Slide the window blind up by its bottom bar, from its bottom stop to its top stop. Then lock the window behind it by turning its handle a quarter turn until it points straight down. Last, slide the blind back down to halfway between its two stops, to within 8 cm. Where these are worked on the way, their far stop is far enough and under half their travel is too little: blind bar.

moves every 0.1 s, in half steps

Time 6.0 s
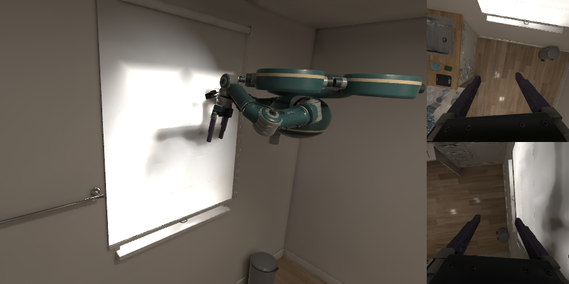C514 R509559597483598488448501585080e556530632 L504559496483598510555501584080e547531457

R500500500500500500460
R498512505498502501460 L499512498
R495532512496506502460e521506519 L499532494e513504482
R493560522493510504500e533516530 L499552489499500503500e524504472
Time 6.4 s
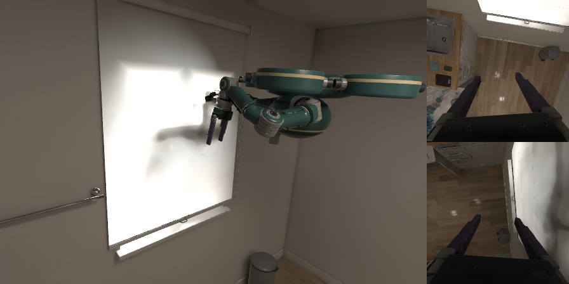C514 R508563598482598487450502586074e558531634 L504563496483598510555501584080e548532456

R489582531491516505460 L499564485500500504500e528508467
R484596535486520507460 L496566484499498512500e533518467
R481600537480522510466 L494564483498496521500
R477588530472524516500 L492560484495496530500
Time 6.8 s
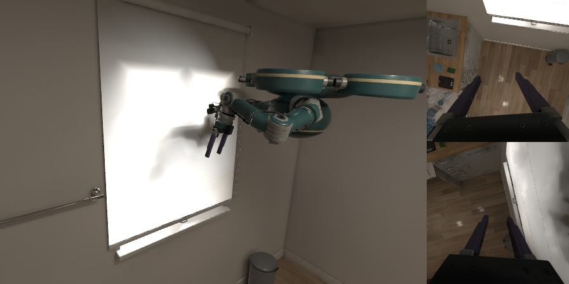C514 R505582605475595479461510592038e567538640 L503576492473596508553508584080e554535450

R473564521466526522500 L491556482495496534500
R470542511460528527500 L491554482495496534500
R467528506456528529500 L492550484497496533500
R467520501456528532500 L494540488497498529500
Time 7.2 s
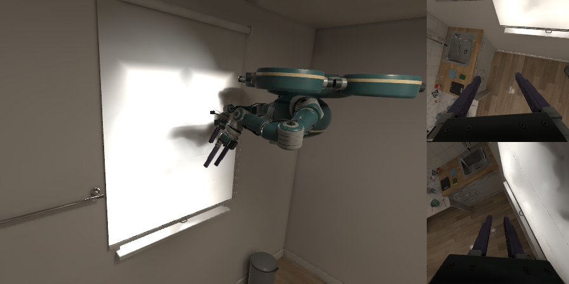C514 R500590607457583464474527593026e578542645 L501585489454589504548521585080e563539444

R467516501456528532500 L495528491498498521500
R467516501455528530500 L497518495497498513500
R466516504455528530500
R466516504456530527500
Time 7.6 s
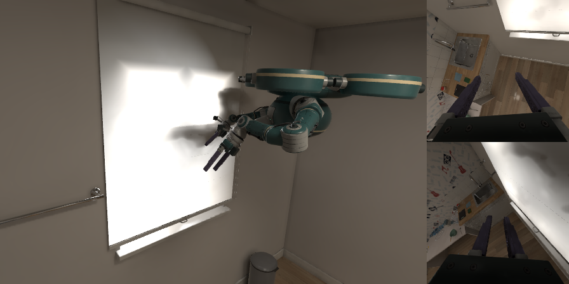C514 R493594607433555451483553583026e586547645 L501589488445583502544527585080e567541442

R469518505457534526500
R471520506457536522500
R473524509457540517500
R473524509457542513500
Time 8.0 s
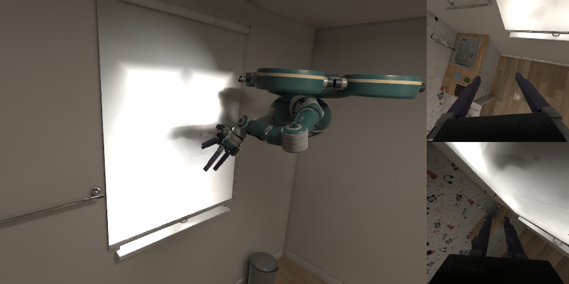C514 R487598608415531458494574567026e591561638 L501589488445584502544527585080e567541442

R476524510460542509500
R478524509460544505500
R480526510461544502500
R482526509461546498500
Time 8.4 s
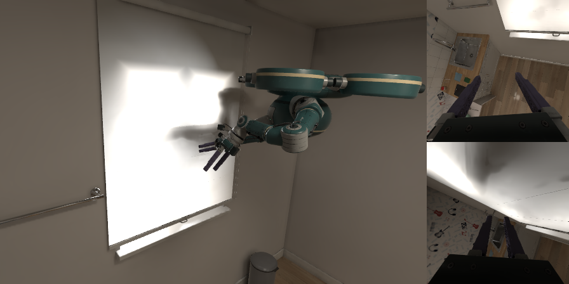C514 R483603610404520478508590543026e593573625 L501589488445584502544527585080e567541442

R485526510462546492500
R485524510463544490500
R485524510463544490500
R486526512463544490500
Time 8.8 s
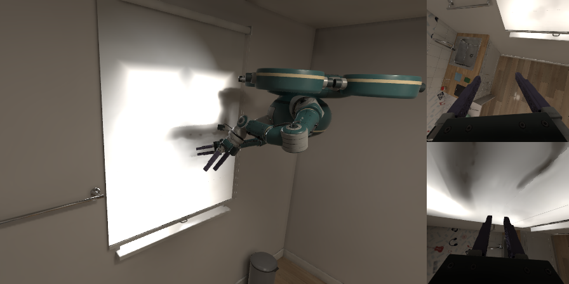C514 R480608612403524502524596514026e591577618 L501589488445584502544527585080e567541442

R488528511462544488500
R488528511462544488500
R488526508465542489500
R490522507470536490500
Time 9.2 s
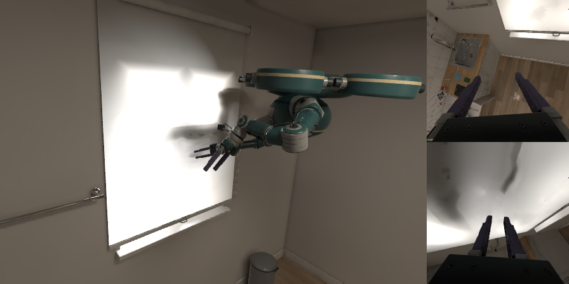C514 R477612614408533521530594486026e586579610 L501589488445584502544527585080e567541442

R493518504476530492500
R496514505481522494500
R497508504487514496500
R496504502495508498500
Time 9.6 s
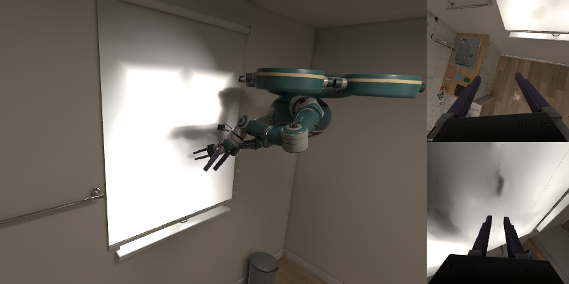C514 R476615615414541531531589467026e582579605 L501589488445584502544527585080e567541442

R498502501497504499500
R500500500
hold
hold
hold
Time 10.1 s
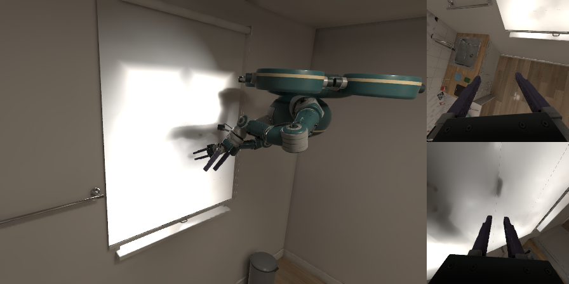C514 R476615615414541531530589466026e581579604 L501589488445584502544527585080e567541442

R500506500e500508500 L500506500e501504497
R500516500e500516500 L500516500e501512497
R500528500e500528500 L500528500e502526499
R500536500e500536500 L500536500e502536499
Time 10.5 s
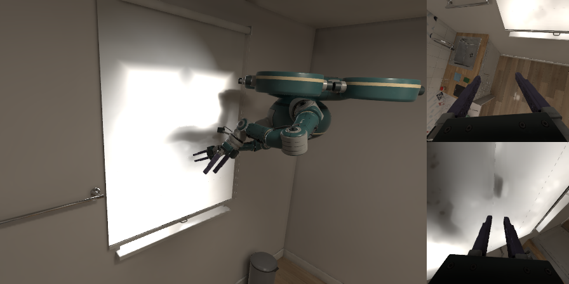C514 R476619615414541531531589466026e581582604 L501593488445584502544527585080e567543442

R500546500e499544498 L500546500e502544499
R500556500e498546496 L500556500e502548499
R500556500e498546496 L500556500e502548499
R500550500e499546498 L500550500e502548499
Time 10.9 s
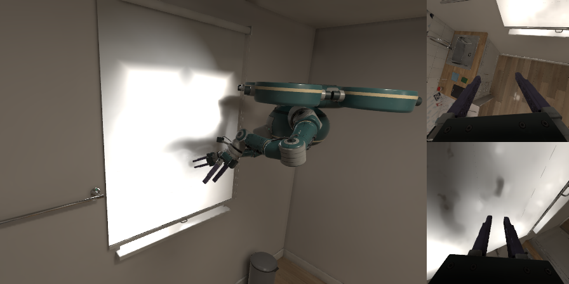C514 R476630615414541531530589466026e581591604 L501604488445584502544527585080e567552442

R500544500e500546500 L500544500e502546499
R500544500e500546500 L500544500e502546499
R500544500e500546500 L500542500e502544499
R500544500e500546500 L500544500e502544499
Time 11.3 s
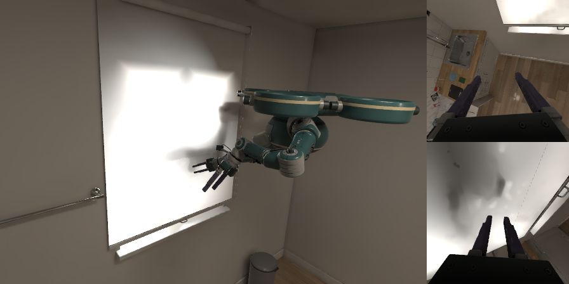C514 R476638615414541531530589466026e581600603 L501612488445584502544527585080e567562442

R500548500e500546500 L500546500e502546499
R500546500e500546500 L500546500e502546499
R499544498e500544500 L500544500e502546499
R500542500e500544500 L500544500e502544499
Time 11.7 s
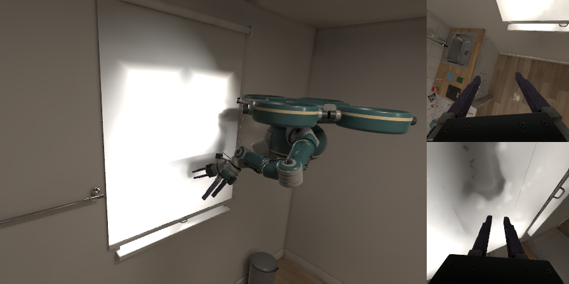C514 R476648615414541531530589466026e581609603 L501622488445584502544527585080e567571442

R500542500e501544502 L500542500e500542500
R500542500e501544502 L500542500e500542500
R500544500e500544500 L500544500e502544499
R500544500e500544500 L500546500e502544499
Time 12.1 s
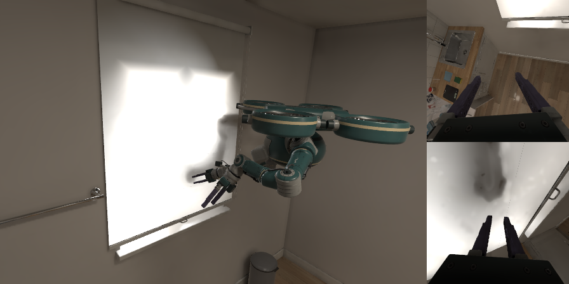C514 R476656615414541531530589466026e581618604 L501630488445584502544527585080e567579442

R500544500e500544500 L500542500e500544500
R500544500e501544502 L500542500e500544500
R500544500e500544500 L500544500e502544499
R500544500e500544500 L500546500e502544499
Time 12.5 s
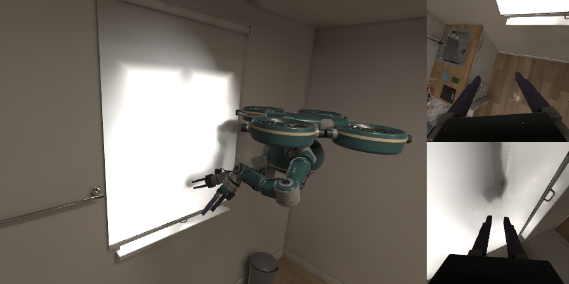C514 R476664615414541531530589466026e581626604 L501638488445584502544527585080e567588442

R500544500e500544500 L500544500e500544500
R500538500e502544504 L500536500e499542498
R500528500e503540505 L500526500e499536498
R500516500e502526504 L500516500e499522498
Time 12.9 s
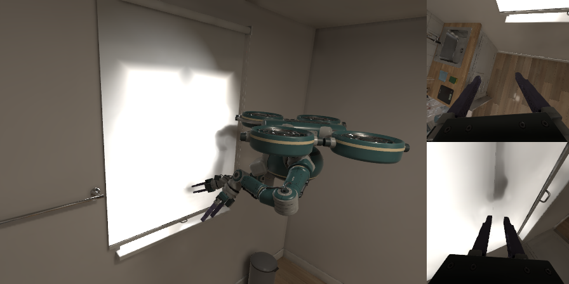C514 R476672615414541531530589466026e581635604 L501645488445584502544527585080e567596442

hold
hold
hold
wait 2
R500502500 L500502500
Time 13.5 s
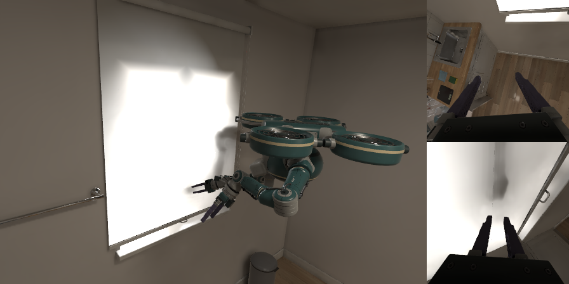C514 R476672615414541531530589466026e581636604 L501646488445584502544527585080e567597442

R500508500e500508500 L500508500e502508499
R500520500e500520500 L500520500e502520499
R500532500e500532500 L500532500e502532499
R500540500e500540500 L500540500e500540500
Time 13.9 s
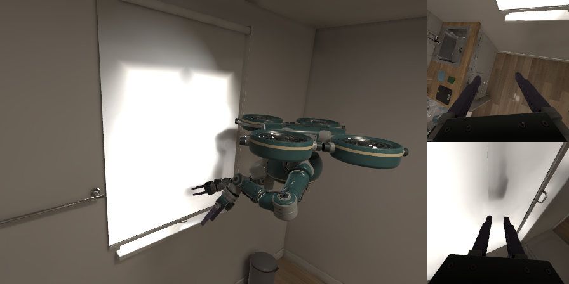C514 R476676615414541531531589466026e581639604 L501650488445584502544527585080e567601442

R500548500e499544498 L500548500e502546499
R500556500e498546496 L500556500e502548499
R500554500e498546496 L500554500e502548499
R500548500e499546498 L500550500e502546499
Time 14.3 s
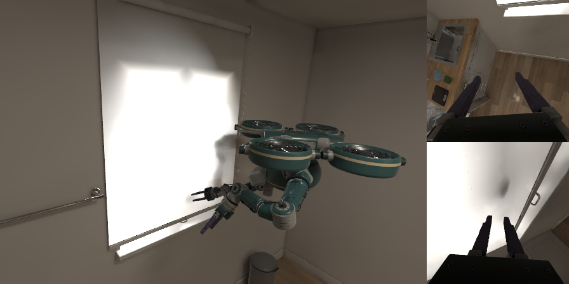C514 R476687615414541531530589466026e581648604 L501661488445584502544527585080e567610442

R500546500e500546500 L498546501e502546499
R500548500e500546500 L500546500e502546499
R500548500e500546500 L500546500e502546499
R500544500e500546500 L500544500e502544499
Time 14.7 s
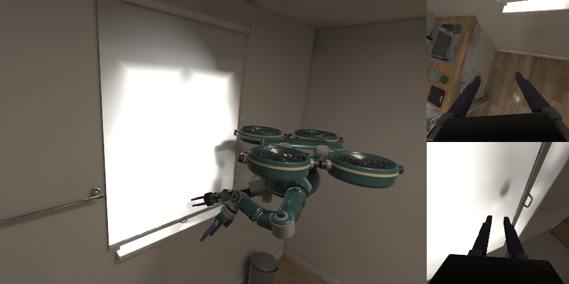C514 R476696615414541531530589466026e581657603 L501670488445584502545527585080e567619442

R500542500e501546502 L500542500e502544499
R500544500e500546500 L500544500e502546499
R500548500e500546500 L500548500e502546499
R500546500e500546500 L500546500e500546500
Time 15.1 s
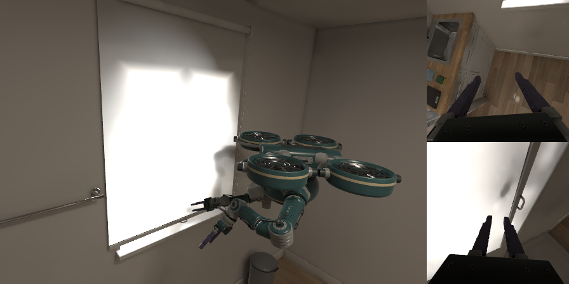C514 R476705615414541531530589466026e581666603 L501679488445584502545527585080e567628442

R499544498e500546500 L500544500e502544499
R500544500e500546500 L500544500e502546499
R500546500e500546500 L500544500e502546499
R500546500e500546500 L500546500e500546500
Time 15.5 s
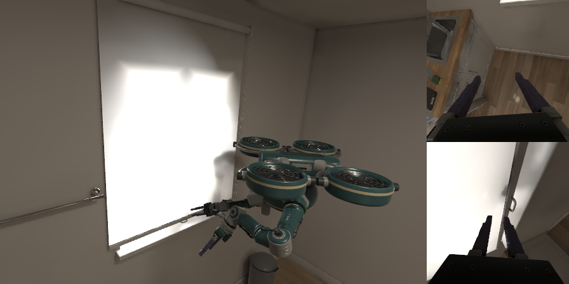C514 R476714615414541531530589466026e581675603 L501688488445584502544527585080e567637442

R500546500e500546500 L500546500e500546500
R500548500e500546500 L500548500e502546499
R500544500e501546502 L500544500e502544499
R500544500e501546502 L500544500e500544500
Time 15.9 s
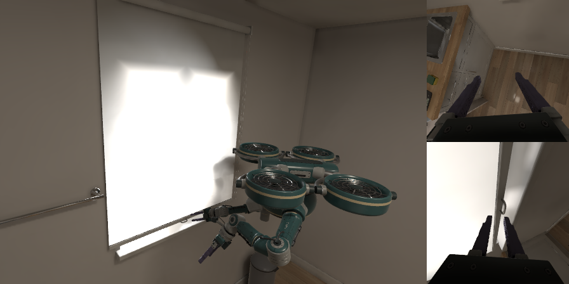C514 R476723615414541531530589466026e581684603 L501697488445584502544527585080e567646442

R500540500e502546504 L500540500e500544500
R500532500e503542505 L500532500e499540498
R500518500e502528504 L500520500e500526500
R500508500
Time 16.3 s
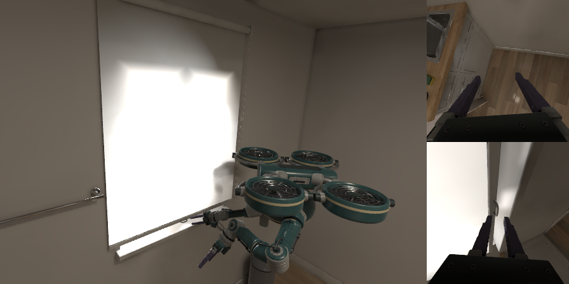C514 R476728615414541531531589466026e581692604 L501702488445584502544527585080e567654442

hold
hold
hold
R498502501500500500497
R483508506
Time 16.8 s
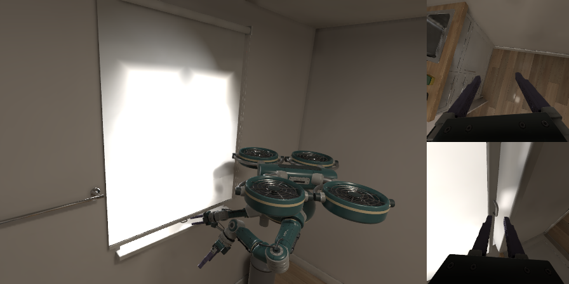C514 R476728615414541531531589466026e581692604 L501702488445584502544527585080e567654442

R464516514
R451520518
R449520519
R457518517
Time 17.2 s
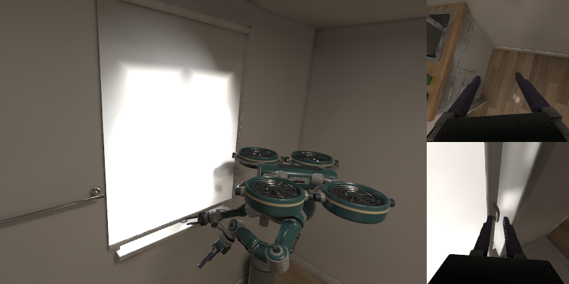C514 R468732618414541531530589466023e571689602 L501702488445584502544527585080e567654442

R464516514
R480512506
R491506500
hold
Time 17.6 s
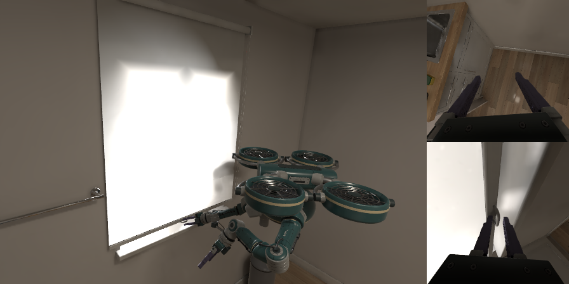C514 R463734620414541531530589466023e564684599 L501702488445584502544527585080e567654442

R500502500500500500477
hold
R500500500
hold
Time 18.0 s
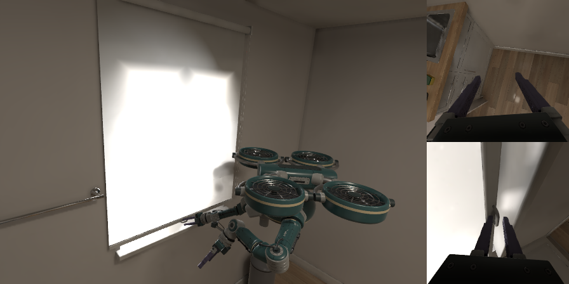C514 R463734620414541531530589466017e564684599 L501702488445584502544527585080e567654442

hold
hold
hold
L500500500
R500498500
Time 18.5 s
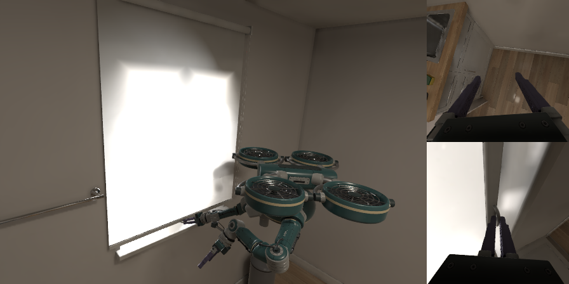C514 R463734620414541531531589467008e564684599 L501702488445584502544527585080e567654442

R500488500501500502500
R500470500505500504500
R500438500510502511500
R500412500514502515500
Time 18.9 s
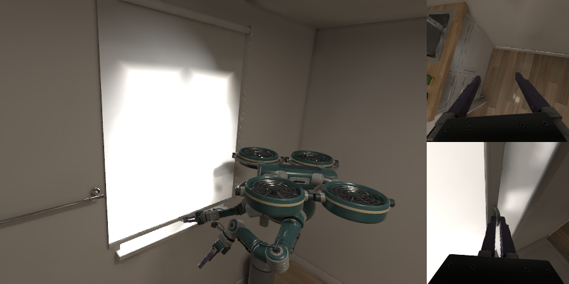C514 R463729620414539532530591470008e566686601 L501702488445584502544527585080e567654442

R500390500517502520500
R500378500520500521500 L500500500
R500372500521500523500
R498370501521500523500
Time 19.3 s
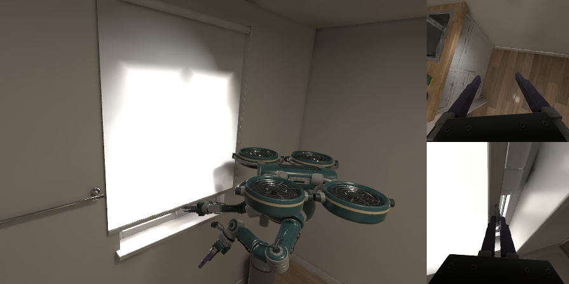C514 R463707620410525536519596481008e572688604 L501702488445584502544527585080e567654442

R498370501521500523500
R498370501521502523500
R498370501523502522500
R498368501523500522500
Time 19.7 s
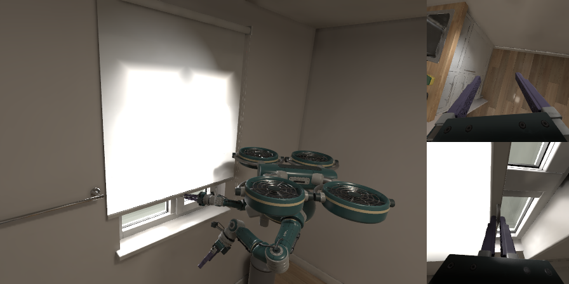C514 R463683620408508539507600494008e572687607 L501702488445584502544527585080e567654442

R498366501523500522500
R498368501523500522500
R498370501524498521500
R498370501524498521500
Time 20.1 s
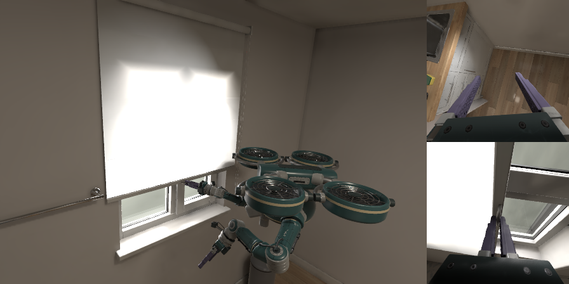C514 R463662620408493539495600506008e568684610 L501702488445584502544527585080e567654442

R498368501523500519500
R498370501523500519500
R498370501523498519500
R498372501525498519500
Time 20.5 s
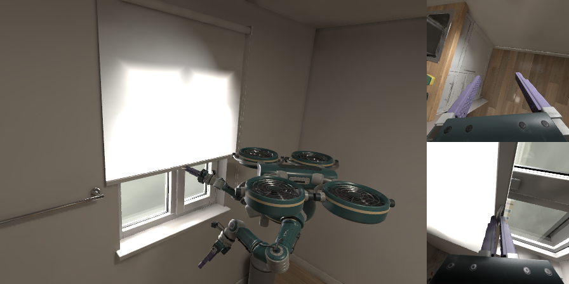C514 R463634620411474536480596520008e562678613 L501702488445584502544527585080e567654442

R500374500525500519500
R500376500525500519500
R500376500525498519500
R499374498524498517500
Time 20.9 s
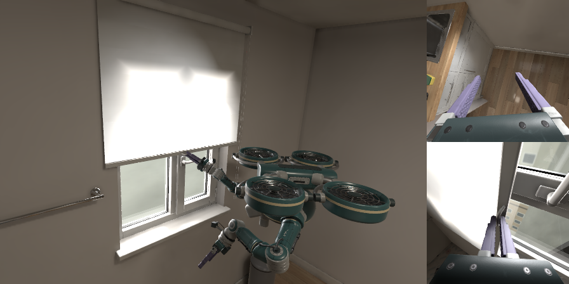C514 R463613620415459532469590532008e555669616 L501702488445584502544527585080e567654442

R499376498524500517500
R499384498522500516500
R499406498520500512500
R501430497516500510500
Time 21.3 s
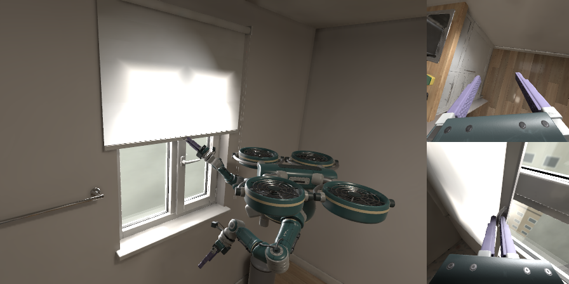C514 R463589620420446526459581543008e550657618 L501702488445584502544527585080e567654442

R501454497513500507500
R499472498
R499486498
hold
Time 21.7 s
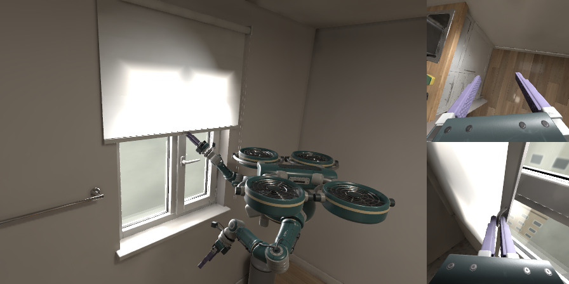C514 R463580620423441523456576547008e548654617 L501702488445584502544527585080e567654442

hold
R499498498
R499496498 L500496500
R499490498e504486512 L500490500e502490499
R499484498e505480511 L500484500e502482499
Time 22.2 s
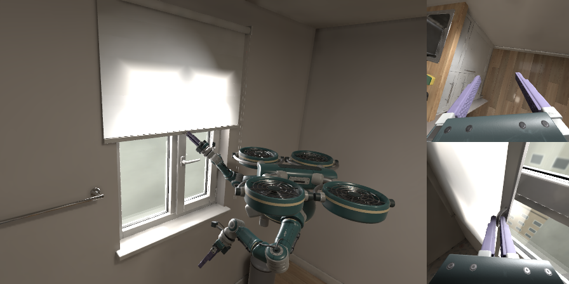C514 R463579620423441523455576547008e548653618 L501702488445584502544527585080e567653442

R499476498e504472507 L498476501e502474499
R499470498e503468505 L500470500e502468499
R499462498e503462505 L500462500e502462499
R499456498e503454505 L500456500e502456499
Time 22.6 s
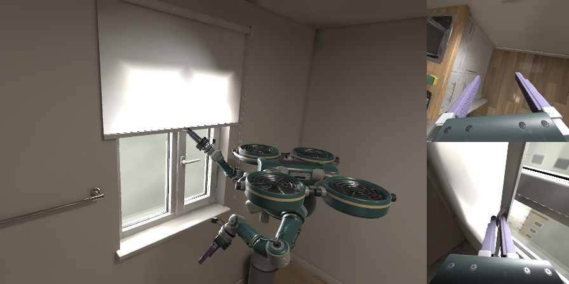C514 R463574620423441523455576547008e549647618 L501696488445584502544527585080e567647442

R499450498e501448506 L498450501e500450500
R499444498e501444506 L498446501e499448498
R499440498e498442505 L500442500e499448498
R499448498e500448504 L500448500e502454499
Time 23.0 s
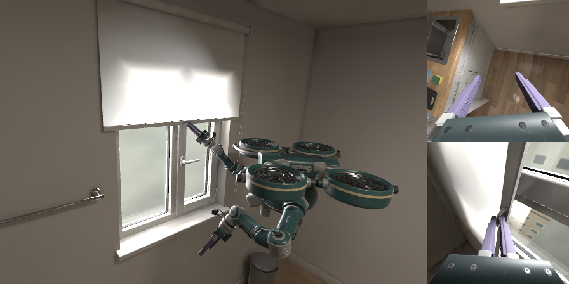C514 R463563620423441523456576547008e548636618 L501685488445584502544527585080e566637442

R499452498e503452505 L500452500e502454499
R499454498e503452505 L500456500e502454499
R499452498e503452505 L500452500e502452499
R499452498e503452505 L500454500e502452499
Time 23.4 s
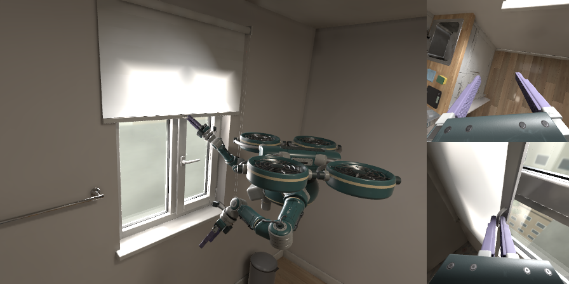C514 R463553620423441523455576547008e548627618 L501676488445584502544527585080e567628442

R499450498e502450504 L500452500e502452499
R499450498e503450505 L498452501e502452499
R499450498e503450505 L498450501e500450500
R499450498e503450505 L500450500e500450500
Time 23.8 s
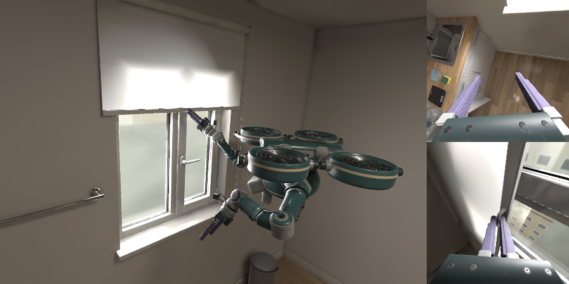C514 R463544620423441523455576547008e548617618 L501666488445584502544527585080e567618442

R499448498e501448506 L500448500e502450499
R499450498e503450505 L500452500e502452499
R499450498e503450505 L500452500e502452499
R499450498e502450504 L500450500e502452499
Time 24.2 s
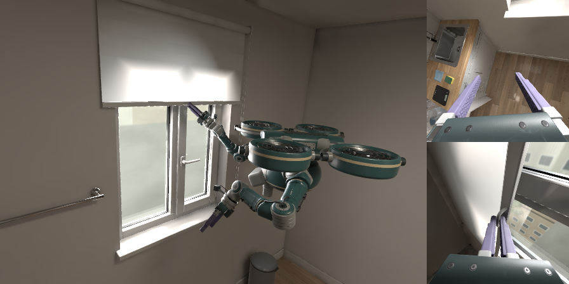C514 R463534620423441523455576547008e548607618 L501656488445584502544527585080e567609442

R499450498e503450505 L498450501e500450500
R499450498e503450505 L498452501e500450500
R499450498e503448505 L500450500e500450500
R499448498e503448505 L500448500e502450499
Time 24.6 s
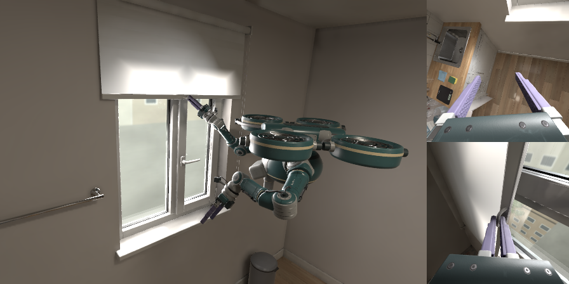C514 R463525620423441523455576547008e548597618 L501648488445584502544527585080e566599442

R499448498e503448505 L500450500e502450499
R499448498e502448504 L500450500e502450499
R499448498e502448504 L501450502e502450499
R499450498e503450505 L500450500e502450499
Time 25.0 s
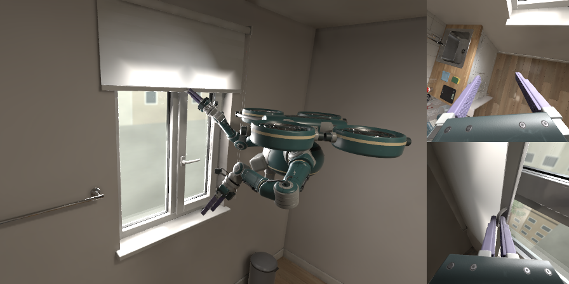C514 R463514620423441523455576547008e548587618 L501636488445584502544527585080e567589442

R499452498e503450505 L500452500e502450499
R499450498e503450505 L500450500e502450499
R499450498e503450505 L500452500e500450500
R499450498e503448505 L498452501e500450500
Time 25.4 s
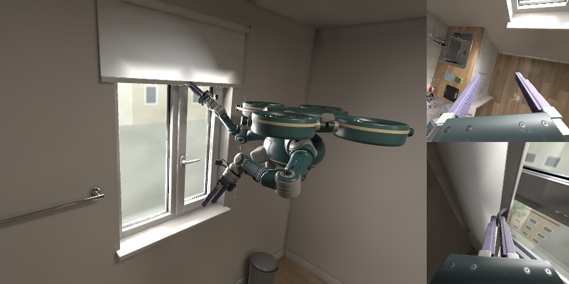C514 R463504620423441523455576547008e548578618 L501626488445584502544527585080e567579442

R499452498e503450505 L498454501e500452500
R499450498e502450504 L500450500e502450499
R499450498e502450504 L500450500e502450499
R499448498e502448504 L500448500e502450499
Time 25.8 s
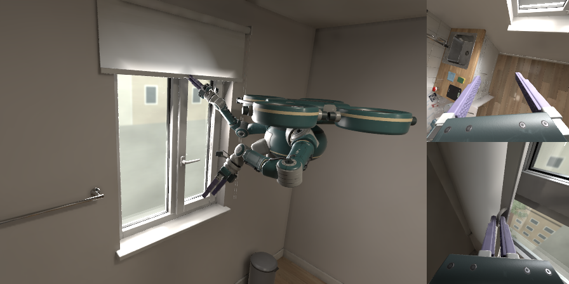C514 R463495620423441523455576547008e548568618 L501617488445584502544527585080e567569442

R499448498e501448506 L501450502e500450500
R499452498e503452505 L501454502e502452499
R499458498e503456505 L500460500e502454499
R499464498e505462504 L500466500e502458499
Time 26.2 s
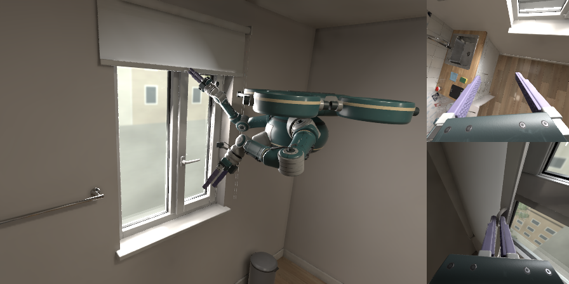C514 R463486620423441523455576547008e548559618 L501608488445584502544527585080e567560442

R499472498e505468504 L500472500e502466499
R499478498e505478504 L500478500e502476499
R499486498 L498486501e500486500
hold
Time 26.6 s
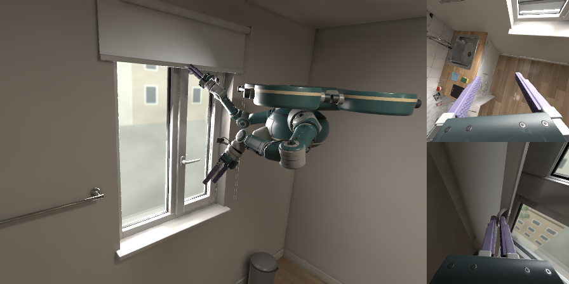C514 R463481620423441523455576547008e549554618 L501603488445584502544527585080e567554442

hold
hold
R499488498
R499474498 L500498500
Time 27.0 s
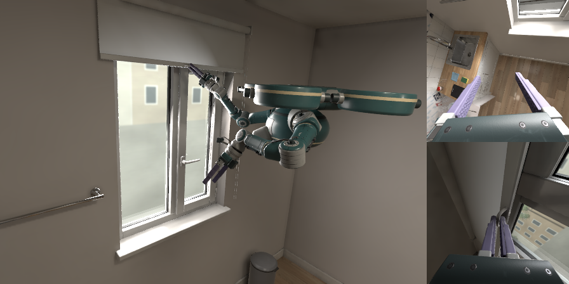C514 R463479620423441523455576547008e548553618 L501603488445584502544527585080e567554442

R499468498
R499468498
R499468498
R499468498
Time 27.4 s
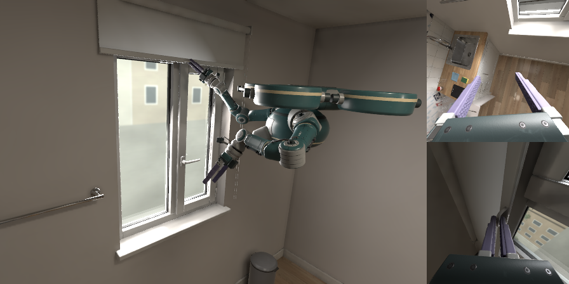C514 R463473620423441523455576547008e547548618 L501603488445584502544527585080e567554442

R499466498
R499466498
R499468498
R499472498
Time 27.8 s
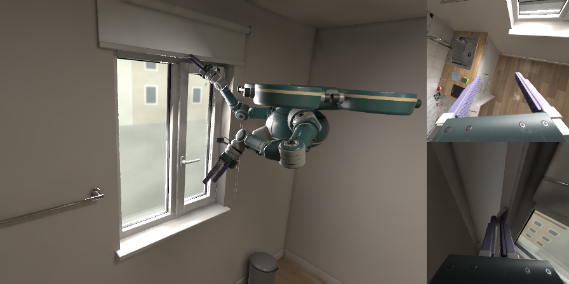C514 R463467620423441523456576547008e546543618 L501603488445584502544527585080e567554442

R499482498
hold
hold
R500492500503500501510
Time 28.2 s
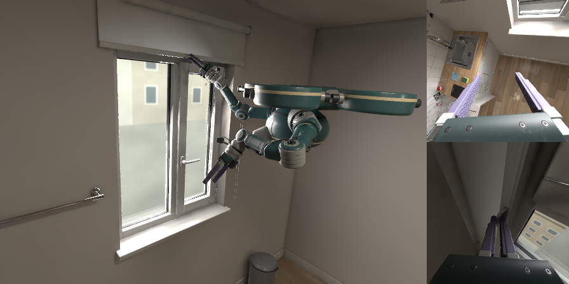C514 R463467620422441523456577547008e546542618 L501603488445584502544527585080e567554442

R500498500500500500509
hold
R500500500
hold
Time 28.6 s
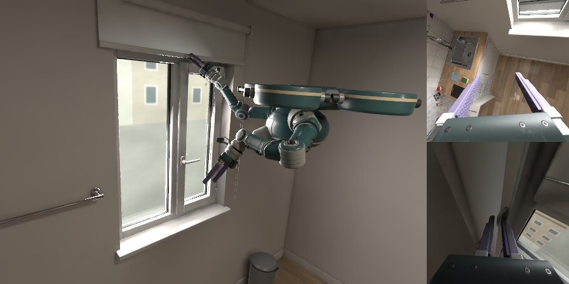C514 R463467619422441523456577546017e546542618 L501603488445584502544527585080e567554442

hold
hold
R503502501
R516512496
R533528490500500500530
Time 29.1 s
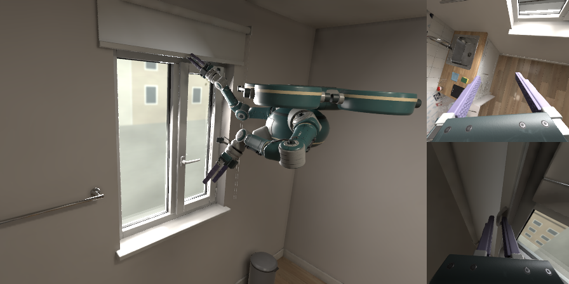C514 R464468619422441523456577547017e547543619 L501603488445584502544527585080e567554442

R549552491495502498500
R555572497490506498500
R541592510480512497500
R524606526472516494500
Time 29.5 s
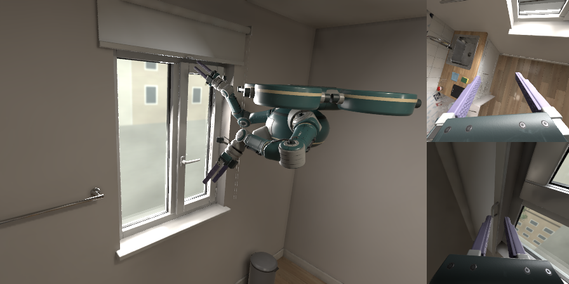C514 R474481619422444529459580543033e551555622 L501603488445584502544527585080e567554442

R513614534467520492500
R510616537465520493500
R508616538465522493500
R508616538465522493500
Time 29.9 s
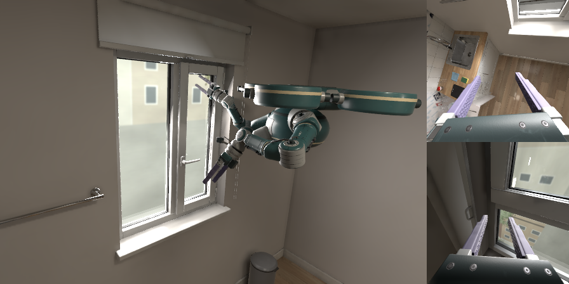C514 R476503626425457550468590529047e554568616 L501603488445584502544527585080e566554442

R510616537465520493500
R510616537465520493500
R510616537466520491500
R509616536466520491500
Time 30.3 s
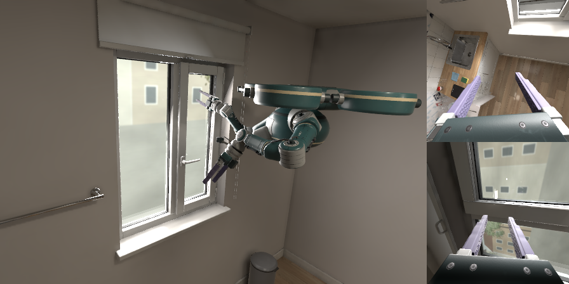C514 R478526633431475568475596511047e558577610 L501603488445584502544527585080e567554442

R511616535467520492500e513522477
R512616532467522492500
R512616532467520492500
R511616530465520493500
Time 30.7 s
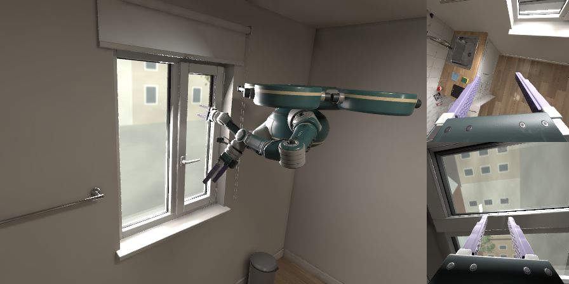C514 R480549639440495580481598492047e561581605 L501603488445584502544527585080e567554442

R512616532465520493500
R511612530467520492500
R511600526470516490500
R510584520474514493500
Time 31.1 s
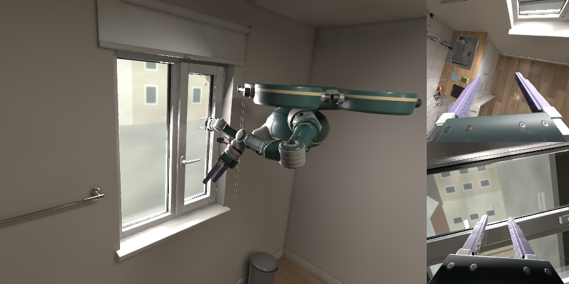C514 R482568645451514586483595475047e562583601 L501603488445584502544527585080e567554442

R507560514482510496500
R504536507489506497500
R502516504495502498500
hold
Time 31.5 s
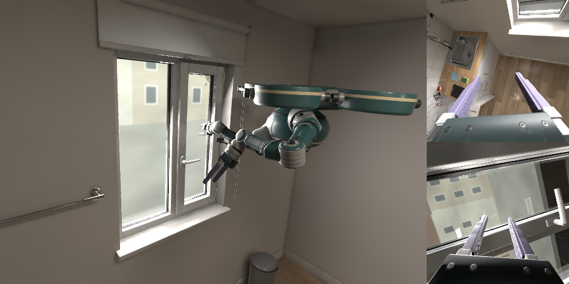C514 R483579647456525587484592465047e561583600 L501603488445584502544527585080e567554442

hold
hold
R498502501 L500502500
R498508501e497508504 L500510500e502510499
R500520500e499520503 L500520500e502522499
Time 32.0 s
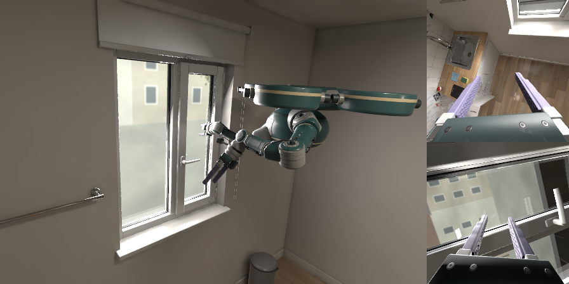C514 R483580648456525586484592465047e561583600 L501604488445584502544527585080e567555442

R502532499e499534503 L500532500e502534499
R500542500e500542500 L500542500e502540499
R500550500e500546500 L500552500e502546499
R500554500e502548499 L500554500e502548499
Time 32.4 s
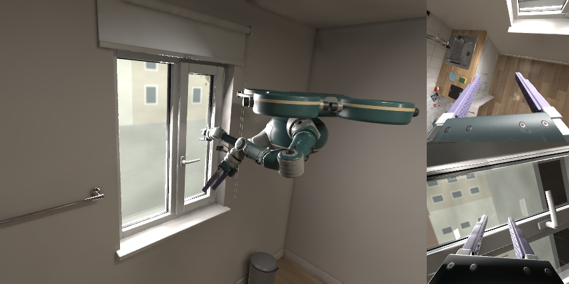C514 R483588648456525586484592465047e562591600 L501612488445584502544527585080e567562442

R500552500e503548501 L500552500e502548499
R500548500e500546500 L500548500e502548499
R500546500e500544500 L500546500e502546499
R500544500e500544500 L500544500e502544499
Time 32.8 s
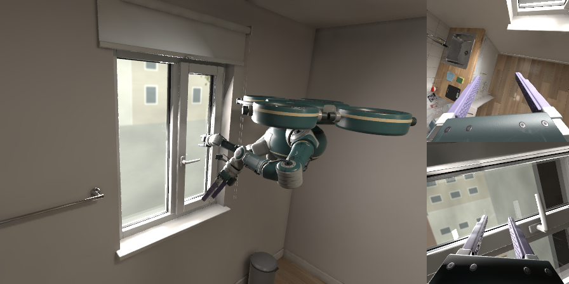C514 R483599648456525586484592465047e562600600 L501623488445584502544527585080e567572442

R500544500e500544500 L500544500e502544499
R500542500e500544500 L500542500e502542499
R500540500e498542501 L500540500e502542499
R500544500e500544500 L500542500e502542499
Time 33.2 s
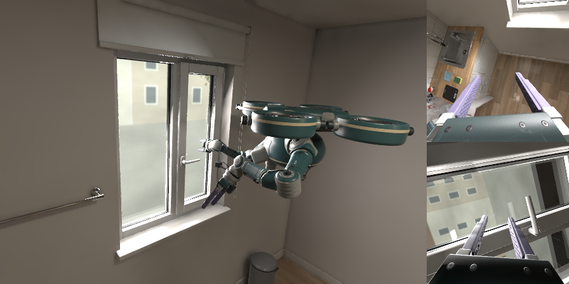C514 R483608647456525586484592465047e562608600 L501631488445584502544527585080e567580442

R500542500e500544500 L500542500e502542499
R500546500e500544500 L500546500e502544499
R500542500e498542501 L500542500e502542499
R500542500e500544500 L500544500e502544499
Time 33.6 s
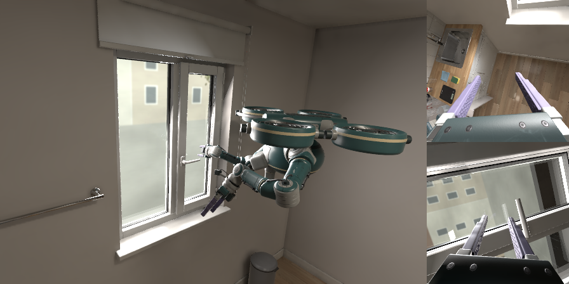C514 R483616647456525586484592465047e562617600 L501640488445584502544527585080e567589442

R500540500e500544500 L500542500e502542499
R500544500e500544500 L500544500e502544499
R500542500e500544500 L500542500e502542499
R500544500e500544500 L500542500e500544500
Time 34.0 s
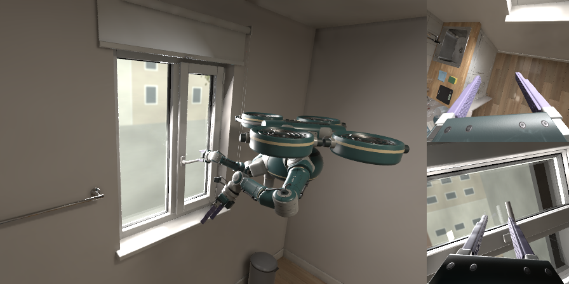C514 R483625647456525586484592465047e562626600 L501648488445584502544527585080e567598442

R500542500e500544500 L500542500e500544500
R500542500e498544501 L501542502e500544500
R500536500e496544500 L501536502e499542498
R500524500e496534500 L500524500e499532498
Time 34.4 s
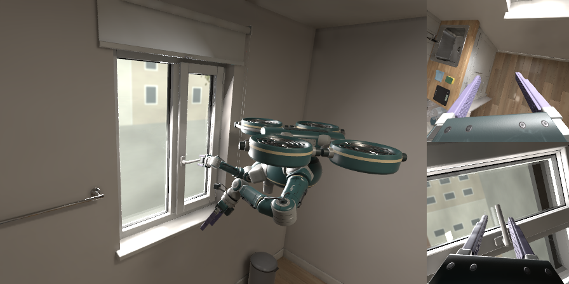C514 R483632647456525586484592465047e562634601 L501656488445584502544527585080e567606442

R500512500 L499512498
hold
hold
hold
hold
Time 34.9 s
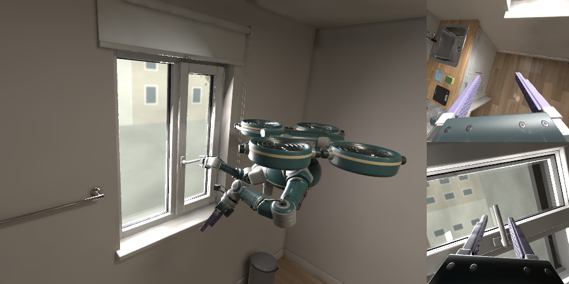C514 R483633647456525586484592465047e561636601 L501657488445584502544527585080e567608442

R493506517
R484512535
R479514547
R477514548
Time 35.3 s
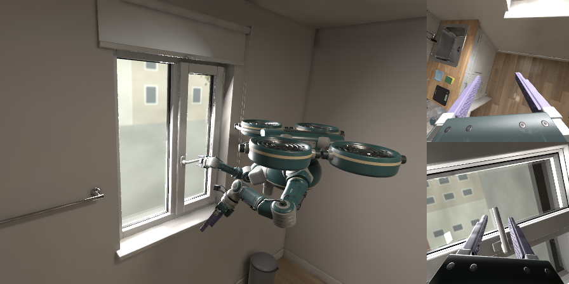C514 R480635653456525587484592465047e560635603 L501657488445584502544527585080e567608442

R480512544
R483510536
R490506521
R496504509
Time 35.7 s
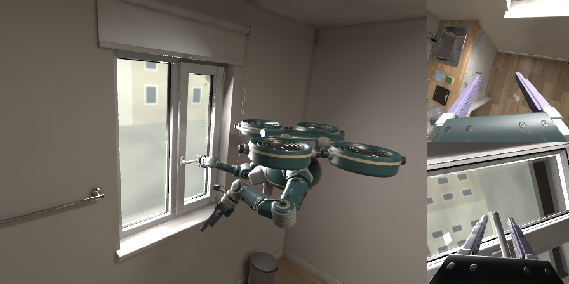C514 R477637660457525587484592465047e558632606 L501657488445584502544527585080e567608442

hold
R499500498500500500460
R499500498500500500460
R500500500500500500460
R500500500
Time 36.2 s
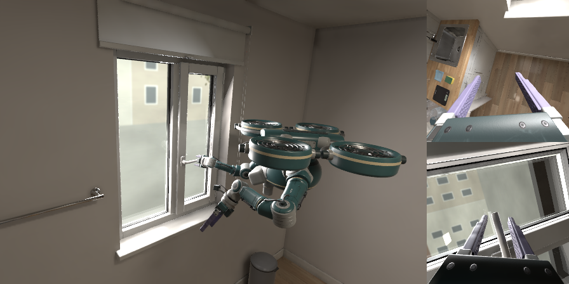C514 R477637660456525586484592465043e558631606 L501657488445584502544527585080e567608442

hold
R500500500500500500461
hold
hold
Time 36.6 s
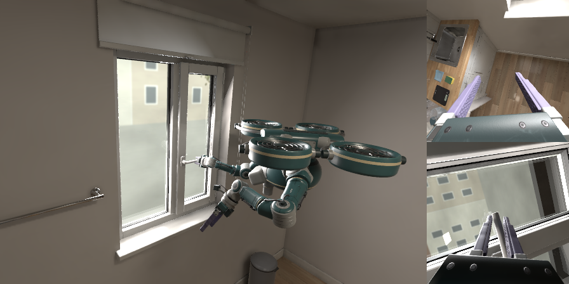C514 R477637660456525587484593466024e558631606 L501657488445584502544527585080e567608442

R500502500497500504500
R500506500490504516500
R498510501482506530500
R498516501474508538500
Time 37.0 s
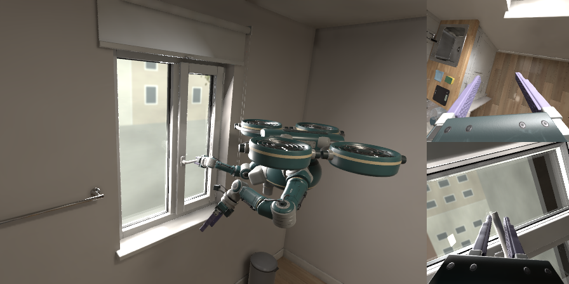C514 R476637660455524586475589462027e558632606 L501657488445584502544527585080e567608442

R498524501469508541500
R498532501466508540500
R498540501464508539500
R497542499464506539500
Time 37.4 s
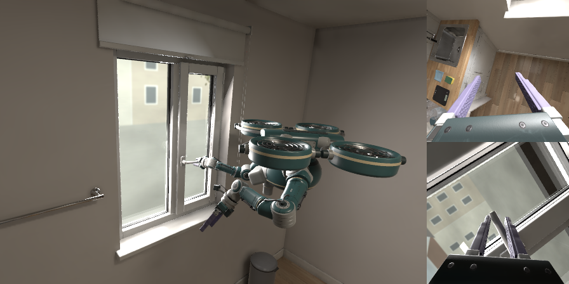C514 R476640660452527583456575450032e559633604 L501657488445584502544527585080e567608442

R496544497464506539500
R495544494463506537500
R492544493461506538500
R491544491461506538500
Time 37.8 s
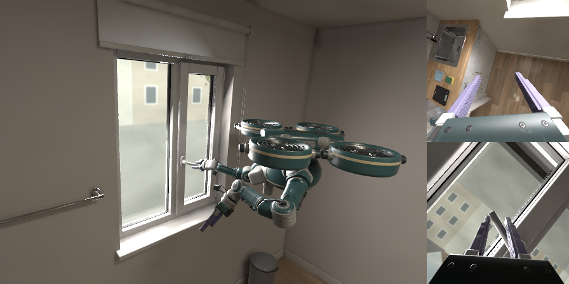C514 R474646658446531578442554439033e561635604 L501657488445584502544527585080e567608442

R488544490459506539500
R487542489460506536500
R486540487458506537500
R486538485458506537500
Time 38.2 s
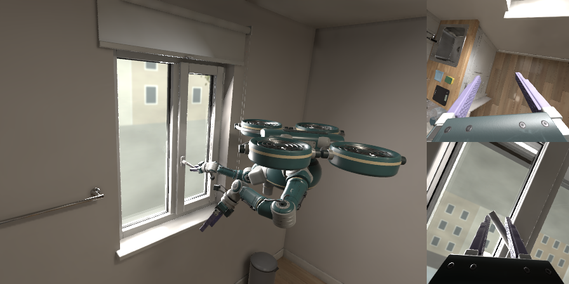C514 R472650657441533574434533432033e562637602 L501657488445584502544527585080e567608442

R485536483458506537500
R484534481458504537500
R483534480457504535500
R480532479457504535500
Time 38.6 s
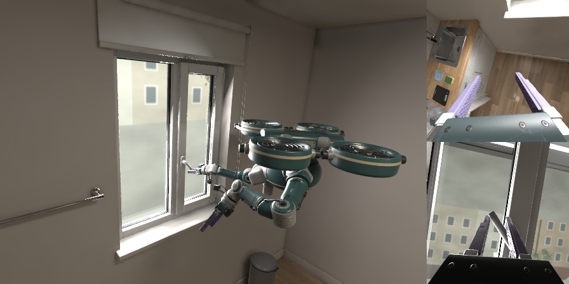C514 R468655653434533567429504429034e562637600 L501657488445584502544527585080e567608442

R479530477459504534500
R478528475459502534500
R476526476459502534500
R476524474459502534500
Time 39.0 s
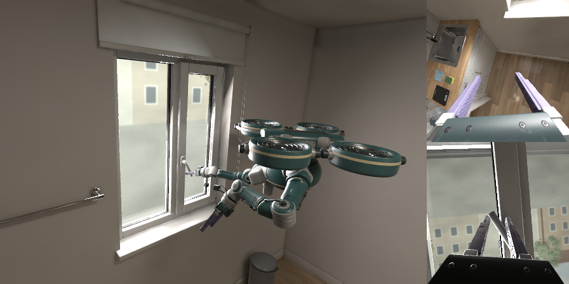C514 R465658650428531562431479431034e562637599 L501657488445584502544527585080e567608442

R475522473459502534500
R473518473457502535500
R473516473459500534500
R471514474459500534500
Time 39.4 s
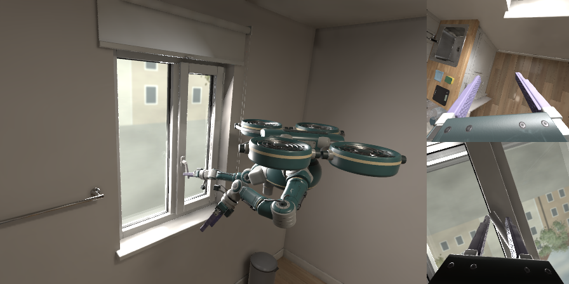C514 R461660647423528558436458435035e560636597 L501657488445584502544527585080e567608442

R470512473459500534500
R473510473461500529500
R477508478465498525500
R481508481470498520500
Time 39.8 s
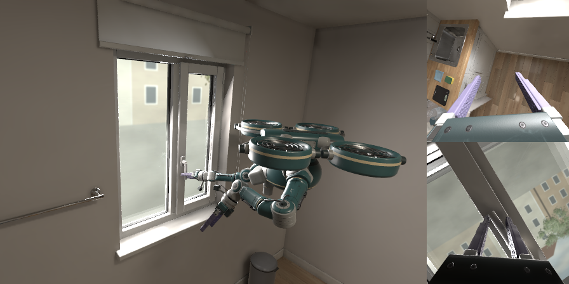C514 R457660643419524554444440442035e558634596 L501657488445584502544527585080e567608442

R483506484474500515500
hold
R489506488480498510500
hold
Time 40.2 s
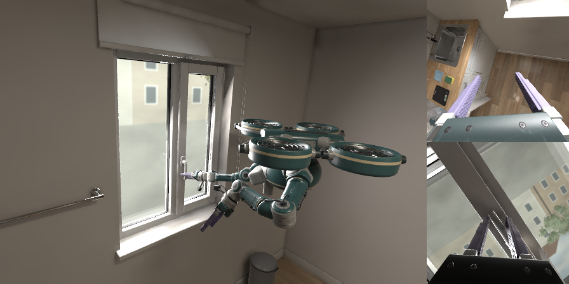C514 R457660643419523553446437445036e557634596 L501657488445584502544527585080e567608442

hold
R495504494491500505510
R499500498498500501513
R500500500500500500500
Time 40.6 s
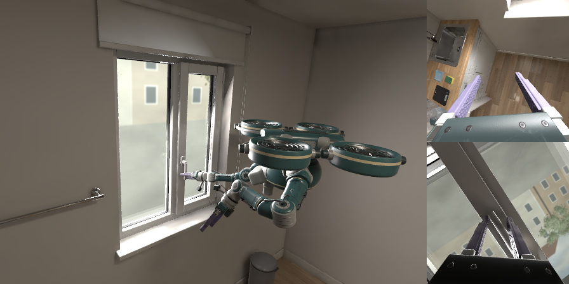C514 R457660642419523554445438444044e557634596 L501657488445584502544527585080e567608442

R501498502 L500500500
hold
R503500496496500502503
R519496488
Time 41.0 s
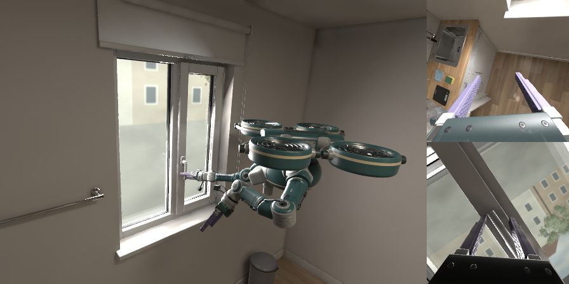C514 R457660642419523554446437445052e558634596 L501657488445584502544527585080e567608442

R537488476500500500470
R561478462504500498500
R570462453510502497500
R556440460525504492500
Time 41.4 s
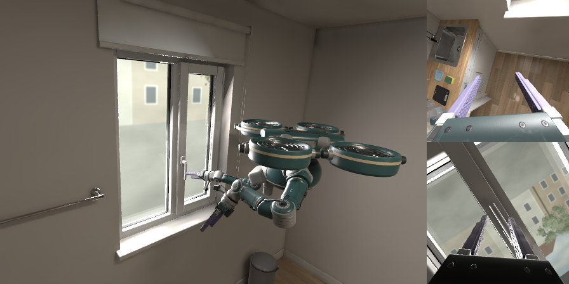C514 R469654635419522555444440443043e569643588 L501657488445584502544527585080e567608442

R531418477541508488500
R514402488551510485500
R505398493554510483500e485492492
R503394492558510481500e480490501
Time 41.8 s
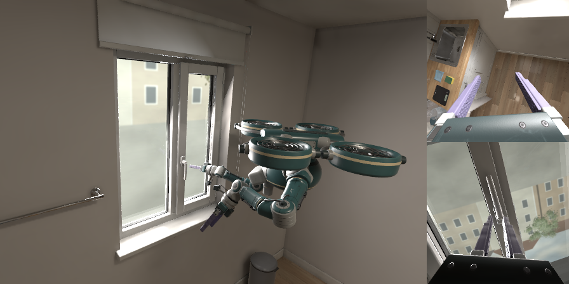C514 R471636632424510565436468430022e570643583 L501657488445584502544527585080e567608442

R501396493558510481500
R503396492556510482500
R503396492555510481500
R502394490556510482500
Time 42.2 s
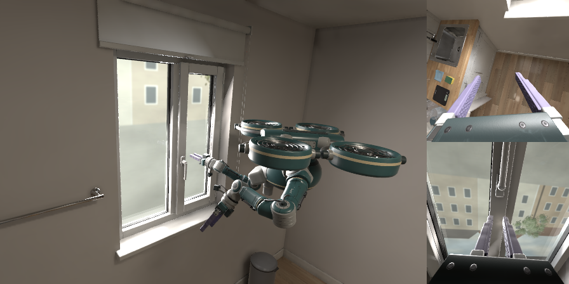C514 R472618630429496570430500429022e566641583 L501657488445584502544527585080e567608442

R502396490556510482500
R501396488556510482500
R500396487556510482500
R500396487556510482500
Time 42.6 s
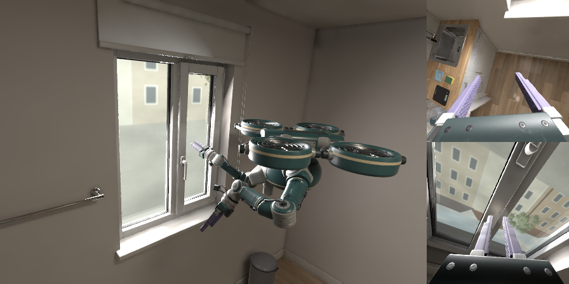C514 R472595628432475569428539443022e562637586 L501657488445584502544527585080e567608442

R500398487556510482500
R500398487555510481500
R500398487555510481500
R499396485558510481500
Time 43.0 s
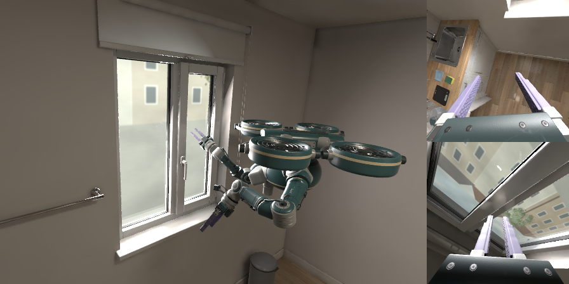C514 R472574625432458561431565468022e557634591 L501657488445584502544527585080e567608442

R499398485558510481500
R498398483558510481500
R500400482555508481500
R501400484555508481500
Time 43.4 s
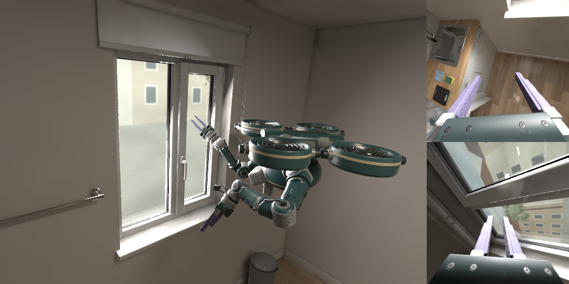C514 R472554622430446546439580500022e553628599 L501657488445584502544527585080e567608442

R500400482555510481500
R498404483556510482500
R496412484552508482500
R497426486544506484500
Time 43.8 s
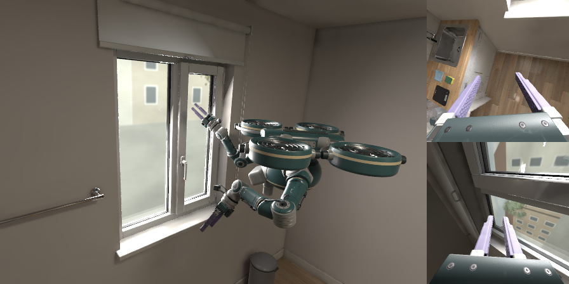C514 R471536619425441531450580533022e549616612 L501657488445584502544527585080e567608442

R499440489537506488500
R499460494525504492500
R500476496515502494500
R501486497509500495500
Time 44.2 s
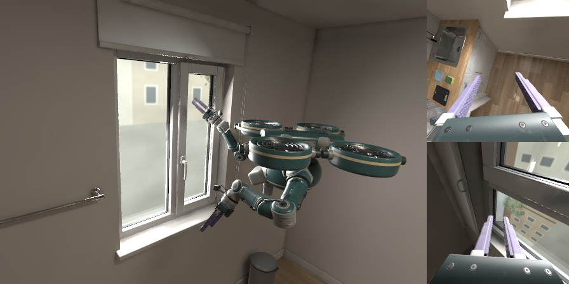C514 R471528617423441523455576547022e549607620 L501657488445584502544527585080e567608442

R499490498505500497500
hold
R499498498
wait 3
R500498500 L500498500
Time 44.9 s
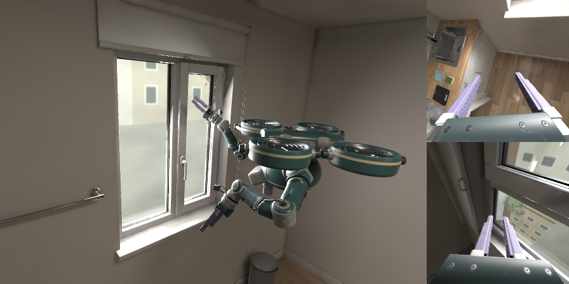C514 R471527617423441522456576548022e549605621 L501657488445584502544527585080e567608442

R500490500e502488504 L500490500e502490499
R500480500e502478504 L500478500e502478499
R501468502e502468504 L500468500e502466499
R500460500e500460500 L500460500e502458499
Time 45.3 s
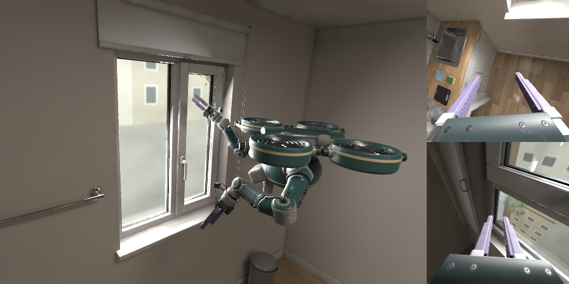C514 R471524617422441522456576548022e549601621 L501653488445584502544527585080e567605442

R500448500e500450500 L500448500e502452499
R500440500e497442499 L500440500e499446498
R500442500e498444501 L501442502e499448498
R500448500e498450501 L500448500e500452500
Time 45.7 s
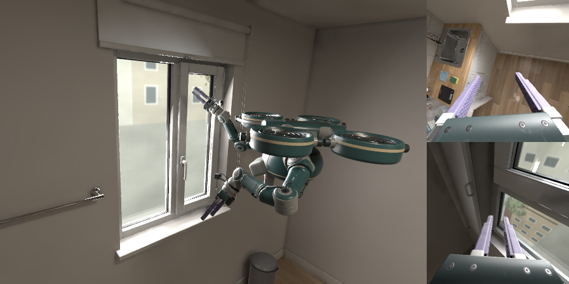C514 R471512617423441522456576548022e549591621 L501642488445583502544527585080e567594442

R500454500e500454500 L500454500e502454499
R500454500e500454500 L500456500e502452499
R500454500e501454502 L500454500e502452499
R500452500e501452502 L500452500e502452499
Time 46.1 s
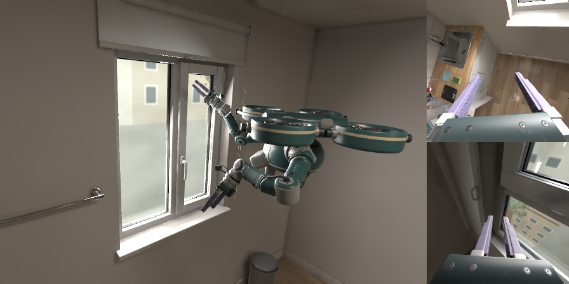C514 R471503617422441522456576548022e549581621 L501633488445584502544527585080e567585442

R500452500e500452500 L500452500e502452499
R500452500e500452500 L498452501e500452500
R500450500e500452500 L498450501e500450500
R500450500e500452500 L500450500e502450499
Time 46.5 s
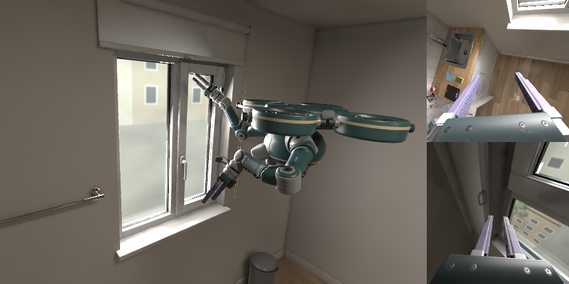C514 R471493617422441522456576548022e549571621 L501623488445584502544527585080e566575442

R501450502e500450500 L500450500e502450499
R500452500e501452502 L500452500e502450499
R500450500e501450502 L500450500e502450499
R500450500e500450500 L500450500e502448499
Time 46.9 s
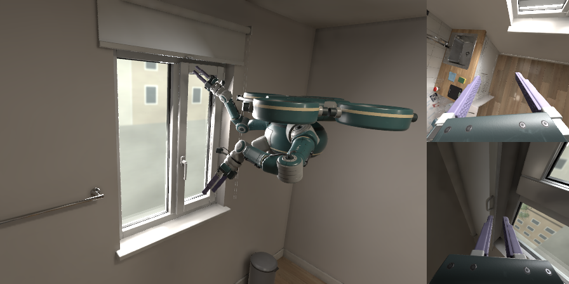C514 R471483617423441522456576548022e549562621 L501613488445584502544527585080e566565442

R500452500e500452500 L500452500e502450499
R500456500e500456500 L500456500e502450499
R500464500e503462501 L500466500e502456499
R500476500e503474501 L500476500e502470499
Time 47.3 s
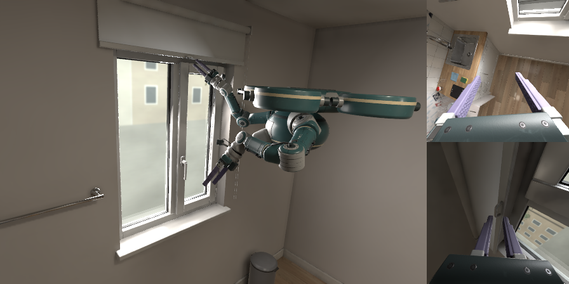C514 R471475617422441522456576548022e549553621 L501604488445584502544527585080e567556442

R500488500 L500488500
hold
hold
R488488504
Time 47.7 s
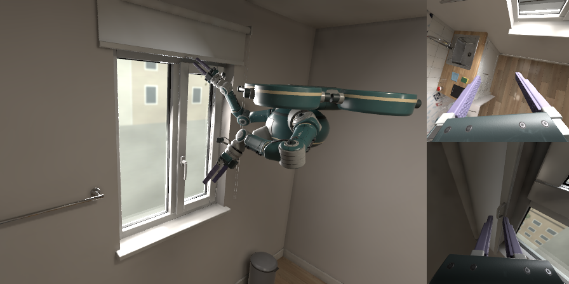C514 R471473617423441522456576548022e549551621 L501603488445584502544527585080e567554442

R479480507
R472474507
R471476508
R472476507
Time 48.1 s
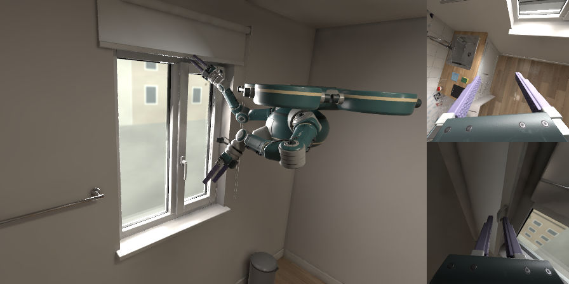C514 R466469619423441522456576548022e547546619 L501603488445584502544527585080e567554442

R476480506
R487488505
hold
R500500500
R500500500502500499478
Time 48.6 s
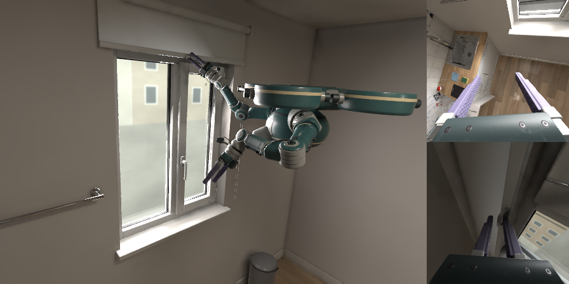C514 R463466620423441522456576548022e546543617 L501603488445584502544527585080e567554442

hold
hold
hold
hold
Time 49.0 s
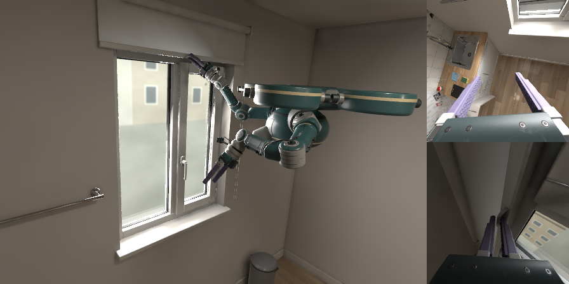C514 R463467620422441522456576548009e546543617 L501603488445584502544527585080e567554442

hold
R501498497
R501512497497502499500
R502532499495502496500
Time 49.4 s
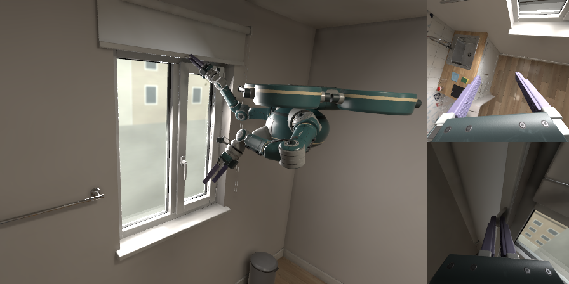C514 R463467620422441522456576547008e546543617 L501603488445584502544527585080e567554442

R502564499490502489500
R502588499486502485500
R502610499482504482500
R502620499481504481500
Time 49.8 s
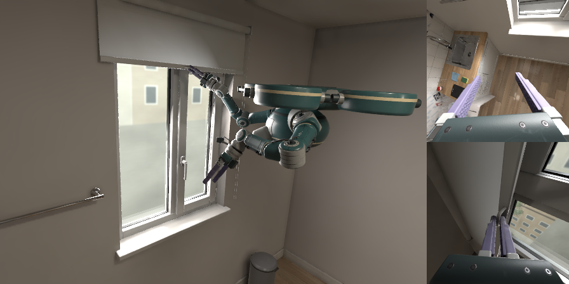C514 R463486620417451527463584538008e548553618 L501603488445584502544527585080e567554442

R500626500480504479500
R500628500479504477500
R500632500479504477500
R500632500479502477500
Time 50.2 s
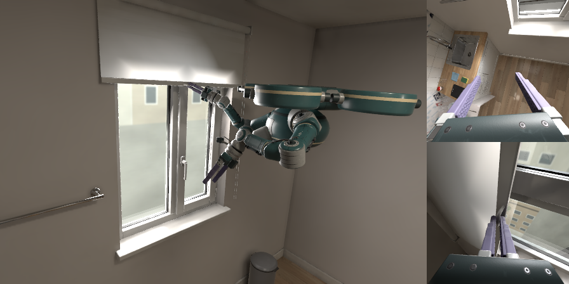C514 R463510620412466533474593526008e553566617 L501603488445584502544527585080e567554442

R500632500479502477500
R500632500479502477500
R500632500477502478500
R498632501477502478500
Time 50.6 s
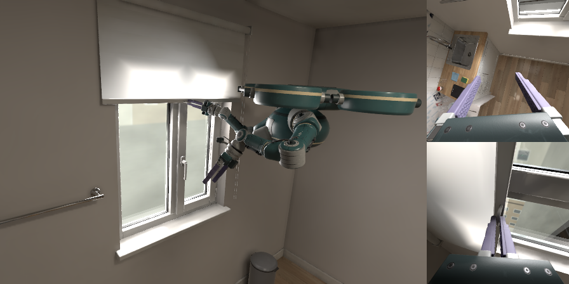C514 R463535620409483537487598513007e560576615 L501603488445584502544527585080e567554442

R498630501479502477500
R498632501479502477500
R498630501477502478500
R498630501477500478500
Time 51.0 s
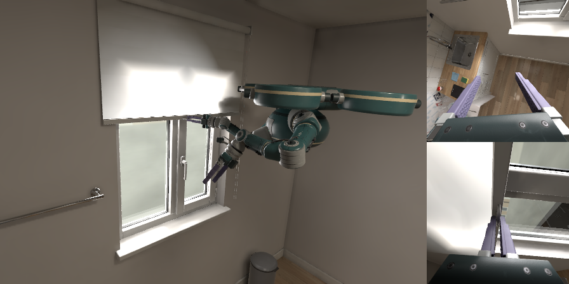C514 R463560620408501539501600499008e566583612 L501603488445584502544527585080e567554442

R498630501477500478500
R498630501476500479500
R500628500476500479500
R500624500477500481500
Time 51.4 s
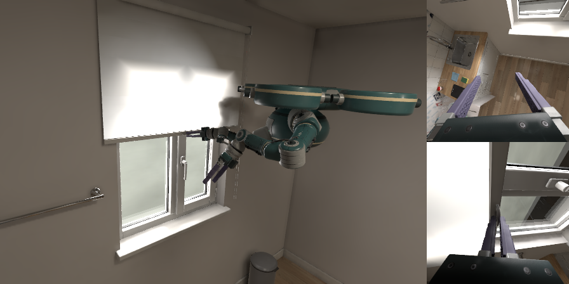C514 R463586620409520538515598485008e570587609 L501603488445584502544527585080e567554442

R500606500480500483500
R500584500482500487500
R500556500486498491500
R500534500491498496510
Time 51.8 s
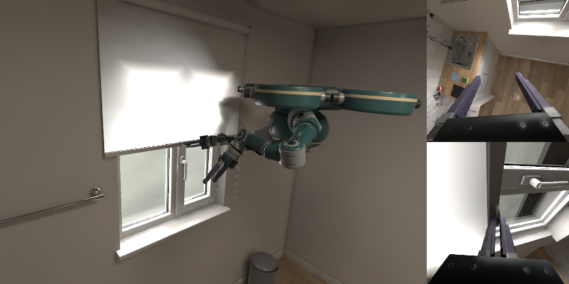C514 R463601620411530535523594476008e571588607 L501603488445584502544527585080e567554442

R500514500
hold
hold
hold
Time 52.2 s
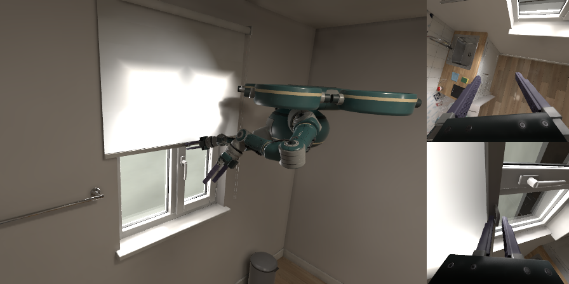C514 R463602620411531535523594475018e571588607 L501603488445584502544527585080e567554442

R500500500
R504498498500500500508
R522492491
R543486478500500500540
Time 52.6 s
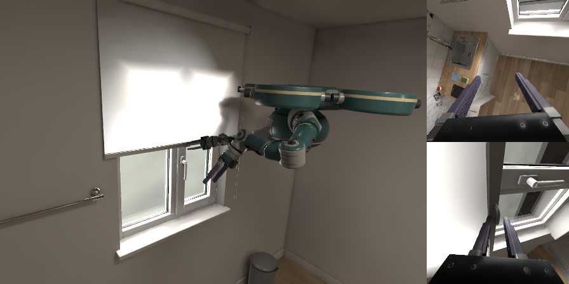C514 R466601619411531535523594475030e572588607 L501603488445584502544527585080e567554442

R562488459500500500540
R569490442500500500540
R560494442500500500536
R544498455
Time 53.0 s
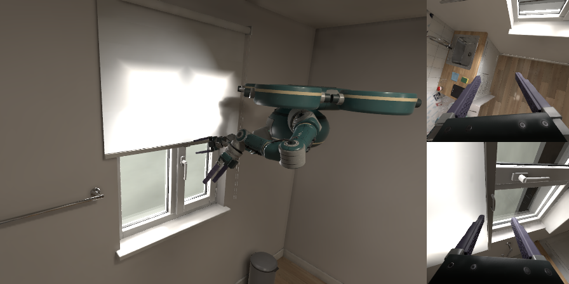C514 R478599609411531534523594475066e582593605 L501603488445584502544527585080e567554442

R523500475
hold
hold
hold
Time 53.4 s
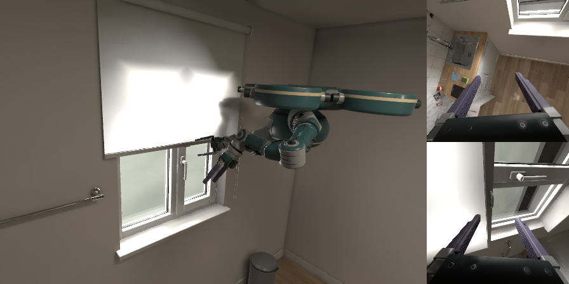C514 R480599607411531534523594475080e584594603 L501603488445584502544527585080e567554442

hold
hold
hold
hold
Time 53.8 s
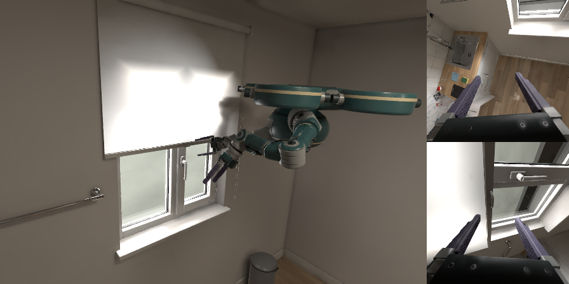C514 R480599607411531534523594475080e584594603 L501603488445584502544527585080e567554442

hold
hold
hold
hold
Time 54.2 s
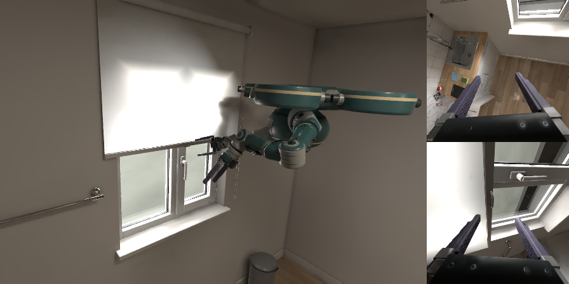C514 R480599607411531534523594475080e584594603 L501603488445584502544527585080e567554442

done
